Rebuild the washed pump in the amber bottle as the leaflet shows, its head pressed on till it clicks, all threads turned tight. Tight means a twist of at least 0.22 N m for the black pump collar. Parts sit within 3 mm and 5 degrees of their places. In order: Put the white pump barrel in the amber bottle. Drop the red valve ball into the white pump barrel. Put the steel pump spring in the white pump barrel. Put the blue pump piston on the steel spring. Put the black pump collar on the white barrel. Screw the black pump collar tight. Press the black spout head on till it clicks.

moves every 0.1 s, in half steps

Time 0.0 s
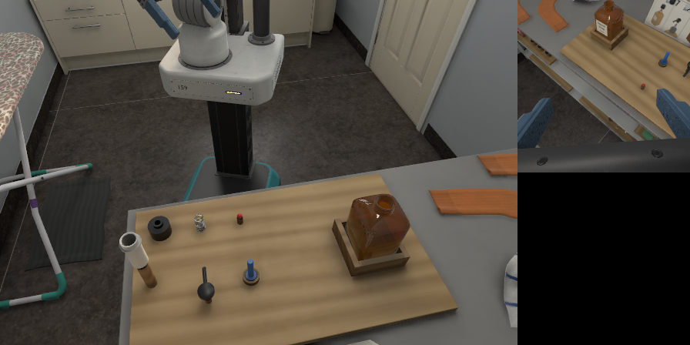C548 R469575418561566457444498417110e468497519

R500500500500500500460
R496506486500504500460
R490518462500508498460
R482530436498512496460
R476540418498516496500
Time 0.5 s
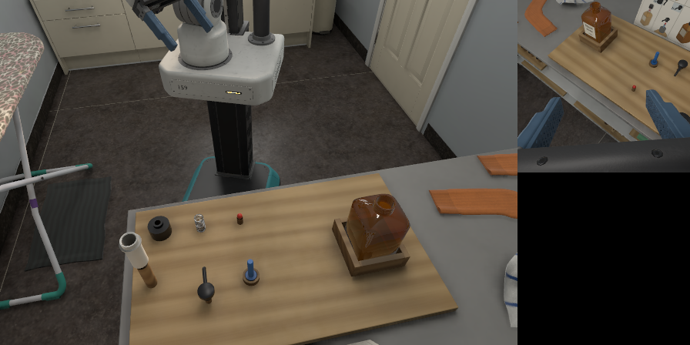C548 R467579408560565453439499421083e464495511

R474546410498520496500
R474548406496522498500
R472546404496522498500
R472546406496522496500
R472546406496522496500
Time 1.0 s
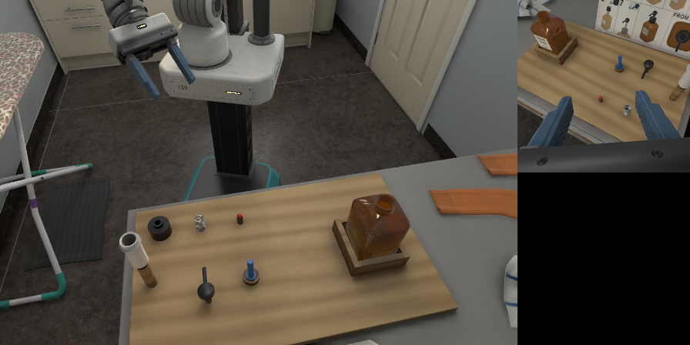C548 R460591383552561441425500434066e454494485

R472548406496520498500
R472546406496520498500
R472546404494522498500
R472546406494522498500
R472546406496522498500
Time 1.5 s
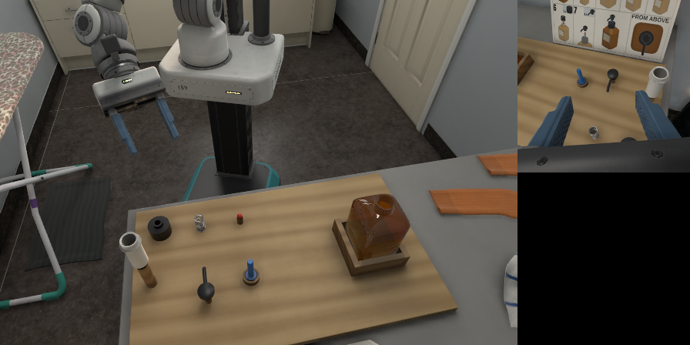C548 R453604358542558430414499448066e447500460

R470544406496522496500
R470544406494522496500
R472544408494520498500
R474542412494520500500
R478534428496516500500
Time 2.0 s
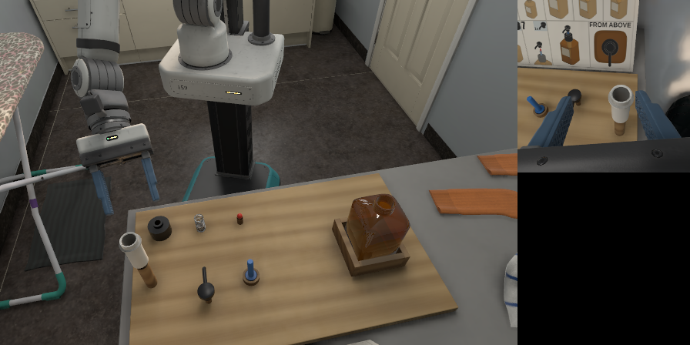C548 R446615334530554422406500465066e443511439

R484524448496512498500
R490512470
R496502488498504500500
hold
hold
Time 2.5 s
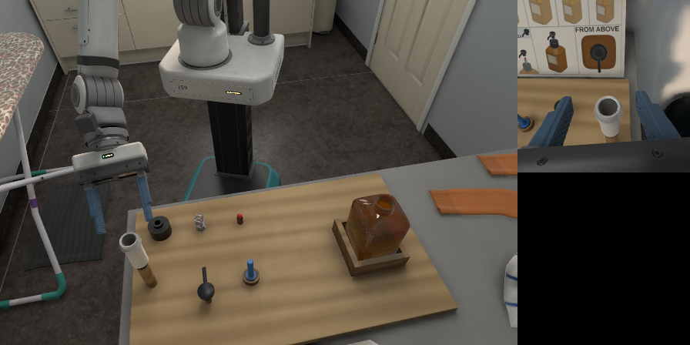C548 R444618329527553420405500469066e442516433

R498502500
R498518494
R498534488
R502540484
R504534484
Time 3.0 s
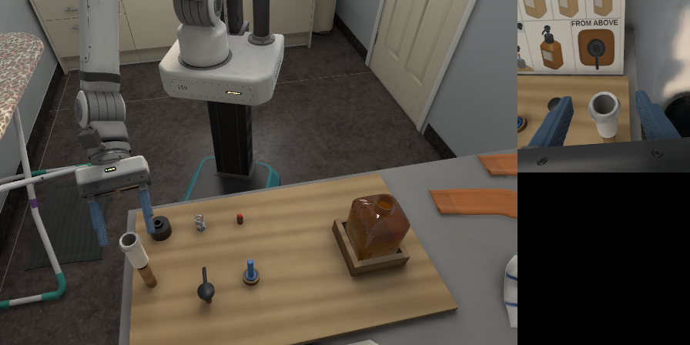C548 R444624326527553420405500469066e441519428

R504518490
R502506496
hold
R500500502500500500465
hold
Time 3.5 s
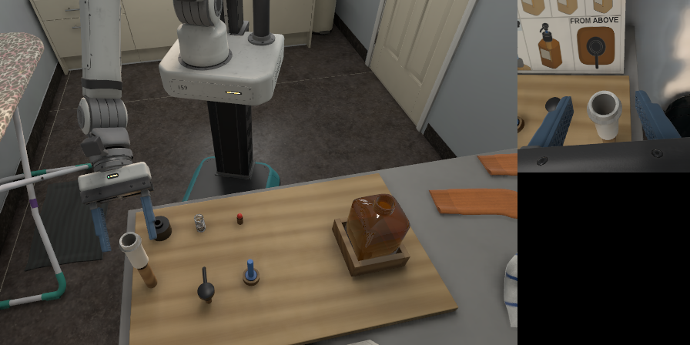C548 R444626325526553419405500469064e441521426

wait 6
R500500500500500500493
hold
hold
R500500500500500500504
hold
hold
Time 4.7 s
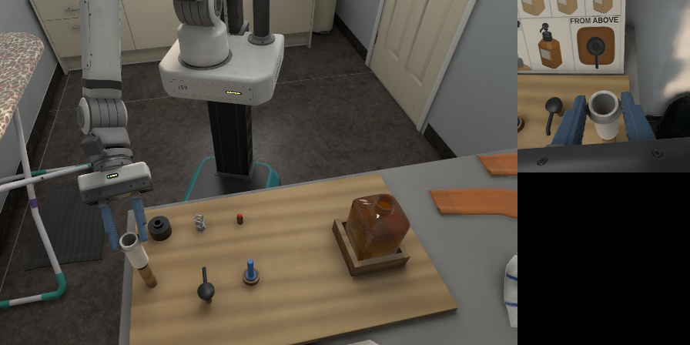C548 R444626325527553419405500469036e441521426

R500472500
R500444500
R500420500
R502412500
R504410500
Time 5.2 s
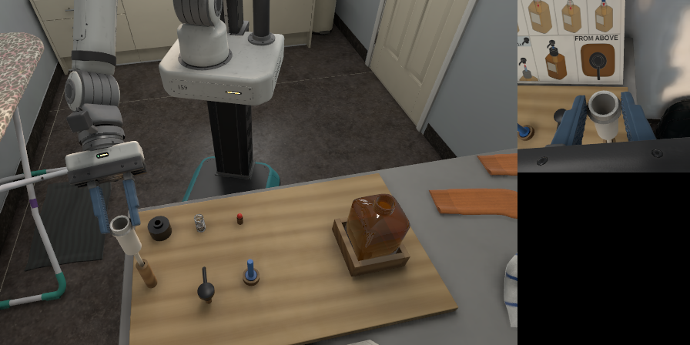C548 R444612325526553419405500469036e443514435

R510410502500496500500
R534418504500490500500
R562430508500484500500
R590452514500478500500
R604468518500474500500
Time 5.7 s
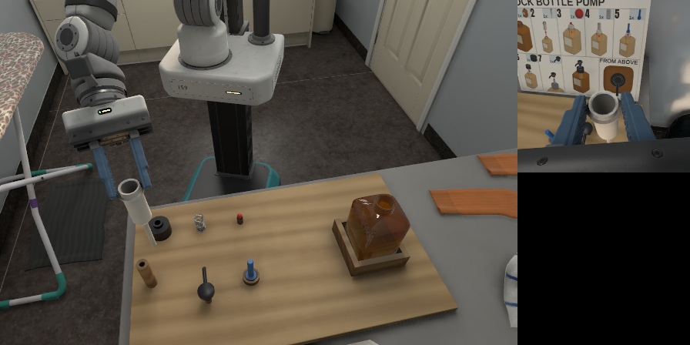C548 R457592327535553423409500459036e449506445

R610478520500472500500
R614482520500470500500
R614482522500470498500
R612482522500472498500
R612482522500472500500
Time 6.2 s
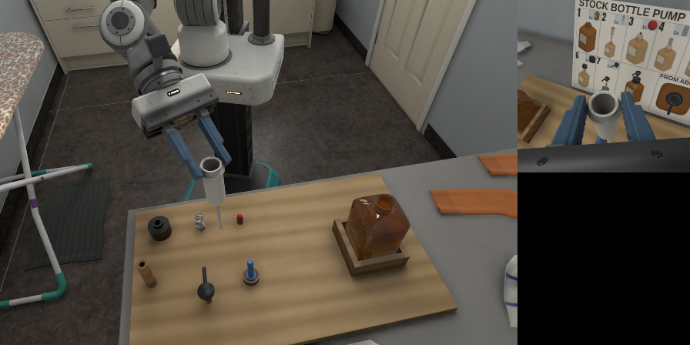C548 R486587333553553434422500437036e456505448

R612480522500470500500
R606480520500472498500
R598484520500474498500
R576488516500480500500
R552492510500486500500
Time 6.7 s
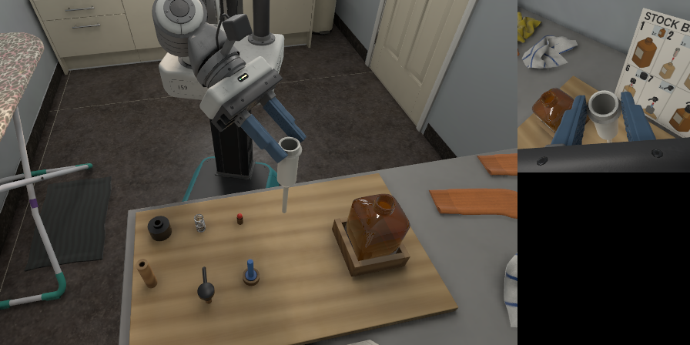C548 R512583338567554448439500421036e463505447

R526494504
R508498502
hold
hold
R526498504500498500500
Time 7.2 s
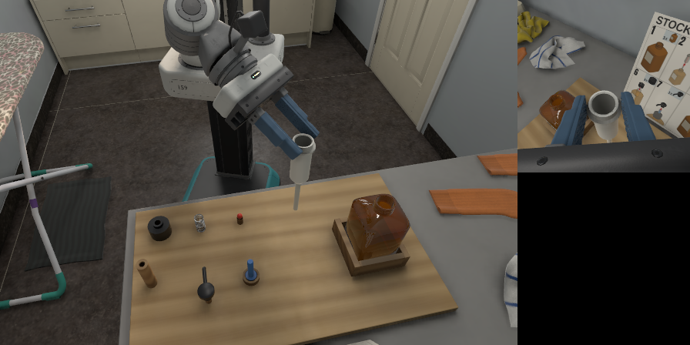C548 R516582339568553450441500419036e464505447

R556498510
R584500516
R598500518
R604498518
R606500518
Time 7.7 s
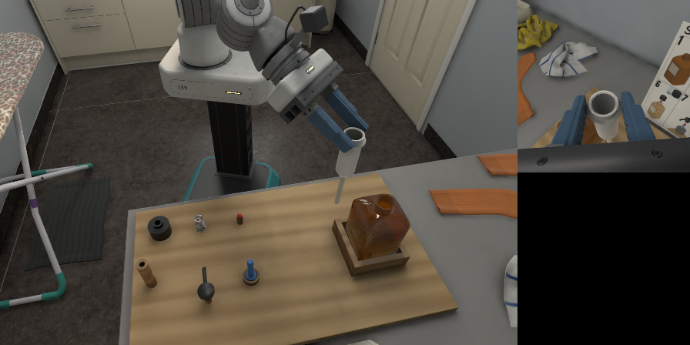C548 R537582342569553451442500419036e472506448

R604500520
R598506520500500500500
R568522512
R536542506
R512560502
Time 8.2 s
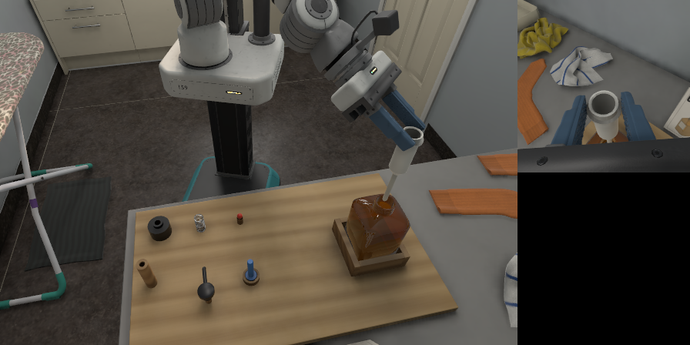C548 R558587346569553451442500419036e482509446

R504568502
R500574502
R498574502
R498562500
R500548500
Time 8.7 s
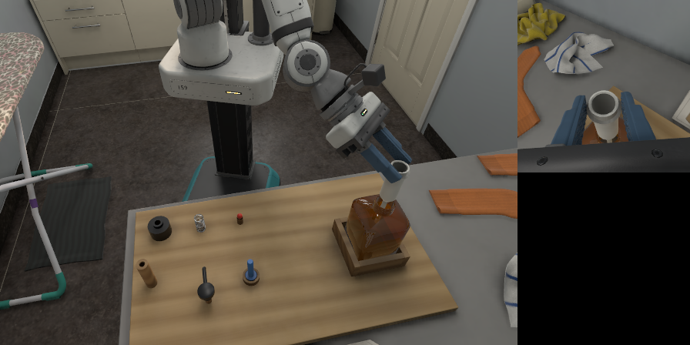C548 R558605346569553451442500419036e486515439

R500542502
R500542502
R498548500
R498552500
R500550502
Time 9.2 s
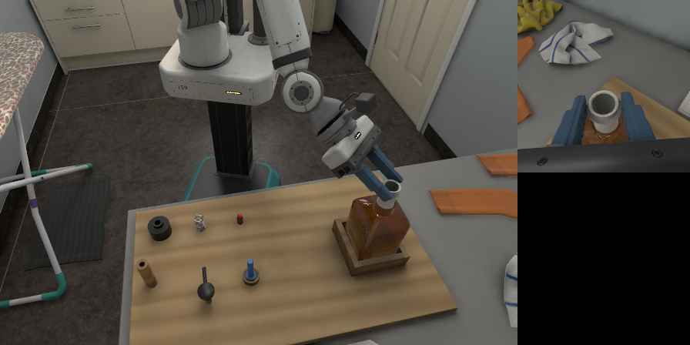C548 R558618346569553451442500419036e488521433

R500542502
R500524502
R500508500500500500516
hold
hold
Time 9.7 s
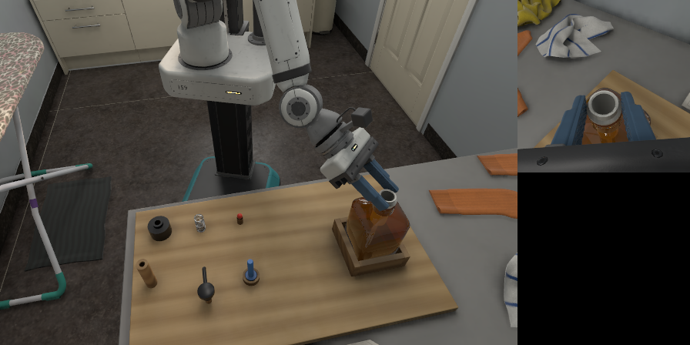C548 R558623346569553451442500419036e490524430

hold
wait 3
R500498500
hold
hold
hold
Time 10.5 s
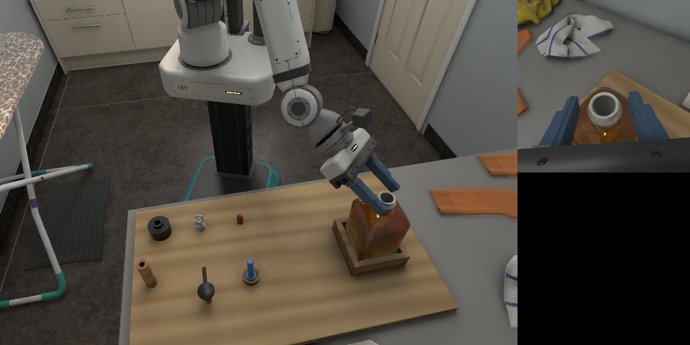C548 R558623346569553451442500419052e490524430

R484484512
R466468522500500500483
R442466532500502500500
R426482534
R416510530502504502500
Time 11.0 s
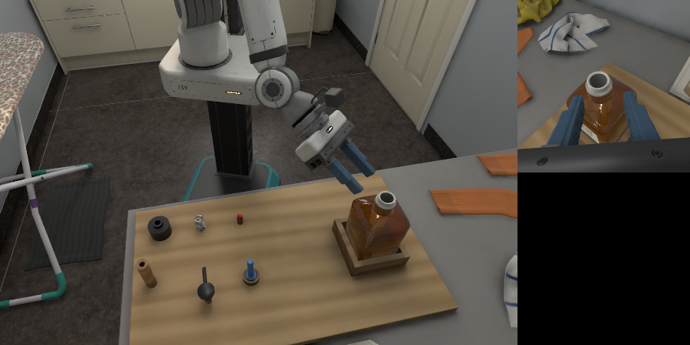C548 R545618353568553450441500419037e483516436

R408532526502504502500
R406544524502506502500
R406548522502506502500
R408548522502506502500
R406548524500506502500
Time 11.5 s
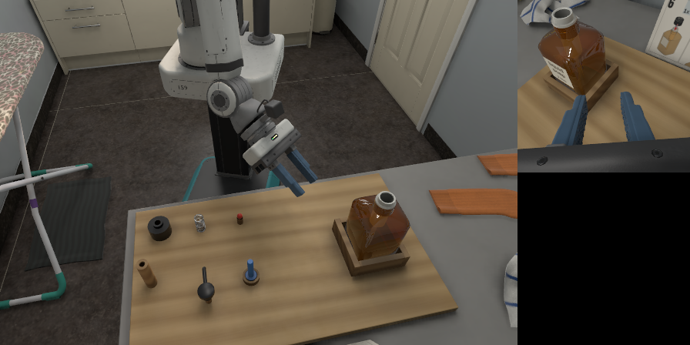C548 R520630359565555447437500423035e473516433

R406546524500506502500
R406546524502506502500
R406548524
R408548522502504502500
R410546522502506502500
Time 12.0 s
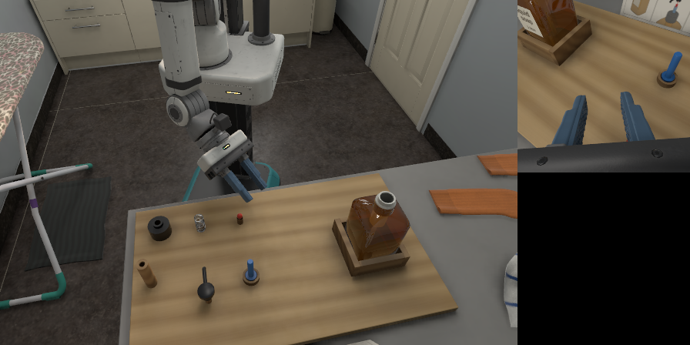C548 R495642365561557445433500426035e460521426

R418540520502506502500
R436532516
R458522510500502500500
R480512506500502500500
hold
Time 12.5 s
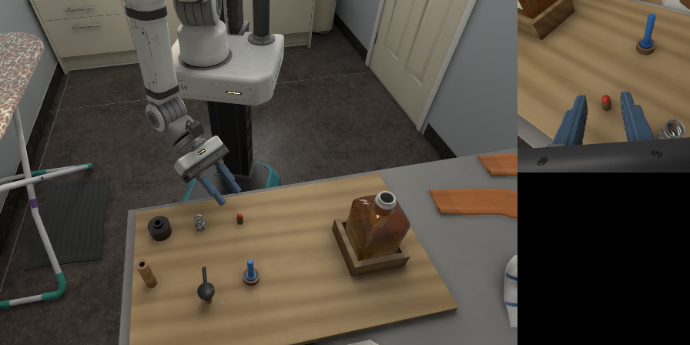C548 R483649368560557443431500428035e450525421

hold
hold
R508512490
R518524482
R522532478
R520532480
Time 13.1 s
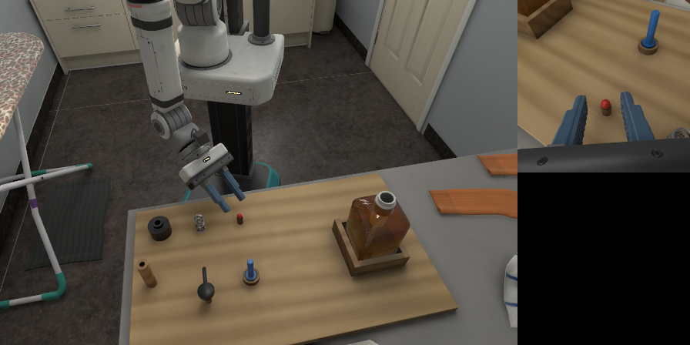C548 R486653365559557444431500428035e452529418

R514530484
R510524490
R506512494
hold
hold
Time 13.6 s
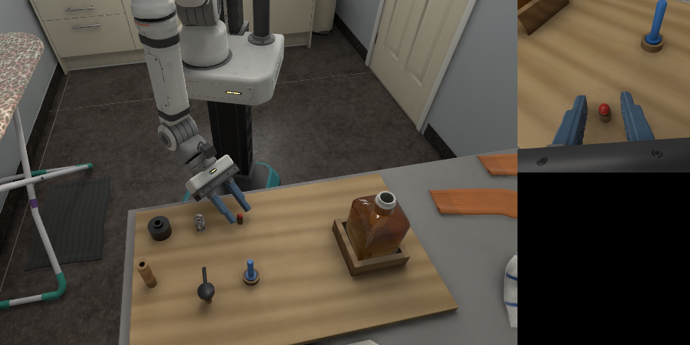C548 R488658362559557443431500428035e454534414

R500500500500500502474
hold
hold
hold
hold
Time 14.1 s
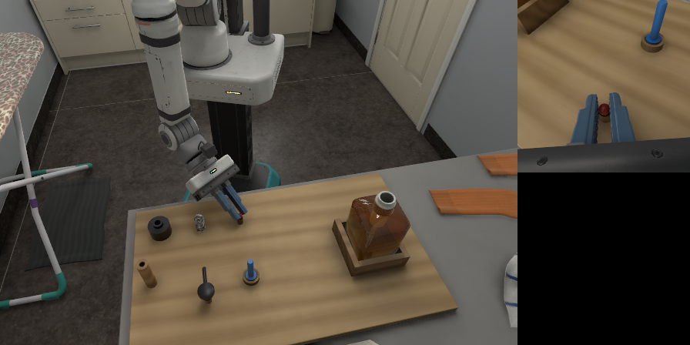C548 R489658362559558443431500428011e455534414

hold
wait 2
R502474500
R506448498
R518430496
R534428492500498500500
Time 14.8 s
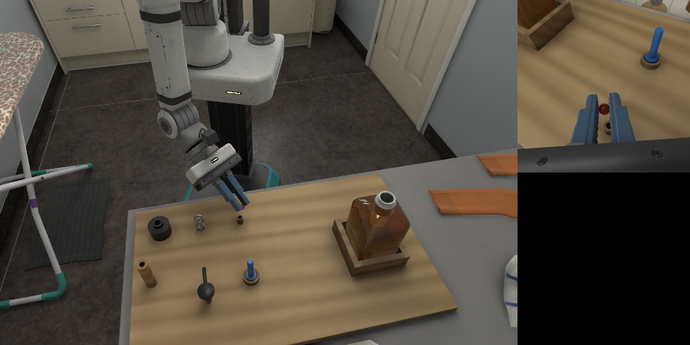C548 R491647362559558443431499428011e456527420

R558430486500496500500
R580436482500494500500
R592442478500494500500
R596444476500494498500
R598446476500492498500
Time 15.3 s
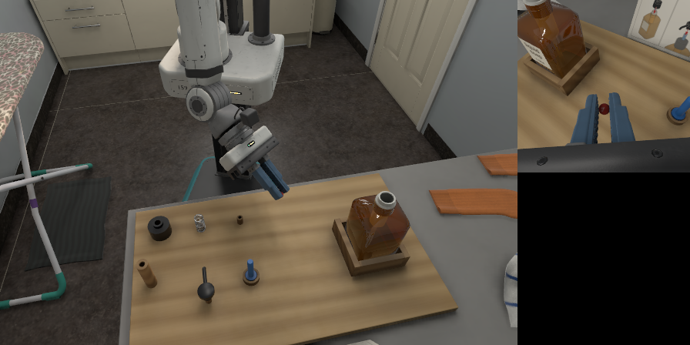C548 R513631357562557447435500424011e468517430

R598446478500492500500
R598446478500494500500
R598444478500494500500
R594448478500494500500
R586450478498494500500
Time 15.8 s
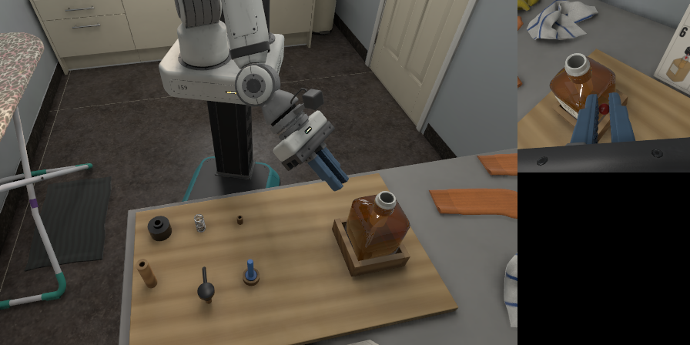C548 R539617351565558451440500420011e478514437

R568462484498494498500
R548472490
R524486494500498500500
hold
hold
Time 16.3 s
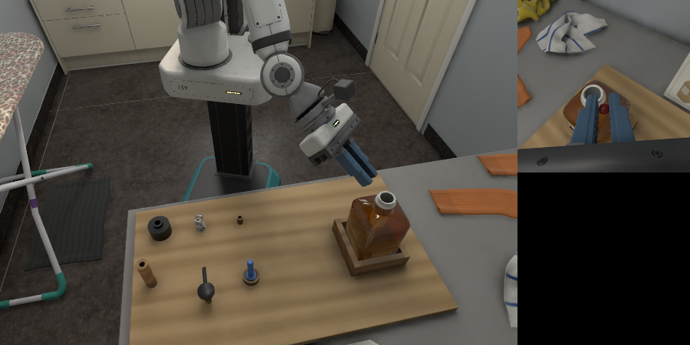C548 R547612349566558452442499419011e482515438

hold
R518506496
R540512492
R550520488
R546522490
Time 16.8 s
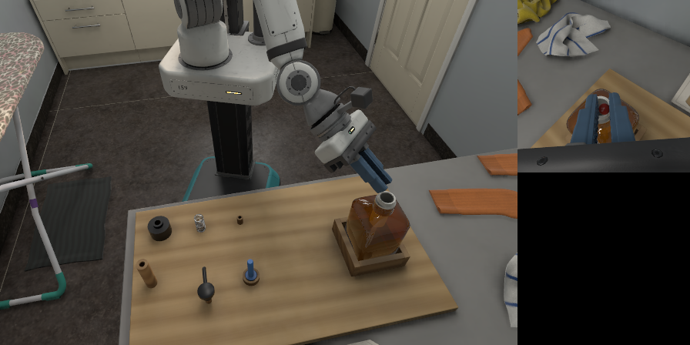C548 R555615347566558452442500419011e486518436

R528526494
R512526498
R502518500
hold
hold
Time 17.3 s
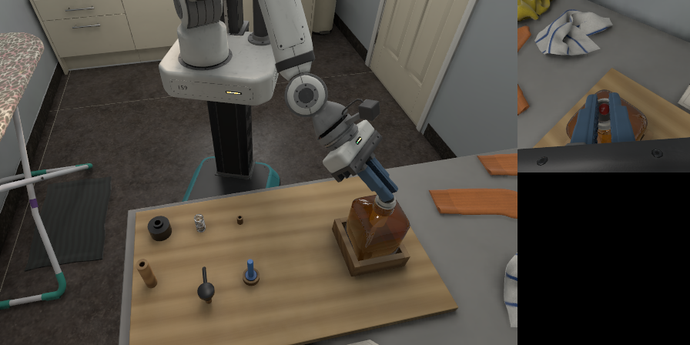C548 R558620346566557452442500419011e489521433

R500500500500500500519
hold
hold
hold
hold
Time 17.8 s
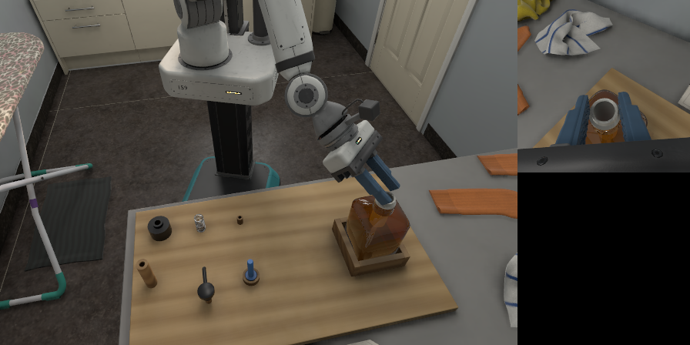C548 R558620346566557452442500419030e489521433

hold
R498496502
R484480512
R464466522500502500515
R440466530500504500500
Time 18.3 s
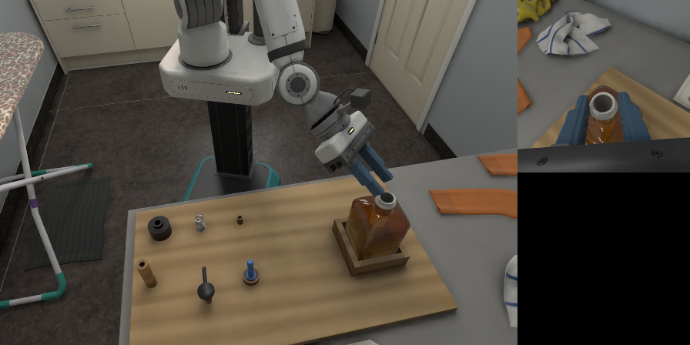C548 R553615349566557451441500419030e486518436

R420480530502506500500
R406506522502508500500
R398530516500510500500
R396542514500512500500
R396542514500512500500
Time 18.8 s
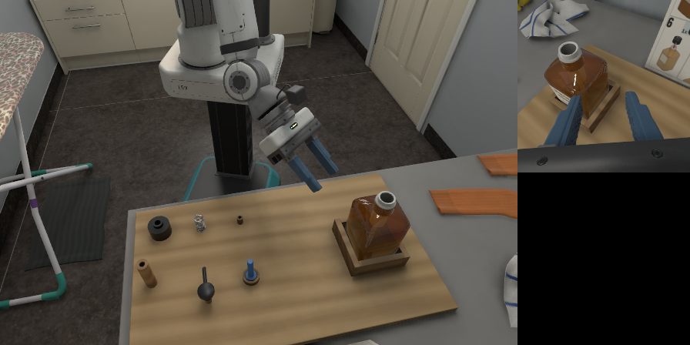C548 R527620355562557446434500425045e476512439

R394540514500512500500
R394542514500512500500
R396542514500512500500
R396542514500512500500
R394542514500512500500
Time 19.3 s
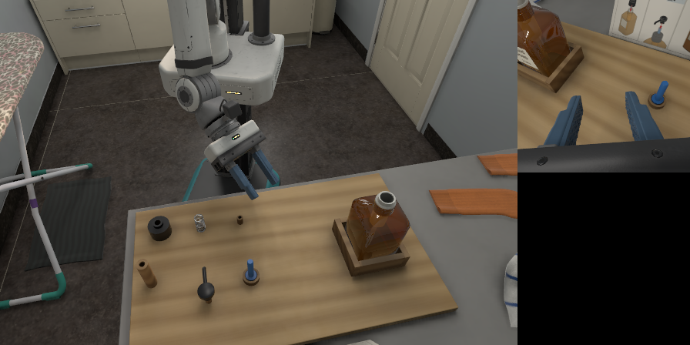C548 R499631358556557440426500432045e464514434

R394542514500512500500
R396542514500512502500
R396542512500512502500
R400540512500512500500
R406538512500512500500
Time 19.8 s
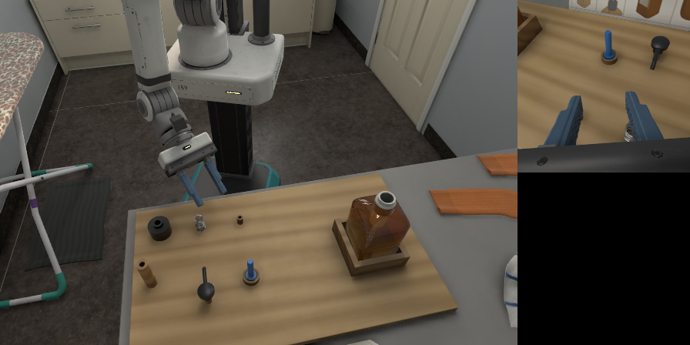C548 R472642361549557434420500441045e449520427

R426530510502510500500
R450520508
R476510504500502500500
hold
R500500500
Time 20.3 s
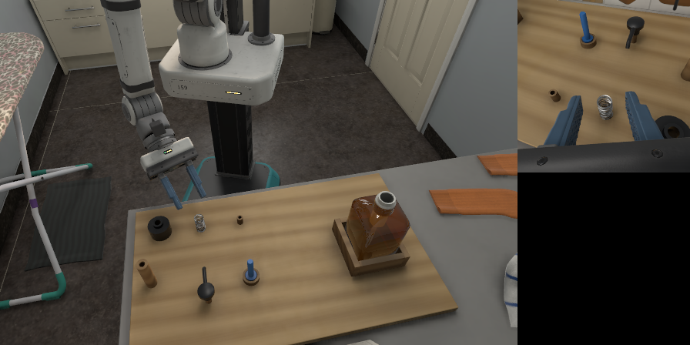C548 R463646362547557432417500444045e441523425

hold
R500500500
R506512494500502502500
R510524486
R514532482
R512532482
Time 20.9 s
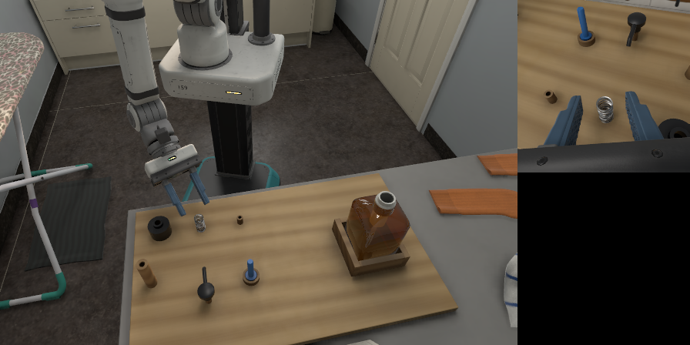C548 R465650360545558432417500444045e442527421

R510530486
R510524488
R506514492
R502504498
hold
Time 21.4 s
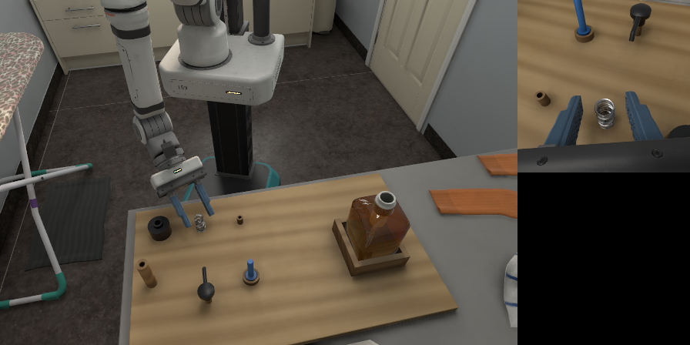C548 R467655357545558432417500444045e443531417

R500498502500500500472
R500500500
hold
hold
hold
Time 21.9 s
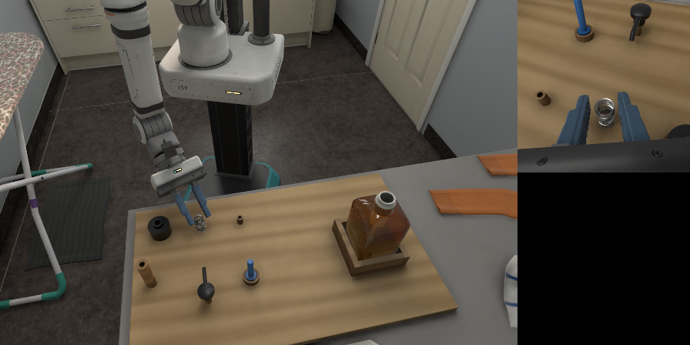C548 R466655357545558432417500444024e443531417

hold
hold
hold
R500474500500500500495
R500450500
R502434500
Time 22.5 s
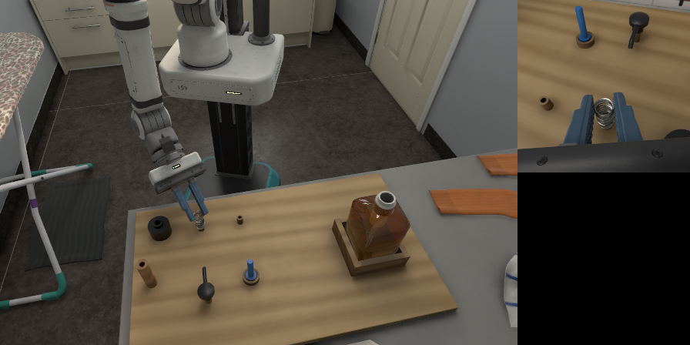C548 R466650357545558432417500444020e444527420

R506432500
R520430498500496500500
R540428496500494500500
R568436494500490500500
R588446494500488500500
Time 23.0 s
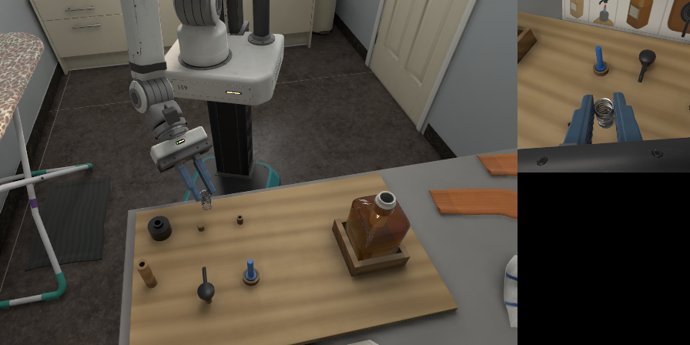C548 R475632357548558434419500441020e451514433

R602454492500486500500
R606456492500486498500
R608458492500486498500
R608458492500486500500
R608456492500486500500
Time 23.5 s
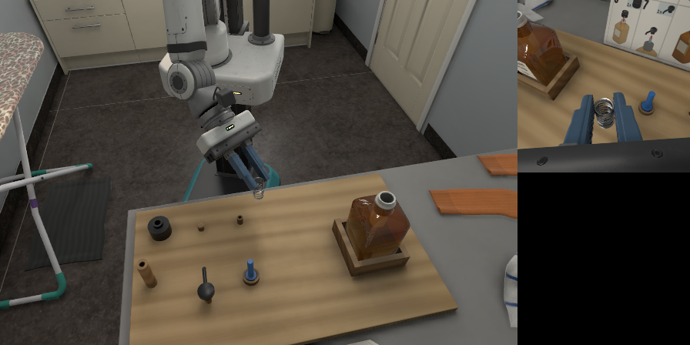C548 R503621355556558441427500431020e464510440

R608456494500486500500
R606458494500484500500
R606458492498484500500
R602458492498486498500
R596462494500488498500
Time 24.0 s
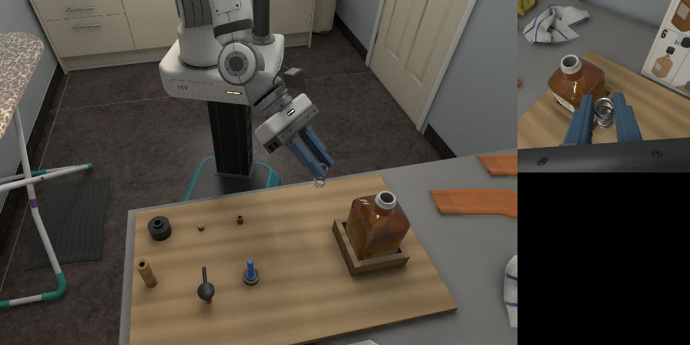C548 R531610353563558448437499422020e474509444

R576470496500490500500
R552478496500492500500
R526488498
hold
hold
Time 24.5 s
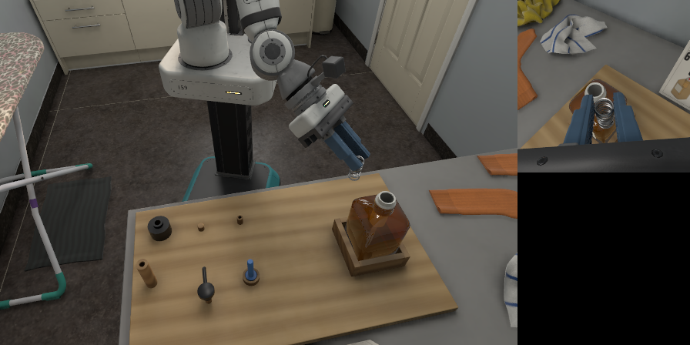C548 R543605352566558452441500419020e478509444

hold
hold
R524502490
R548506480
R566510474
R564510476
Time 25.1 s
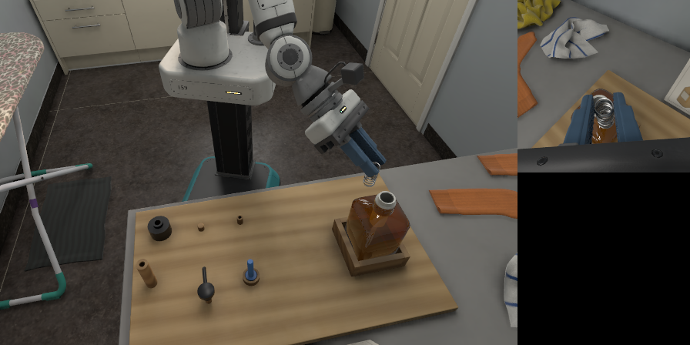C548 R551606349566558452441500419020e482513441

R546516482
R528524488500500500500
R512526494
R504524500
R498528502
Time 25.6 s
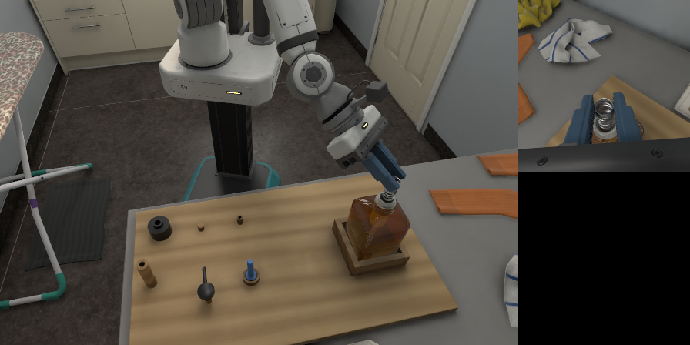C548 R558612346566558452441500419020e488518436

R498532502
R500534500
R500532500
R500520500
hold
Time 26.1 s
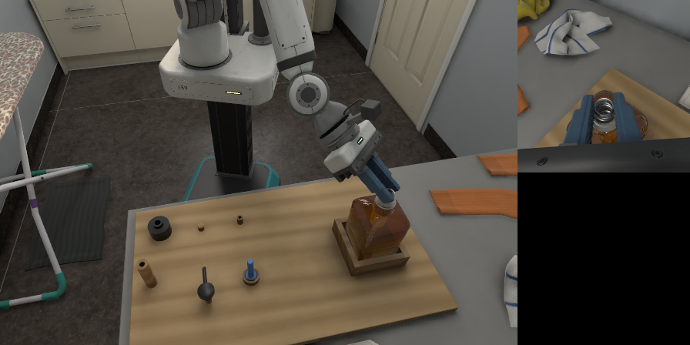C548 R558620346566558452441500419020e489521433

hold
hold
R500500500500500502515
hold
hold
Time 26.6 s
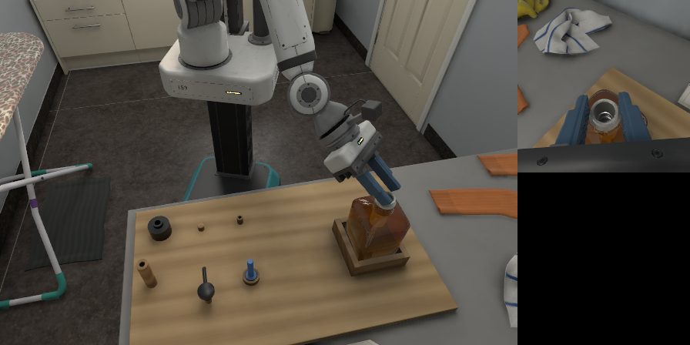C548 R558620346565558452441499419034e489521433

hold
R492488506
R476472516
R452466520500502498500
R430476516500506498500
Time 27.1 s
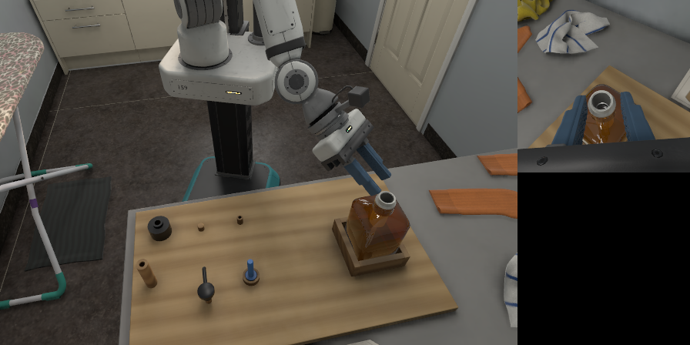C548 R551615349565558451440500420035e486517436

R416500500500508498500
R408526484498510498500
R406546474498512498500
R406554470498514498500
R406552470498514498500
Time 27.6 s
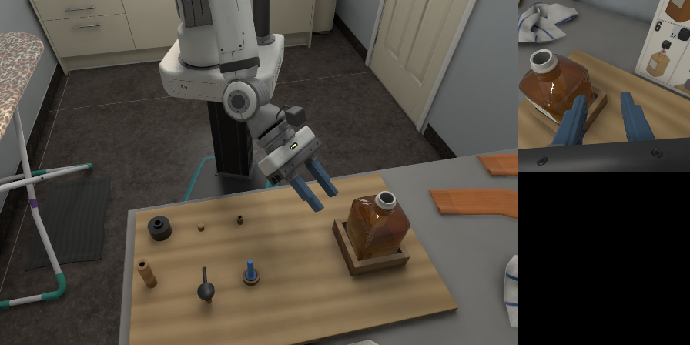C548 R527624344561556444432500426035e476517432

R404550472498512498500
R406550470498512498500
R406552470498514500500
R408550472498514500500
R412546474498512498500
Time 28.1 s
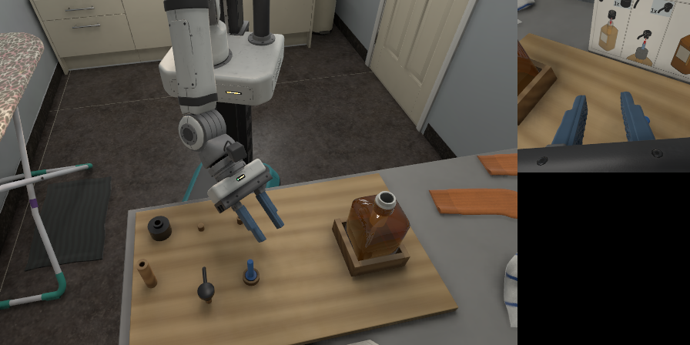C548 R502637336555554436424500435035e466525421

R424538476498510498500
R444530482498508500500
R468518490500506500500
R486506498
hold
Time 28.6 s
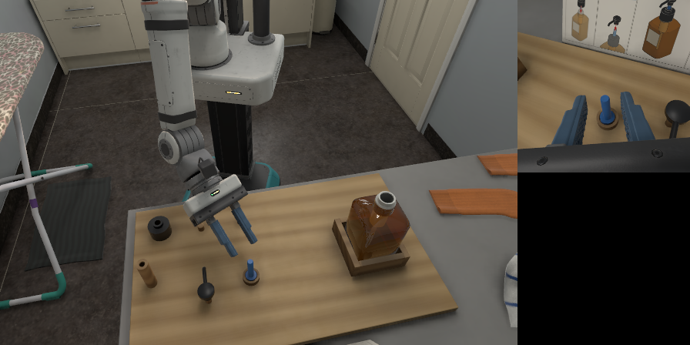C548 R492642333552553433421500438035e460531416

hold
R502500500
hold
R502502498
R506512492
R510524486
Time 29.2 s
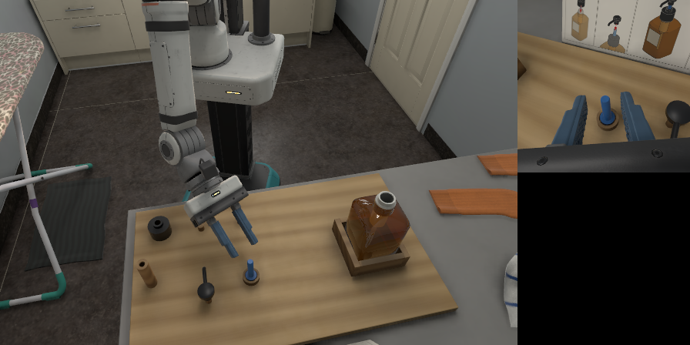C548 R492643332552553433421500438035e460532415

R514530482
R514530482
R512528484
R510524488
R506512492
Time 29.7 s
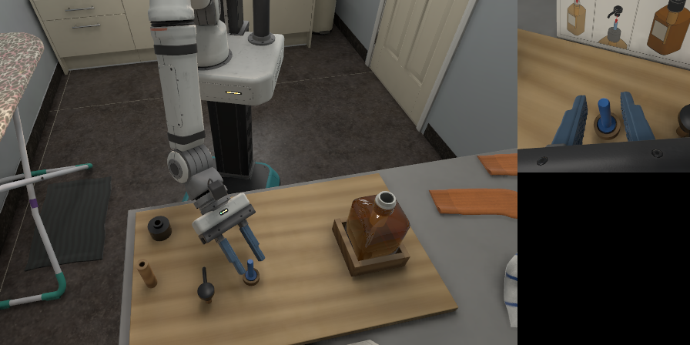C548 R496651327552553433421500438035e463539410

R502504498
hold
R500498500500500500473
hold
hold
hold
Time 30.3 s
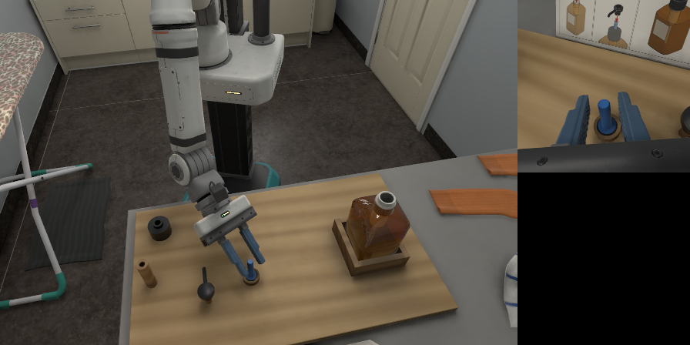C548 R496652327552553433421500438025e463539410

hold
hold
hold
hold
R500500500500500500496
R500500500500500500504
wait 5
R500478500
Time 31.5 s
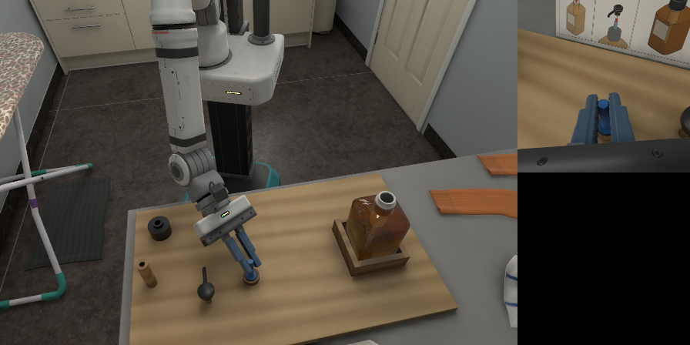C548 R496651327552553433421500438011e463539410

R500456500
R506438502500498500500
R514434504
R528430508500494500500
R542428512500492500500
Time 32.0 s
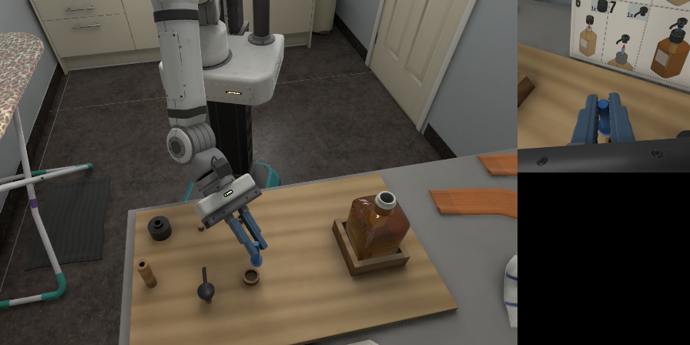C548 R500635328554553435423500436011e464529418

R560432518500488500500
R574436522500486500500
R580438522500484500500
R582436524500484500500
R582436524500484500500
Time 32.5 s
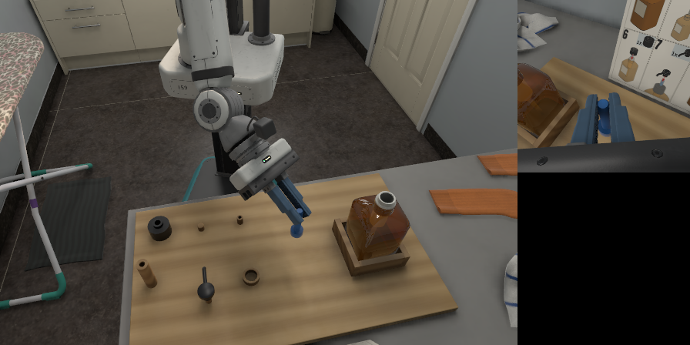C548 R520618334562554442432500427011e470519428

R582438524500484498500
R578440522500486498500
R572446522500486500500
R556458516500490500500
R538472512500492500500
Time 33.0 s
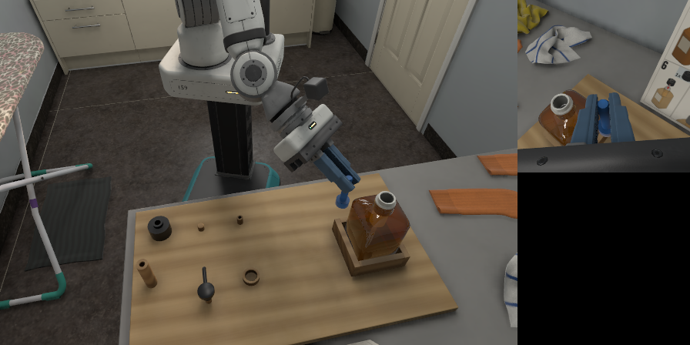C548 R538605340568554450440500420011e476514436

R518484506
hold
hold
hold
R522502506
R544502512
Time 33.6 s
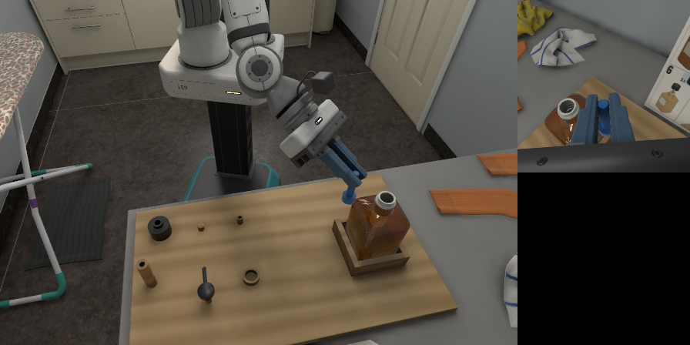C548 R540603341569553451442500419011e477514437

R560500516
R564500518
R562502518
R556506518
R538514512
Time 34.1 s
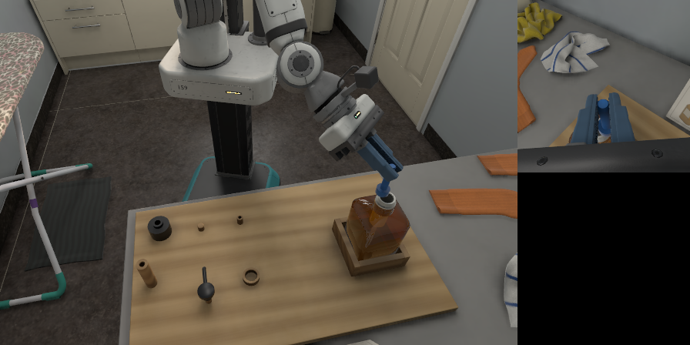C548 R556604345568553451441500419011e485515438

R518522506
R506524502
R502522500
R500522500
R498528500
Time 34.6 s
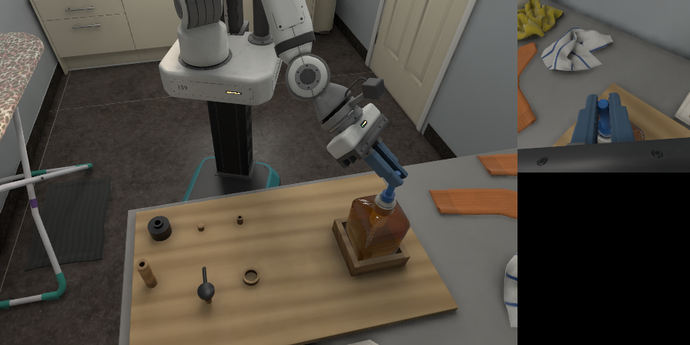C548 R559610346569553451442500419011e487518436

R498530500
R500528502
R500518502
hold
hold
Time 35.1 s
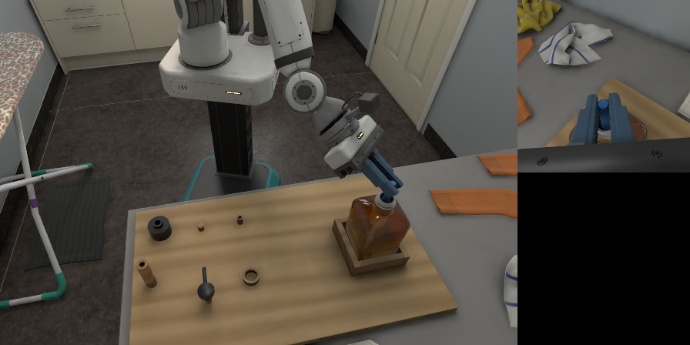C548 R559616346569553450441500419011e488520434

hold
hold
R500500500502500502519
hold
R500500500500500500500
hold
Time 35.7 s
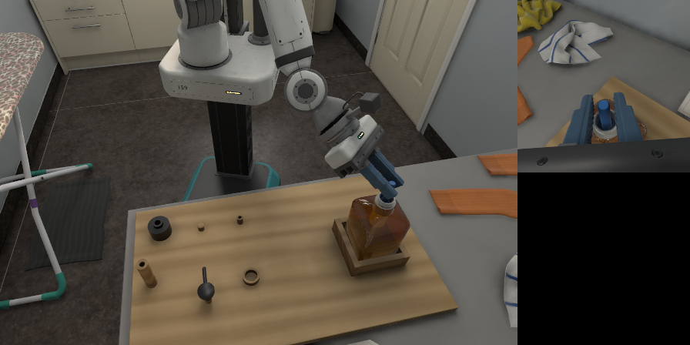C548 R559616346568554451442500419025e488520434

hold
R500498500
R498496502
R484482512
R464468522500500502540
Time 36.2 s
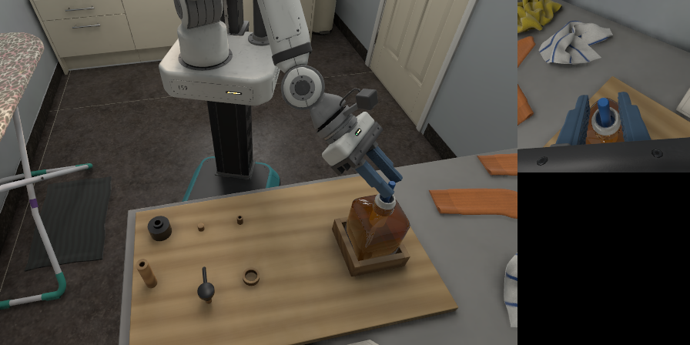C548 R557614347568554451441500419030e487519435

R438466528496496506540
R422480526494492512540
R414508516494486520539
R412528508494480526500
R410538504494476526500
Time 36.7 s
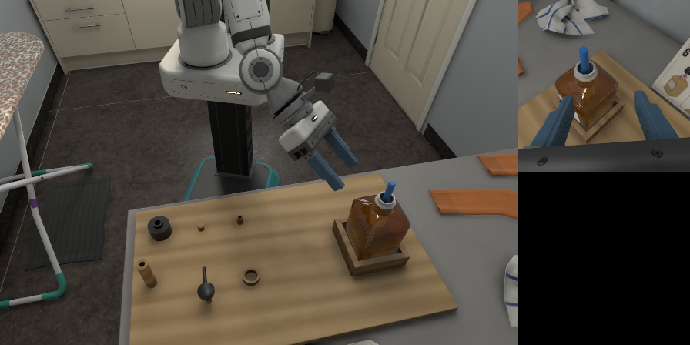C548 R535614352565562455453487413067e477512440

R410536502496476526500
R412536504496476526500
R412536504496476528500
R410538504498474528500
R410538504498474526500
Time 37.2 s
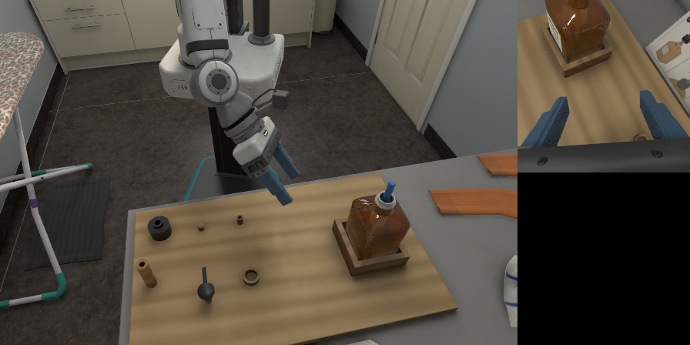C548 R512623353557575467478475406075e468513436

R410538504498474526500
R412538506498474528500
R412536504500474528500
R414534504502474528500
R414534504502474528500
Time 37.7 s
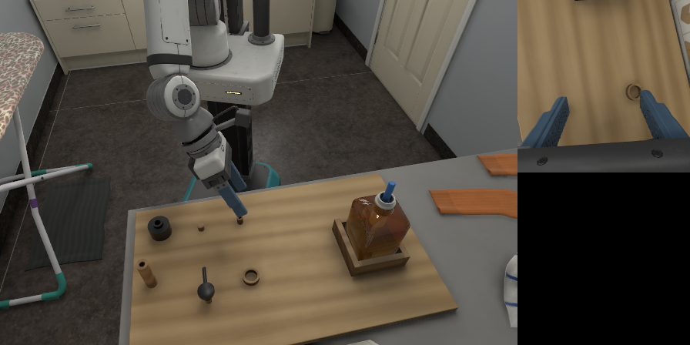C548 R488633353543588479508473404075e461516431

R416534506502474526500
R416534504502472526500
R416534504504472526500
R418532504504474528500
R418530506506474528500
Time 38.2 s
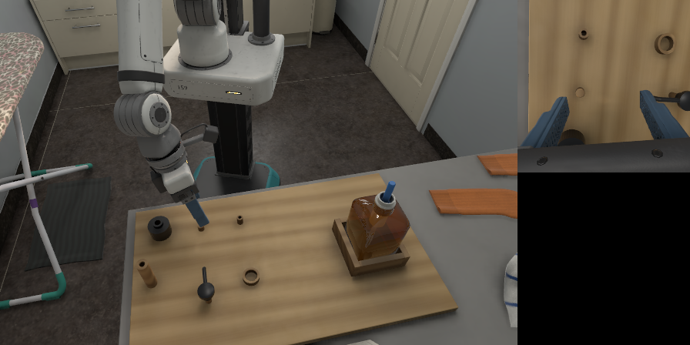C548 R466642355525596490537480409075e455520426

R420530504506474526500
R420530504506474526500
R424530504506474526500
R432526504506476524500
R446520502506482518500
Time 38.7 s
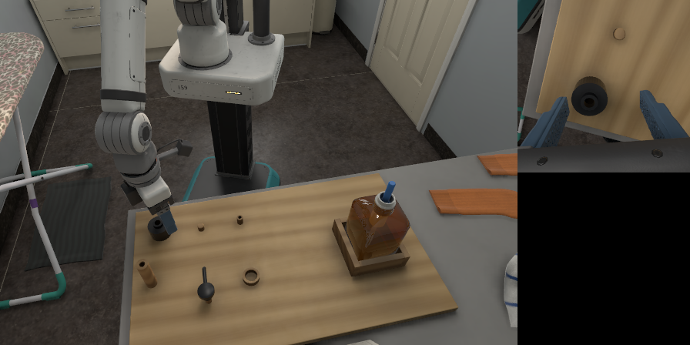C548 R446650355505600499560496420075e450525421

R462512502504488512500
R482506502502494508500
hold
hold
hold
hold
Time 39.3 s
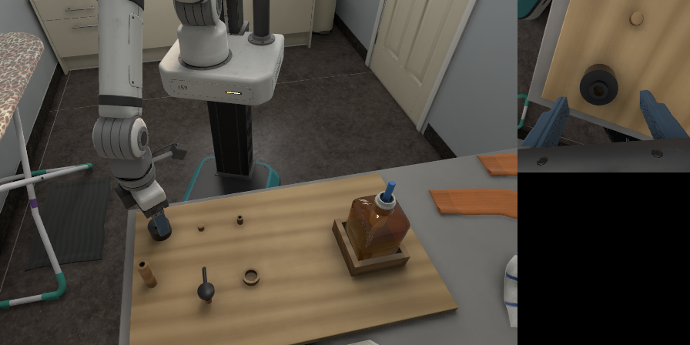C548 R443651355500600500563500422075e449527420

R500516502
R500534504
R500544506
R500542506
R498538506
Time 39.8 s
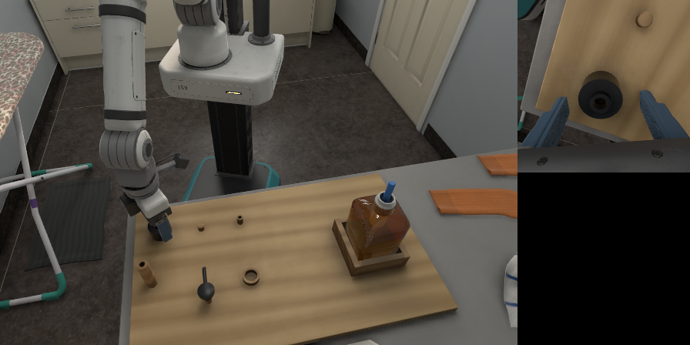C548 R443659356500600500563500422075e449531416

R498532506
R500520502
hold
hold
R500498502500500500468
hold
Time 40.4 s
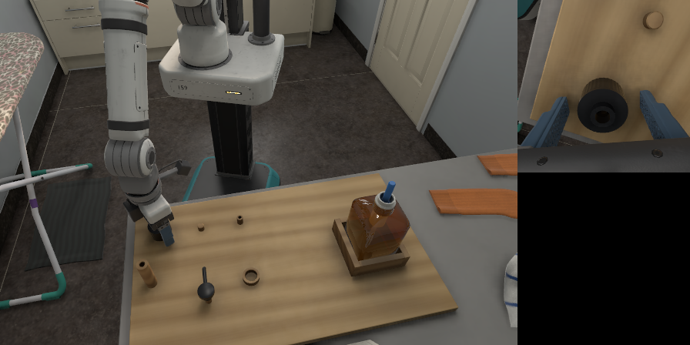C548 R442663357500600500563500422075e449533415

hold
R500500500
hold
hold
R500500500500500500493
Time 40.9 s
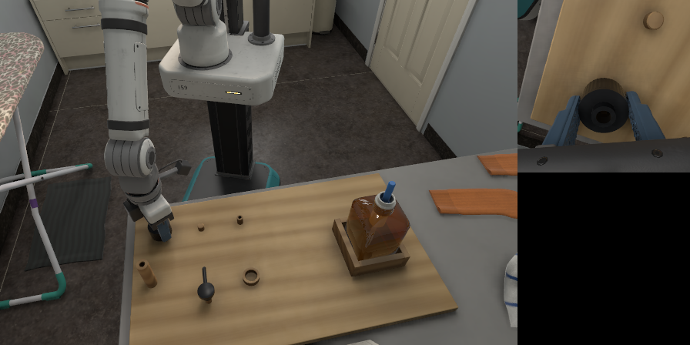C548 R442663357500600500563500422047e449533415

hold
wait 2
R502474500
R506448500500498500500
R520430498500496500500
R538428496500492500500
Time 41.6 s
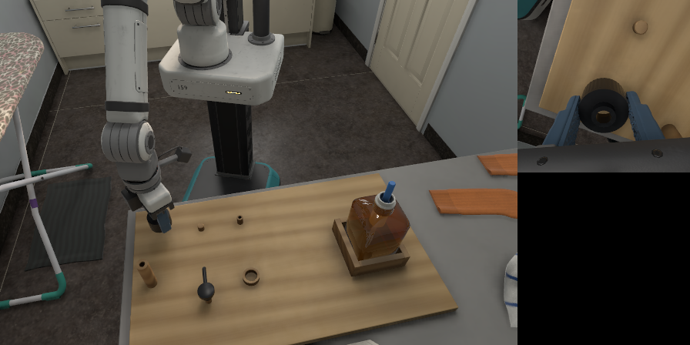C548 R445652356500600500564500424047e450528419

R564434492500486500500
R586444492500482500500
R600450492500482500500
R604452492500480498500
R604454490500480498500
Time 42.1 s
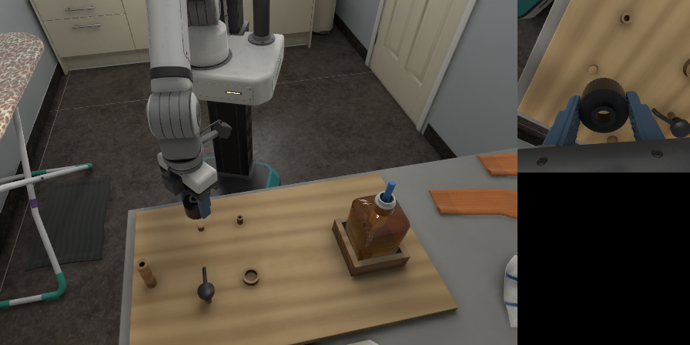C548 R469638355500600500576500435047e462521425

R604454490500480498500
R604454490500480500500
R604454492500478500500
R604454492500478500500
R604454490500480498500
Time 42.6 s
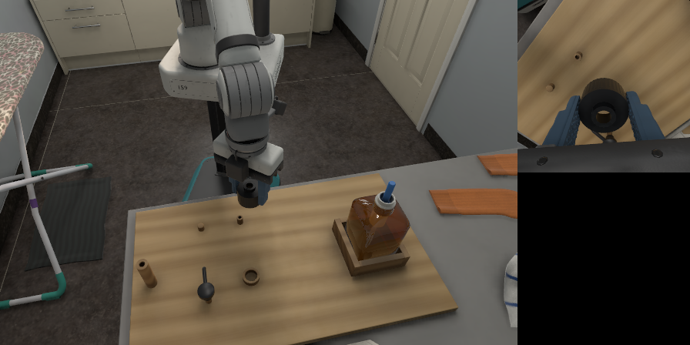C548 R497626352500600500587500451047e474520428

R604456490502480498500
R604456492502480500500
R604454492500480500500
R604454490500480498500
R604454490500480498500
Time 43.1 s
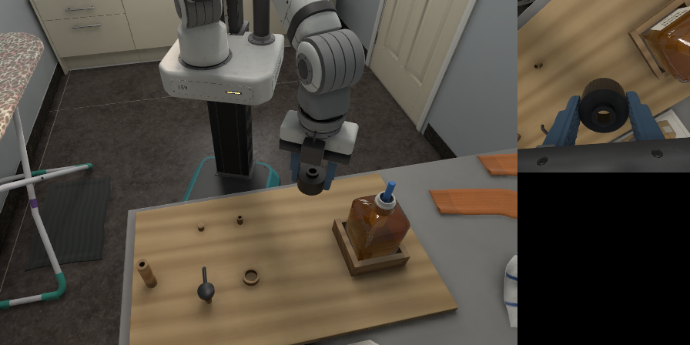C548 R524614350500600500595500468047e487524429

R604456490500480500500
R602458492500480500500
R594460494500480498500
R572468494500484498500
R550478496500490500500
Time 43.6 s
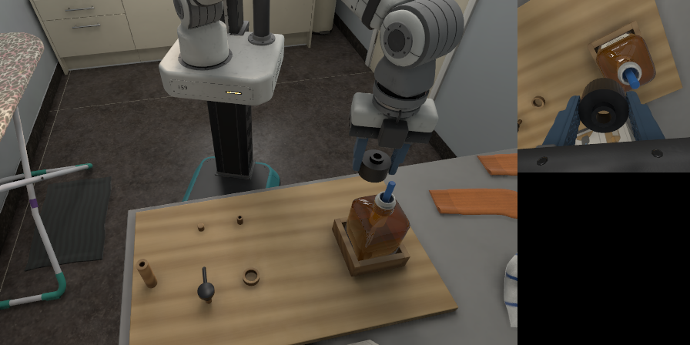C548 R547604348500600501599500484047e499533426

R526490498
hold
hold
hold
hold
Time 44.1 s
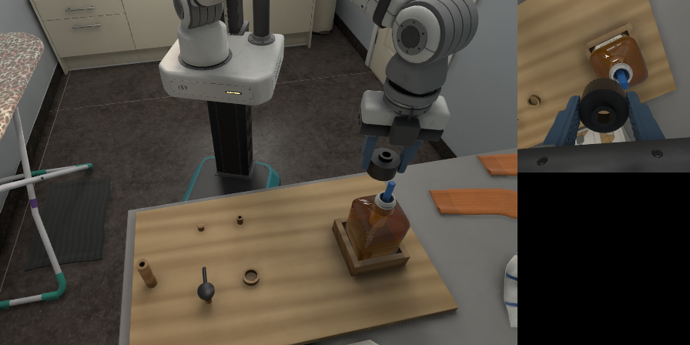C548 R550603348500600500599500484047e501535426

R522512496
R540526494
R538544494
R520550498
R504546500498500498500
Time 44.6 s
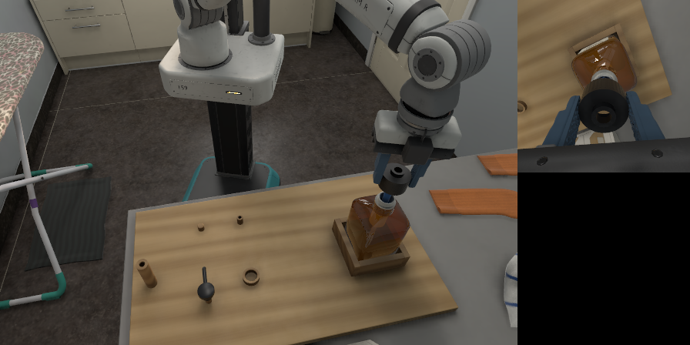C548 R556612347500600500599500484047e505542423

R500540500
R500532500
R500526500
R500524500
R500528502
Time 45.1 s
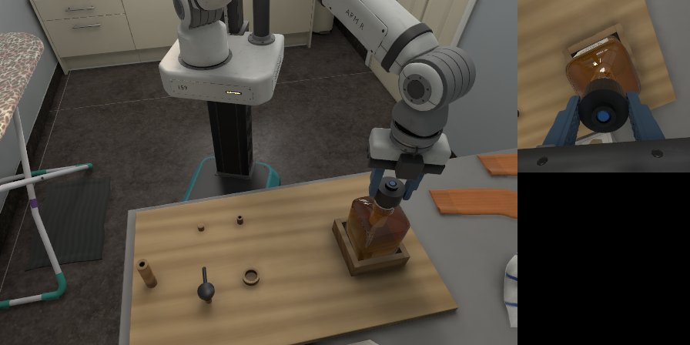C548 R556620347500600500599500484047e506544422

R500528500
R500524500
R500514500
hold
hold
hold
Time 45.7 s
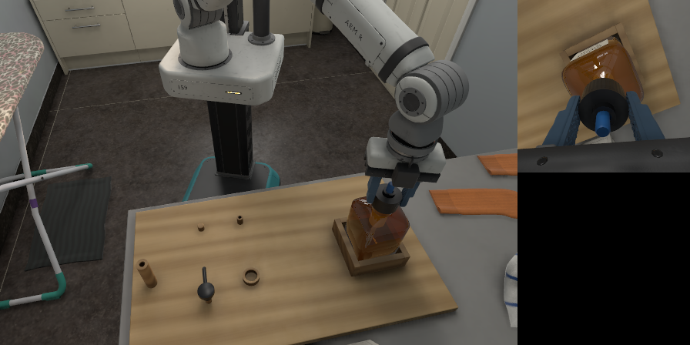C548 R556624347500600500599500484047e506545422

R500502500500526500500
R500502500500556500500
R500502500500584500500
R500502500500602500500
R500502500500610500500
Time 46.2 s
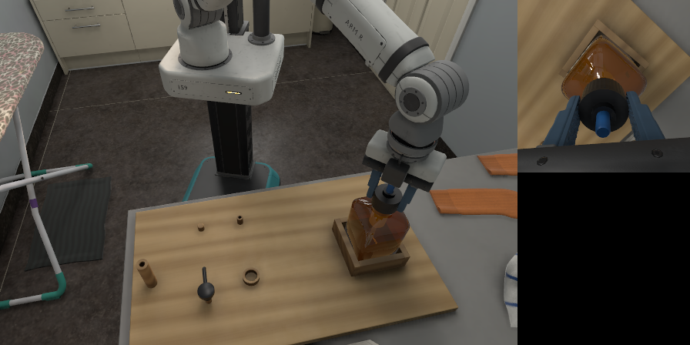C548 R556624347500600500576500435047e506545422

R500502500500610500500
R500502500500610500500
R500502500500610500500
R500502500500612500500
R500502500500608500500
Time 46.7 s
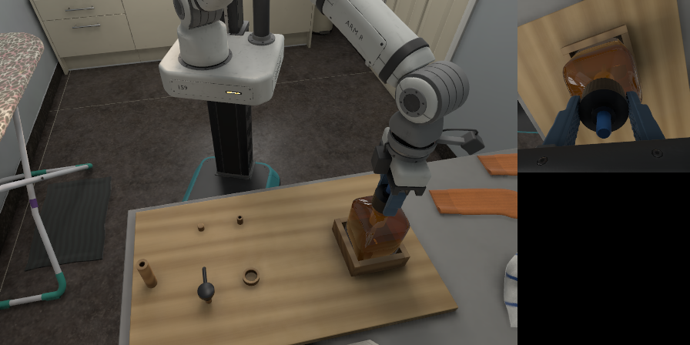C548 R556625347500600500485500401047e506545422

R500502500500592502500
R500502500500574502500
R500500500500552500500
R498500500500532500512
hold
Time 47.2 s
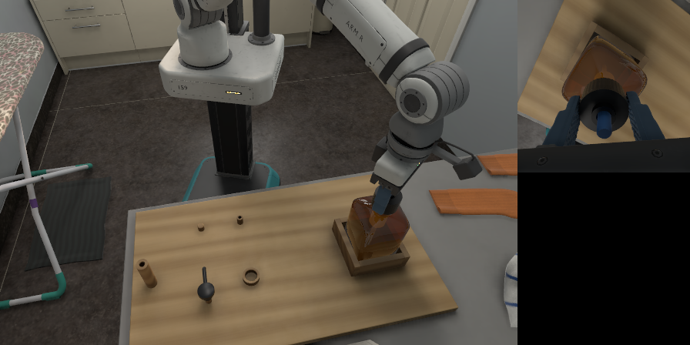C548 R556625347500600500431500427047e506545422

R500500500500504500500
R500500500
R500500500500496500500
R500500500500472500500
R500500500500444500500
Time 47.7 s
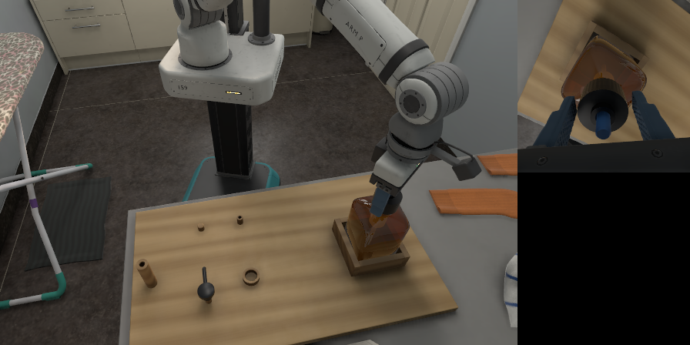C548 R556625347500600500436500423059e506545422

R500498500500416500500
R500498500500396500500
R500500500500388500500
R500500500500386498500
R500500502500386498500
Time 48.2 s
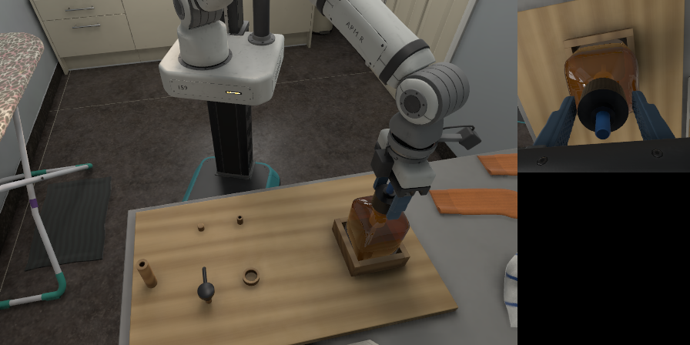C548 R556625347500600500521500402059e506545422

R500498500500386500500
R500498500500388500500
R500500500500388500500
R500500500500386498500
R500500502500386500500
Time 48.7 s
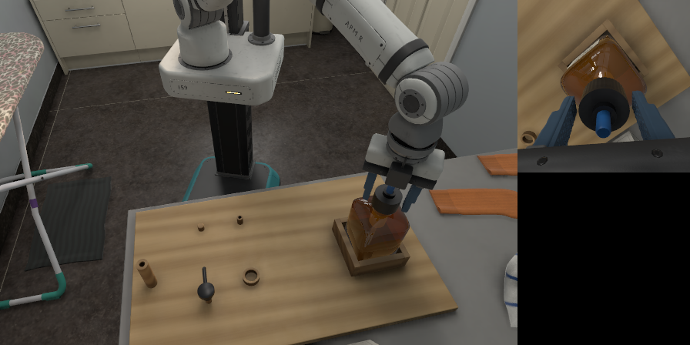C548 R556625347500600500595500469059e506545422

R500500502500386500500
R500500500500386500500
R500498500500386500500
R500500500500388500500
R500500500500388500500
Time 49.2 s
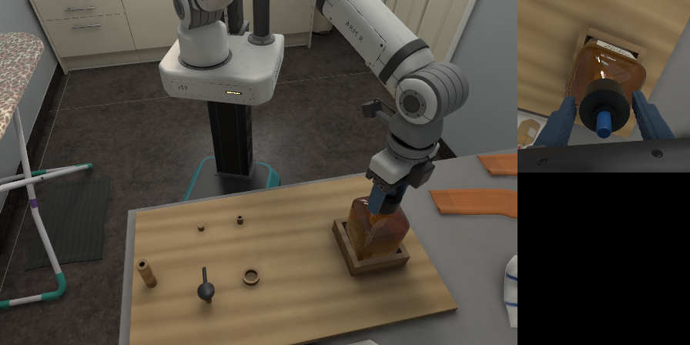C548 R556625347500600500575500566059e506545422

R500500500500386500500
R500498500500386500500
R500498502500386498500
R500500502500386498500
R498500500500388500500
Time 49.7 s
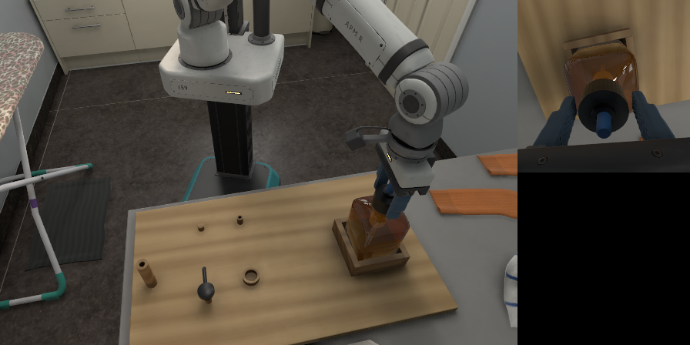C548 R556625347500600500481500598059e506545422

R500500500500388500500
R502500500500386500500
R500500500500386500500
R500500500500386498500
R500498500500386498500
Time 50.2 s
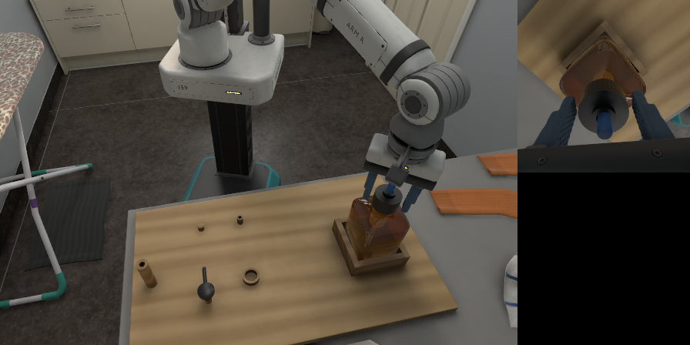C548 R556625347500600501406499534059e507546421

R500498500500390498500
R500500500500408500500
R500500500500430500500
R500500500500462500500
hold
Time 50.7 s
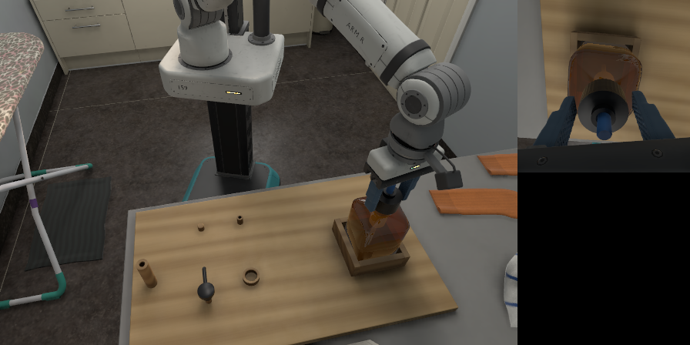C548 R556625347499600500407500463059e507546421

R500500500500498500500
R500500500500500500484
hold
hold
hold
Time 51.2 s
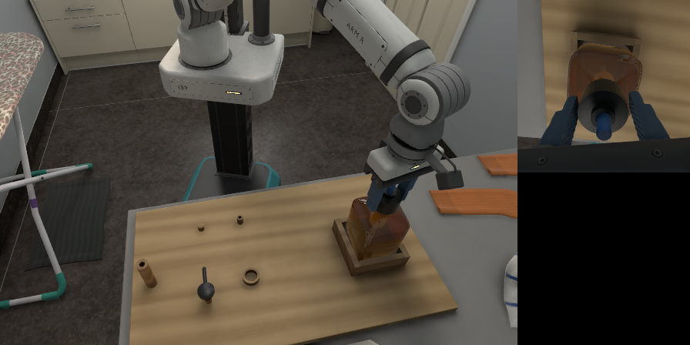C548 R556625347499600500407500462048e507546421

hold
hold
R500498500500504500494
R500498500500526500500
R500498500498554500500
R498500500498582500500
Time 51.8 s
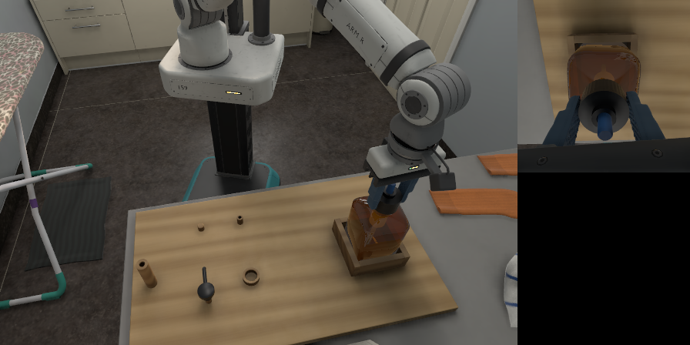C548 R556625347500600500402500481047e507546421

R500500500498602500500
R500500500500610500500
R500500500500612502500
R500500500500612502500
R500500500500612502500
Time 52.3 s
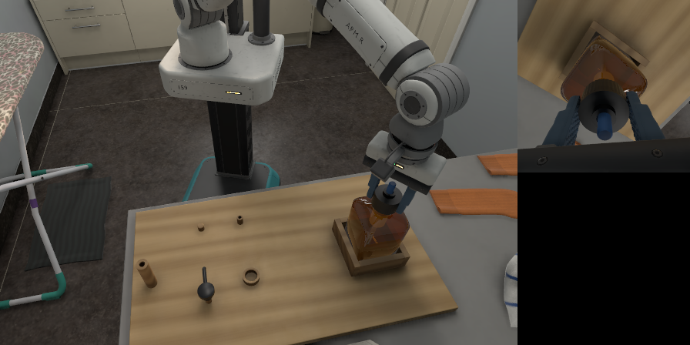C548 R557625347500600500429500571047e506546421

R498500500500612500500
R498500500500612500500
R500500500500612502500
R500500500500610502500
R500500500500610502500
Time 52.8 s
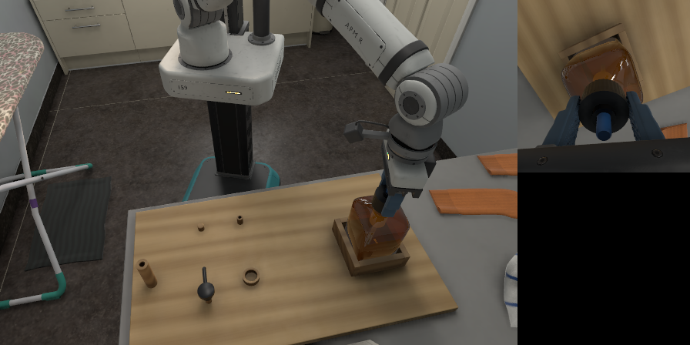C548 R557625347500600500523500597047e506546421

R498500500500612502500
R498500500500612502500
R500500500500612502500
R498500500500612502500
R498500500500612500500
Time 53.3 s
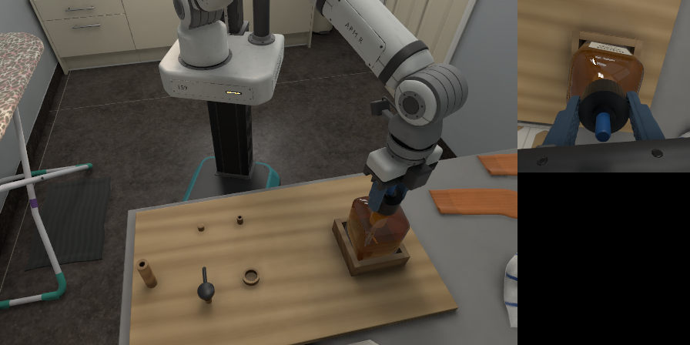C548 R557626347500600500595500531047e506545422

R498500500500612500500
R500500500500612502500
R500500500502612502500
R500500500500612502500
R498500500500612500500
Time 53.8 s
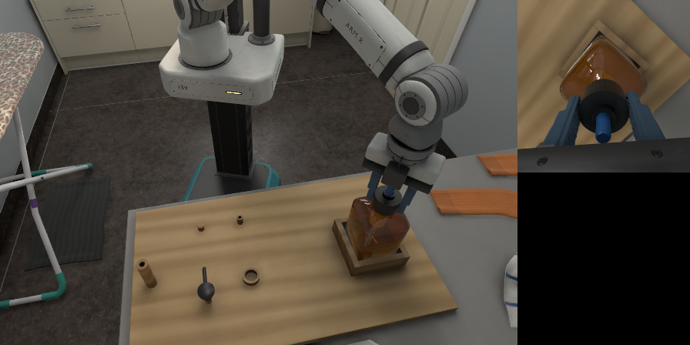C548 R557626347500600500576500435047e506545422

R498500500500610500500
R498500500500610500500
R500500500500612502500
R500500500500612502500
R500500500500608502500
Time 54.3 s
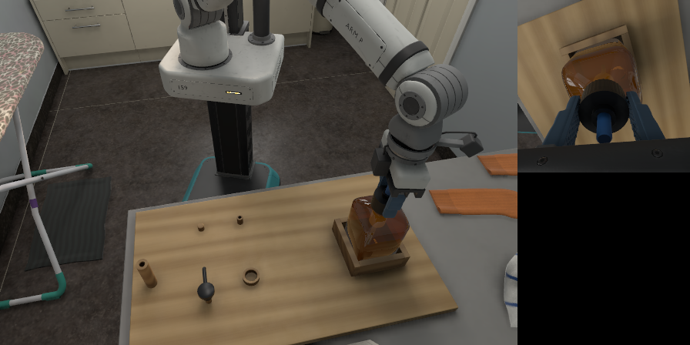C548 R556626347500600500485500401047e506546421

R498500502500594500500
R498500502500574500500
R500500500500550500500
R500500500500532502500
hold
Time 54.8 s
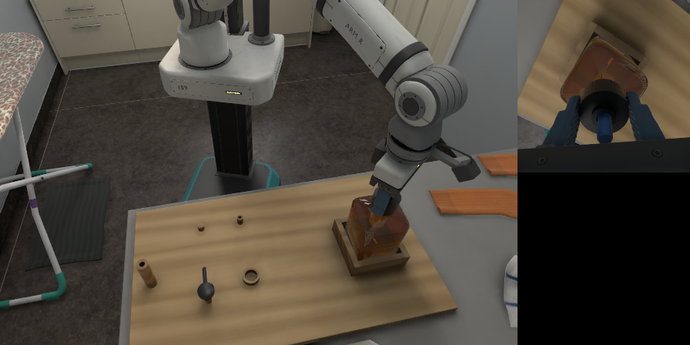C548 R556626347500600500432500427047e507546421

R500500500500504500500
hold
hold
R500498500500500500512
hold
hold
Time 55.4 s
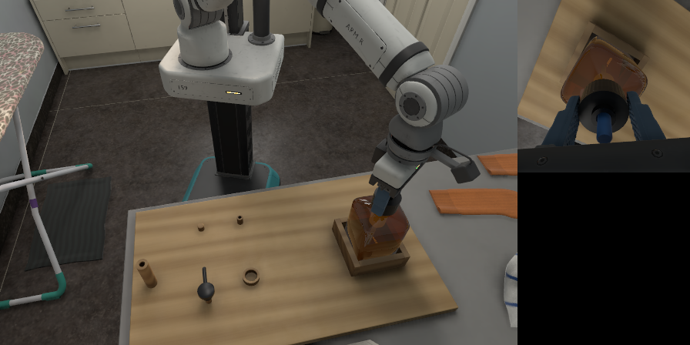C548 R556626347500600500430500428052e507546421

hold
hold
hold
R500500502500486500500
R500500502500462500500
R500500500500434500500
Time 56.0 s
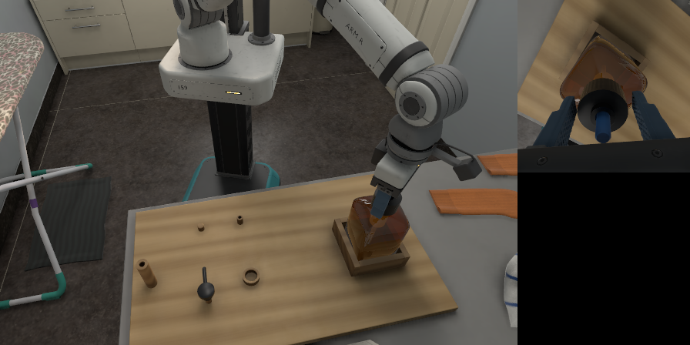C548 R556626347500600500440500420059e507546421

R500500500500410500500
R500500500500398500500
R500500500500394498500
R500500500500392498500
R498498500500392500500
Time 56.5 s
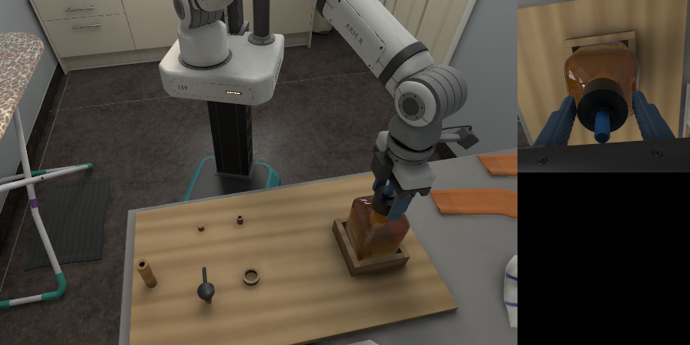C548 R556626347500600500525500403059e506546421

R500498500500394500500
R500500502500394500500
R500500502500392500500
R500498500500392500500
R500498500500394500500
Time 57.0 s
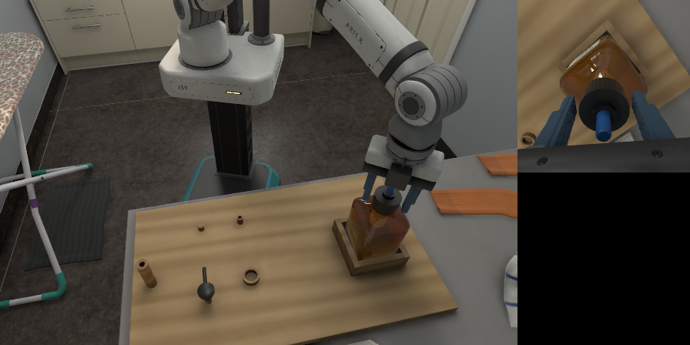C548 R556626347500600500595500467059e506545422

R500500500500394500500
R500500500500392498500
R500500500500392498500
R498500500500394500500
R500500500500394500500
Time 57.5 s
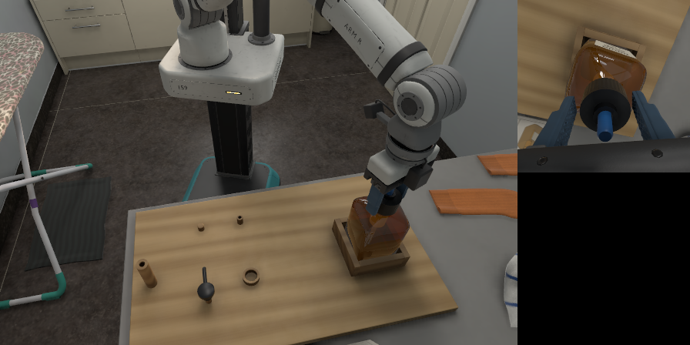C548 R556626347501600500580499560059e506545421

R500500502500392500500
R500500502500392500500
R500498500500392500500
R500500500500394500500
R500500500500394500500
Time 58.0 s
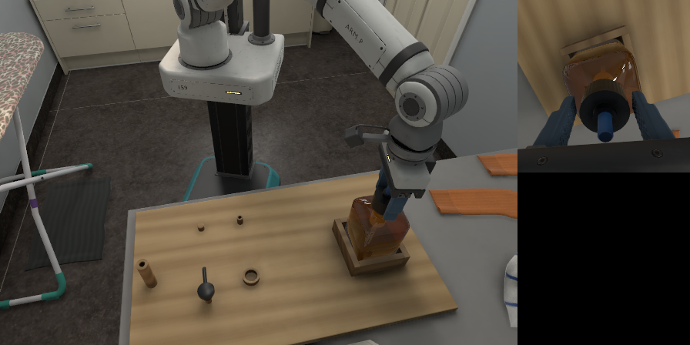C548 R556626347500600501495499600059e506546421

R500500500500392498500
R500498500500392498500
R500500500498394500500
R500500500498394500500
R500500500500392500500
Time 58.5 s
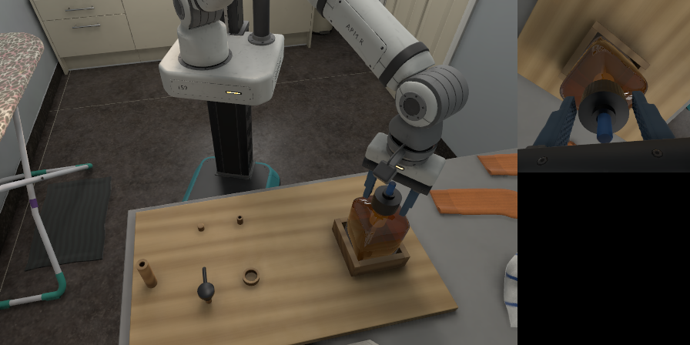C548 R556626347500600500414500551059e507546421

R500498500500404498500
R500500500500422498500
R500498502500448500500
hold
R500500500
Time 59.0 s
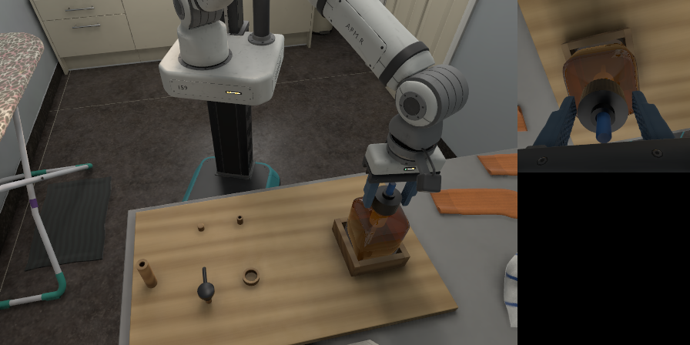C548 R556626347500600500400500494059e507546421

R500500500500500500500
R500500500500500500484
hold
hold
hold
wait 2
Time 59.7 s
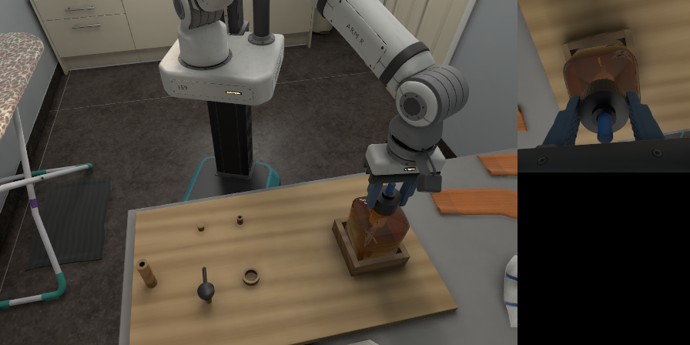C548 R556626347500600500400500494047e507546421

R498500500500514500494
R498500500500540500500
R500500500500568500500
R500500500500592500500
R500500500500606500500
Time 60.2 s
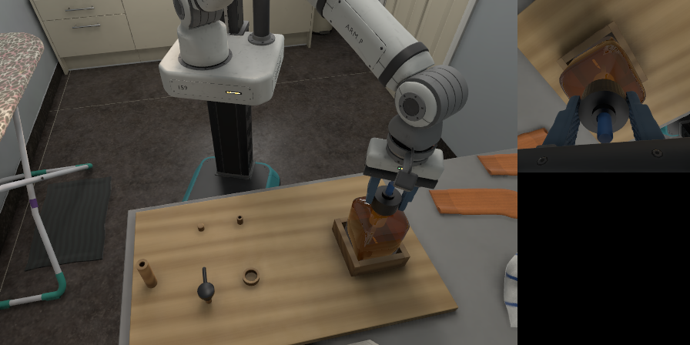C548 R556626347500600500408500538047e506546421

R500500500500610500500
R500500500500610502500
R500500500500610502500
R500500500500610500500
R500500500500610500500
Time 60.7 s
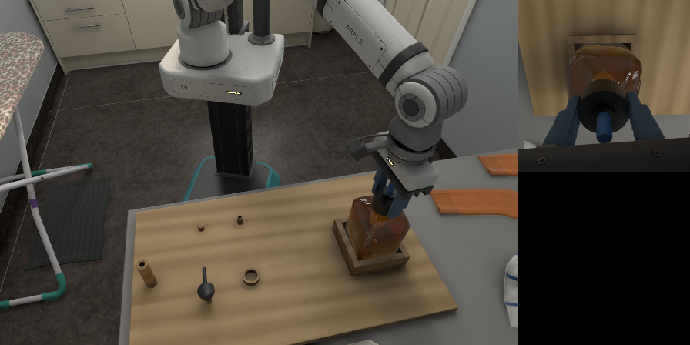C548 R556626347500600500483500598047e506546421

R500500500500610502500
R500500500500610502500
R500500500500610502500
R498500500500610500500
R498500500500610500500
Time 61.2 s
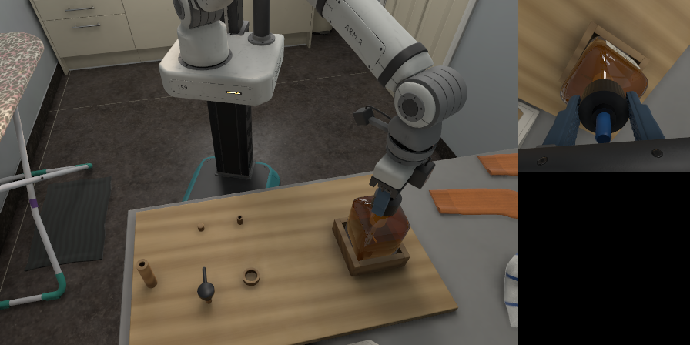C548 R556626347501600500574499567047e506546421

R500500500500610502500
R500500498500610502500
R498500500500610502500
R498500500500610500500
R498500500500610502500
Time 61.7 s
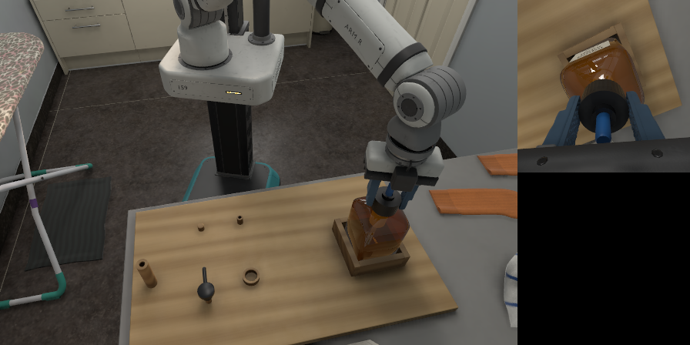C548 R557626347501600500596499474047e506545421

R498500500500610502500
R498500500500610502500
R498500500500610502500
R500500500500610502500
R500500500500604502500
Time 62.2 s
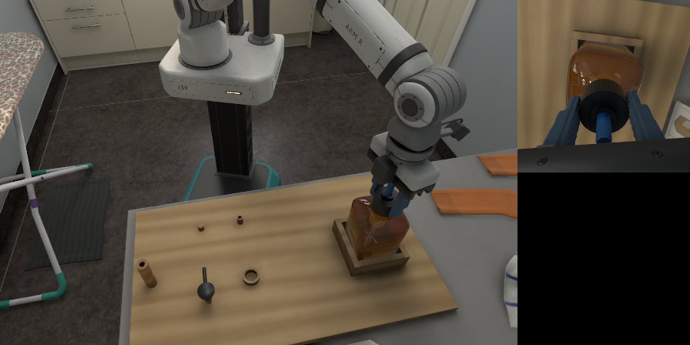C548 R556627347500600500530500404047e506546421

R500500500500592500500
R500500500500580500500
R500500500500570500506
R500500500500556500504
R500500500500544500500
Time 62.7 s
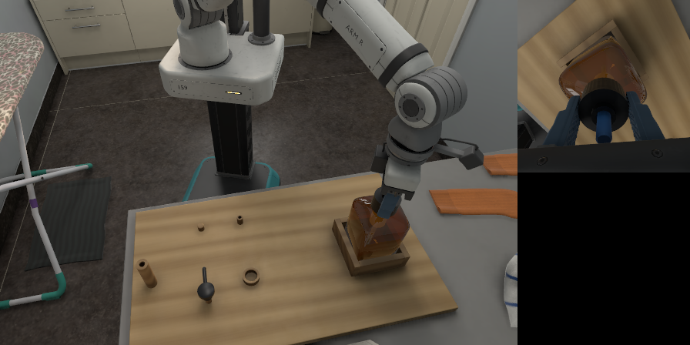C548 R556627347500600500464500407047e507546421

R500500498500530500500
R500500498500516500500
R500500498500506500504
hold
hold
hold
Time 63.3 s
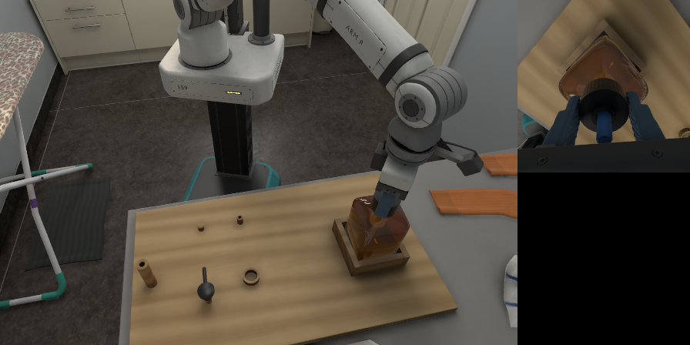C548 R557627347500600500452500412047e507546421

hold
R498500500500502500516
hold
R500500500
hold
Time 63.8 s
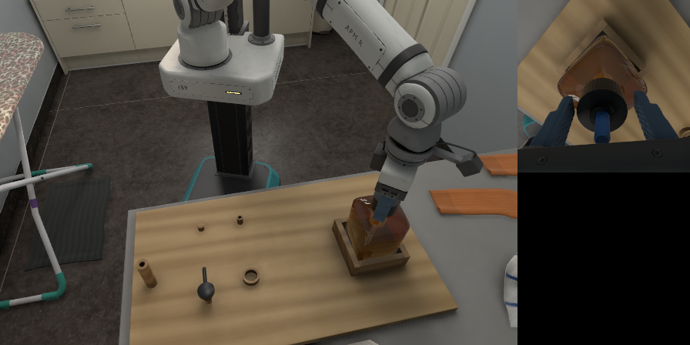C548 R556627347500600500451500413063e507546421

R500486500
R500460500
R500434500
R500422500498500498500
R488428498502498488495
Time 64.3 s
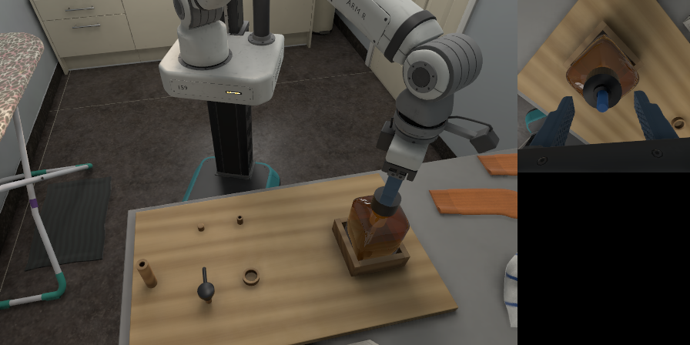C548 R556613347501600499451500413063e505542423

R468444496510492470500
R444476494516490454500
R430508492520492442500
R424528490518498436500
R422534486512504434500
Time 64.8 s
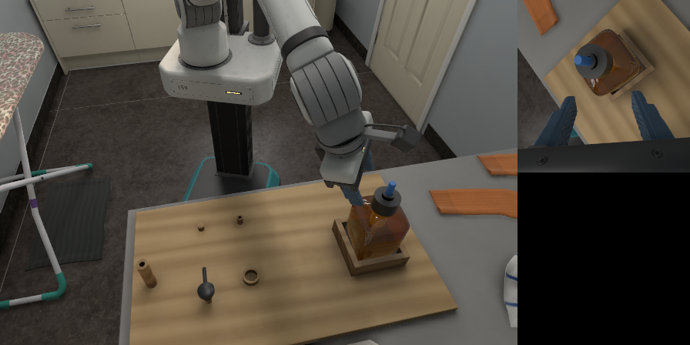C548 R541612345546588514464533413058e487533420

R418534482502514436500
R416532480494524440500
R414532478488530446500
R414532476482536454500
R412534472476544464500
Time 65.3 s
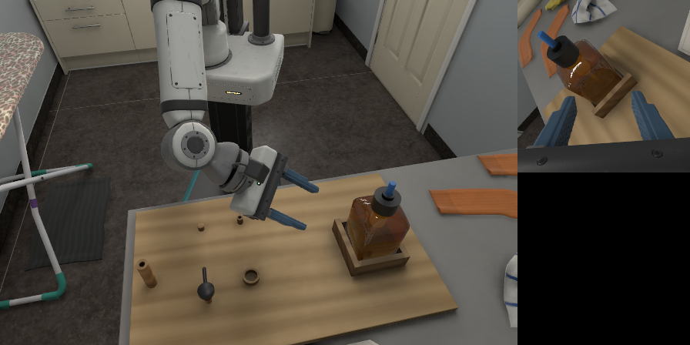C548 R518621339583555491462542418058e465531416

R408534472474548476500
R404536472474550488500
R400540472472552498500
R398542472474552508500
R398542474476552516500
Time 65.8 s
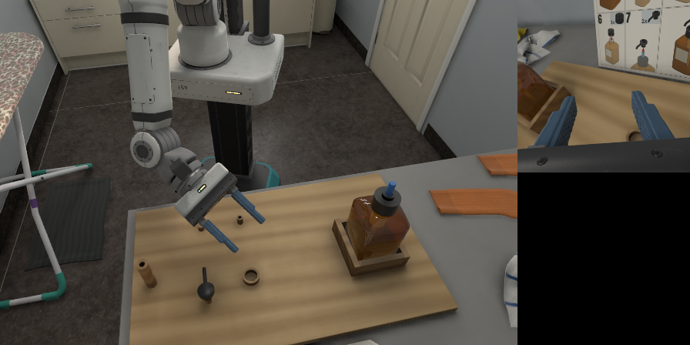C548 R492631331570543442430526434058e454530417

R400542476480548524500
R402542478484544530500
R414534482490536530500
R438524488494526524500
R464514492496516514500
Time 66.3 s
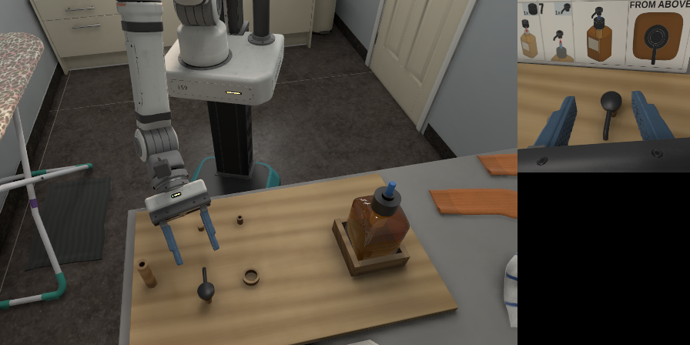C548 R470640327537547420409501459058e452531416

R486506496498508506500
R498500498500502502500
hold
hold
R508516486500496500500
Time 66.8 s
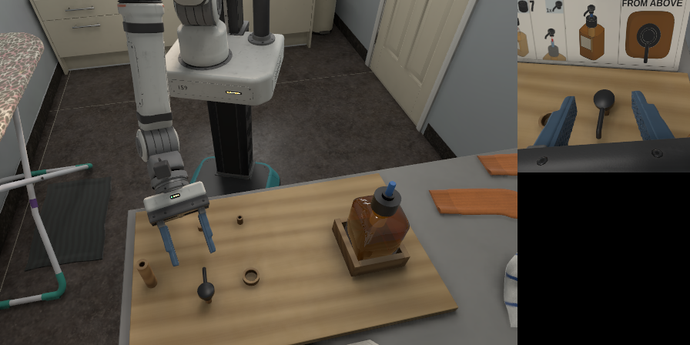C548 R470641326535547419408500460058e452531416

R514534474500494500500
R516544470500494500500
R516542472
R514538474
R512536474
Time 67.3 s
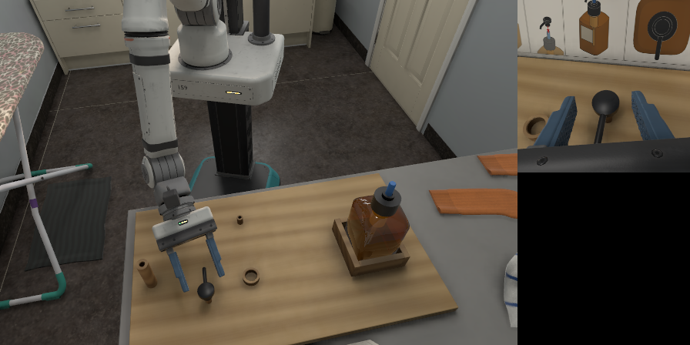C548 R474652318538547420410500457058e453542409

R510530476
R510524480
R506514490
hold
hold
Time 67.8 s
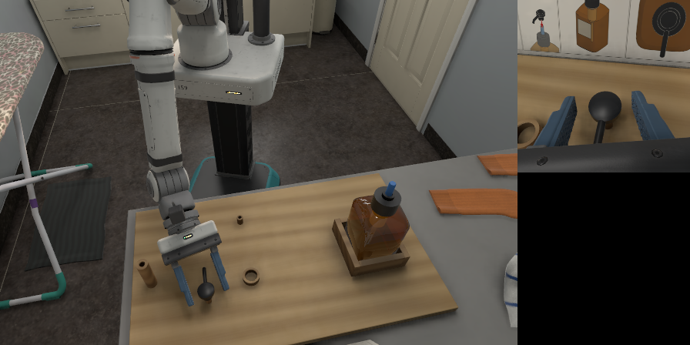C548 R475656315538547420410500457058e455547405

R500498500500500500460
R500500500500500500460
R500500500500500500460
R500500502500500500460
R500500500500500500461
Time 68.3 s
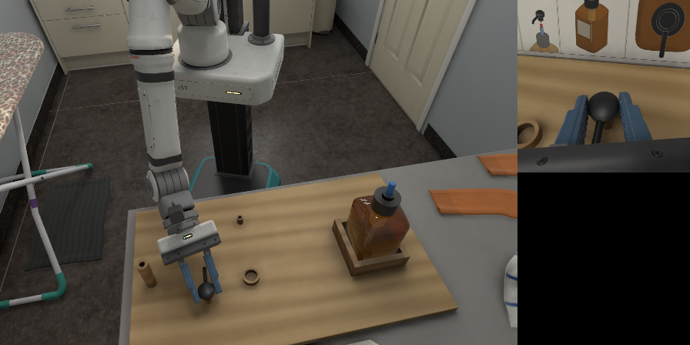C548 R475656315538547420410500457031e455547405

hold
hold
hold
R502478500
R502454502
R506434504498498498500
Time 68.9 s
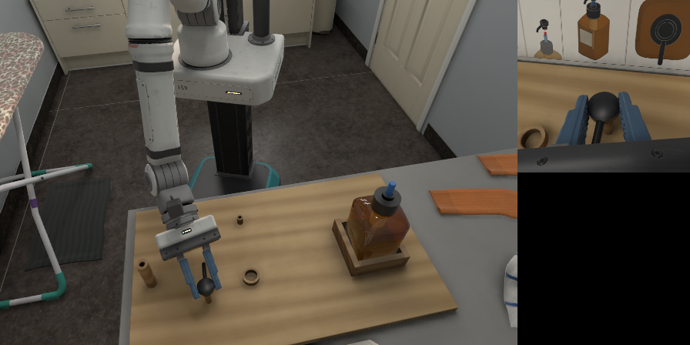C548 R475650315538547420410500457030e455544407

R514432508500496496500
R532434516508494496500
R548440528518492494500
R562448540526492496500
R570462546532492498500
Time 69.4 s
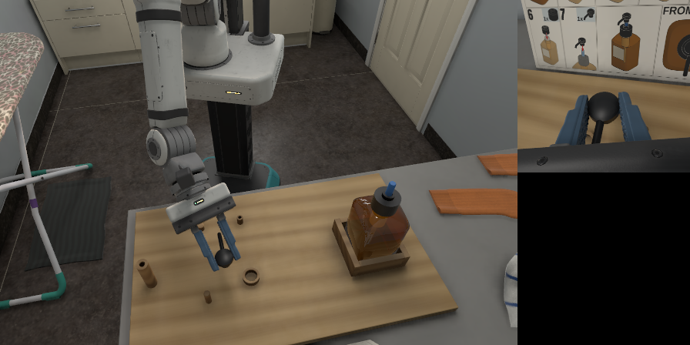C548 R487635322544556430412510453030e459530417

R574466546532494504500
R574468546528496508500
R572466546522500512500
R570466544518502514500
R570466542512504514500
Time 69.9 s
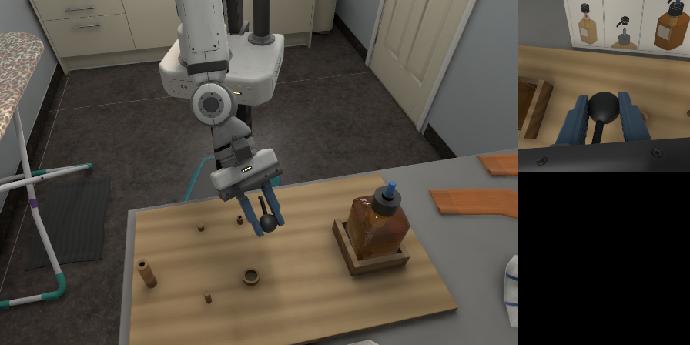C548 R506626334539573444412511454030e469518429

R568466542506506514500
R568464542500508514500
R568462540494508512500
R560468534492506508500
R548474528492506504500
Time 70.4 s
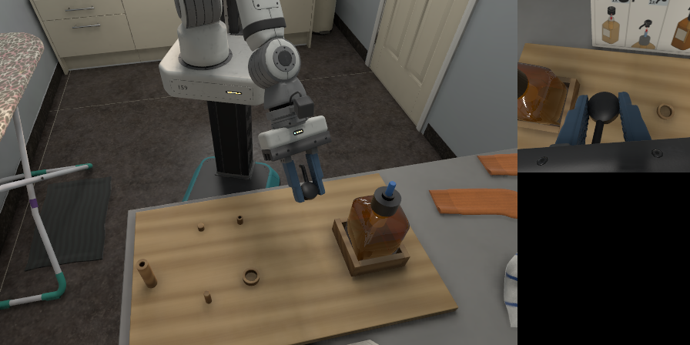C548 R523617345527575440408501460030e479511441

R544476522490504502500
R550472524486504500500
R558468530482502496500
R564464534480502490500
R566462534480500486500
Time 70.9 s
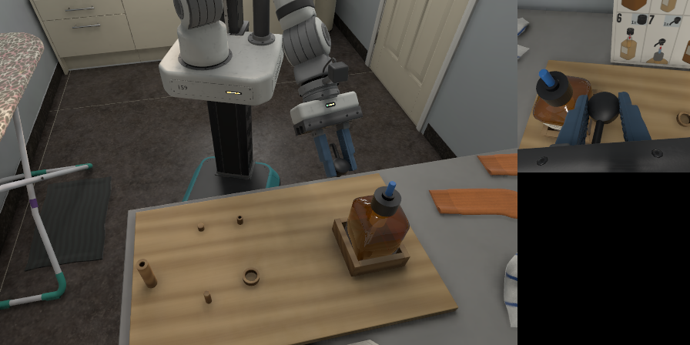C548 R537609352528565429407499463030e485508449

R562464530482498486500
R548474522486498488500
R530482514492498492500
hold
hold
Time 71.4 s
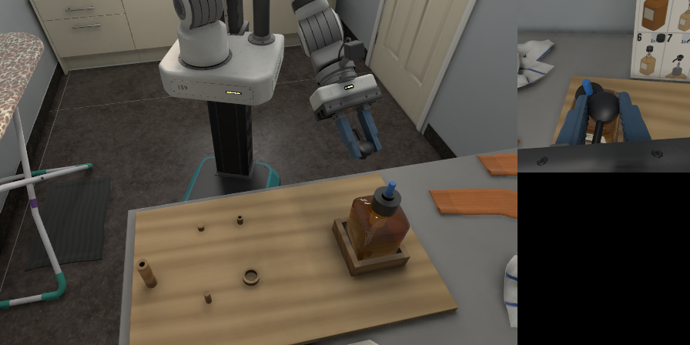C548 R546604357533556424408502461030e487507454

R498500500500500498500
hold
R500500500
hold
R508500492
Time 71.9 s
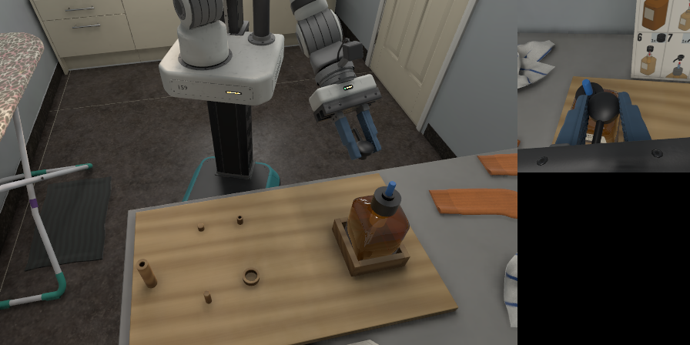C548 R546604356534556424408503461030e487507454

R524502476
R538502464
R546504456498502500500
R544504460
R534512468
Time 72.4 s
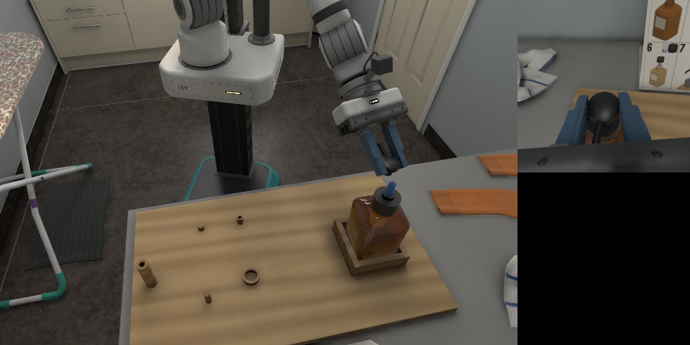C548 R556606347533556424407503462030e493512448

R522518480
R510520492
R502518500
R500520502
R500520500
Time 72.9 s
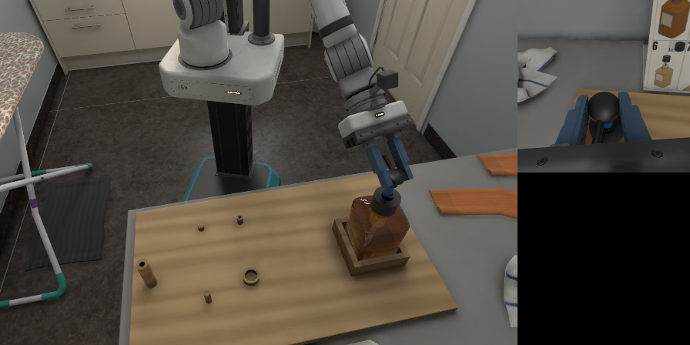C548 R558610345533555423407503462030e496516444

R498520500
R498520502
R498522502
R498524502
hold
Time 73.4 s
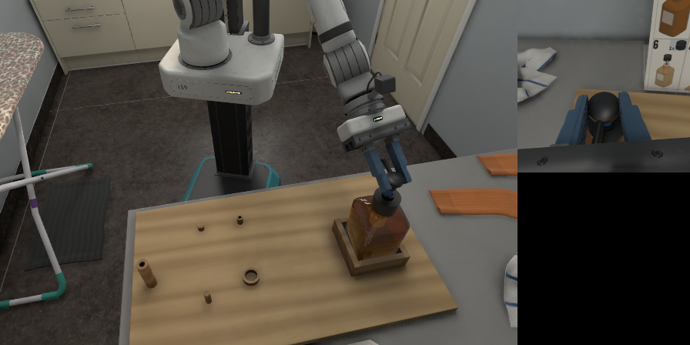C548 R558612345533554423407503462030e497517443

hold
hold
hold
R498508502
R498502502504500502525
hold
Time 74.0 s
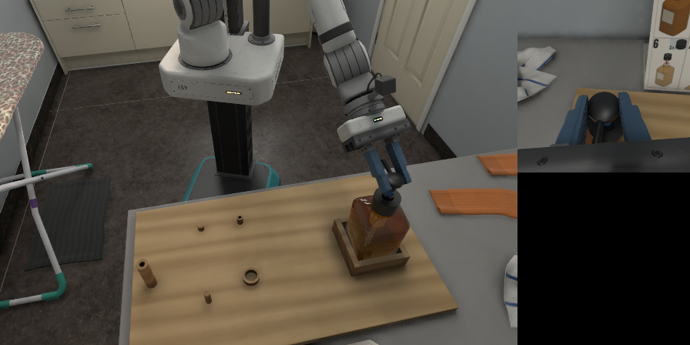C548 R558613345533555423408503462033e497517443

R498500500500500500500
hold
R500500500
hold
R500498504
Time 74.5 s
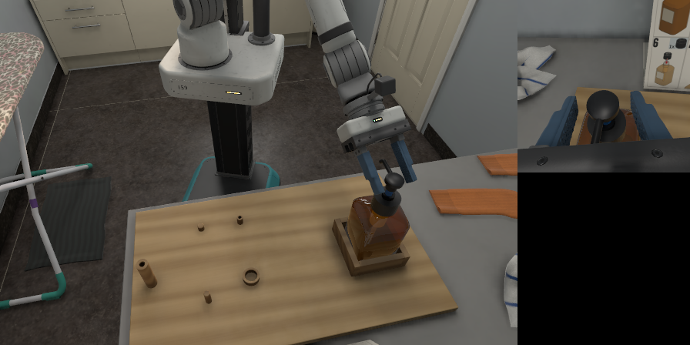C548 R558613345533555423408503462055e497517443

R494486516
R486472530
R480458542
R478452548
R478444550
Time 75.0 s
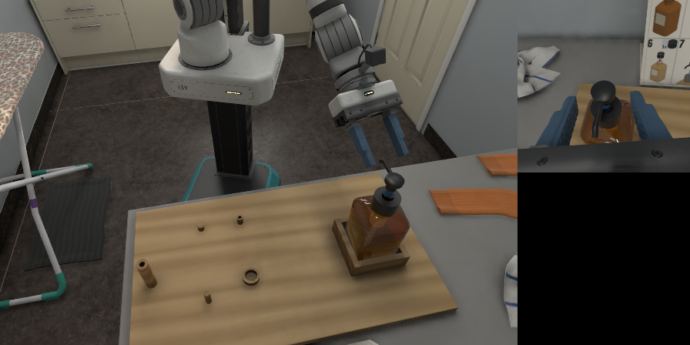C548 R553604355533555423408503462055e492510451

R478436550
R480434548
R482440542
R488454530
R492468520
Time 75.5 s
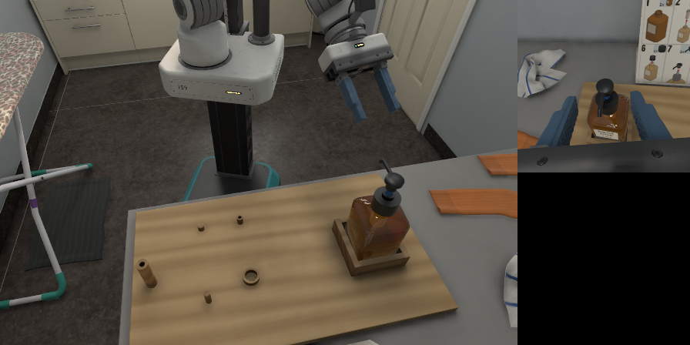C548 R549589365533555423408503462055e482501465

R496484510
hold
hold
hold
hold
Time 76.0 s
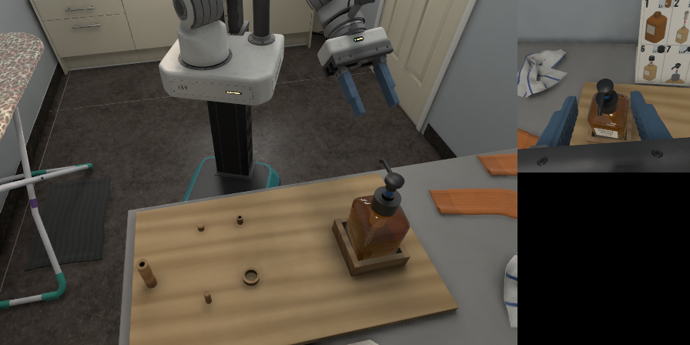C548 R548588366533555423408503462055e481500467

hold
hold
hold
hold
hold
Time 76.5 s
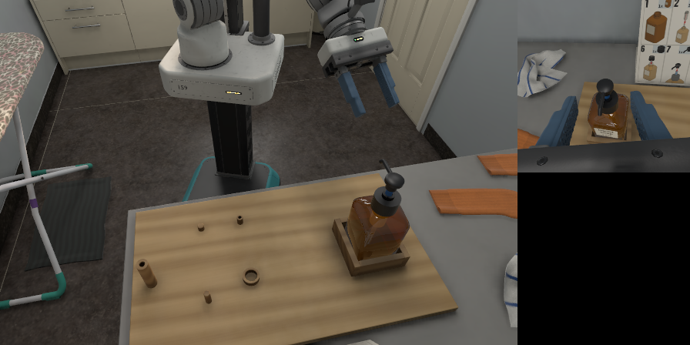C548 R548588366533555423408503462055e481500467

done
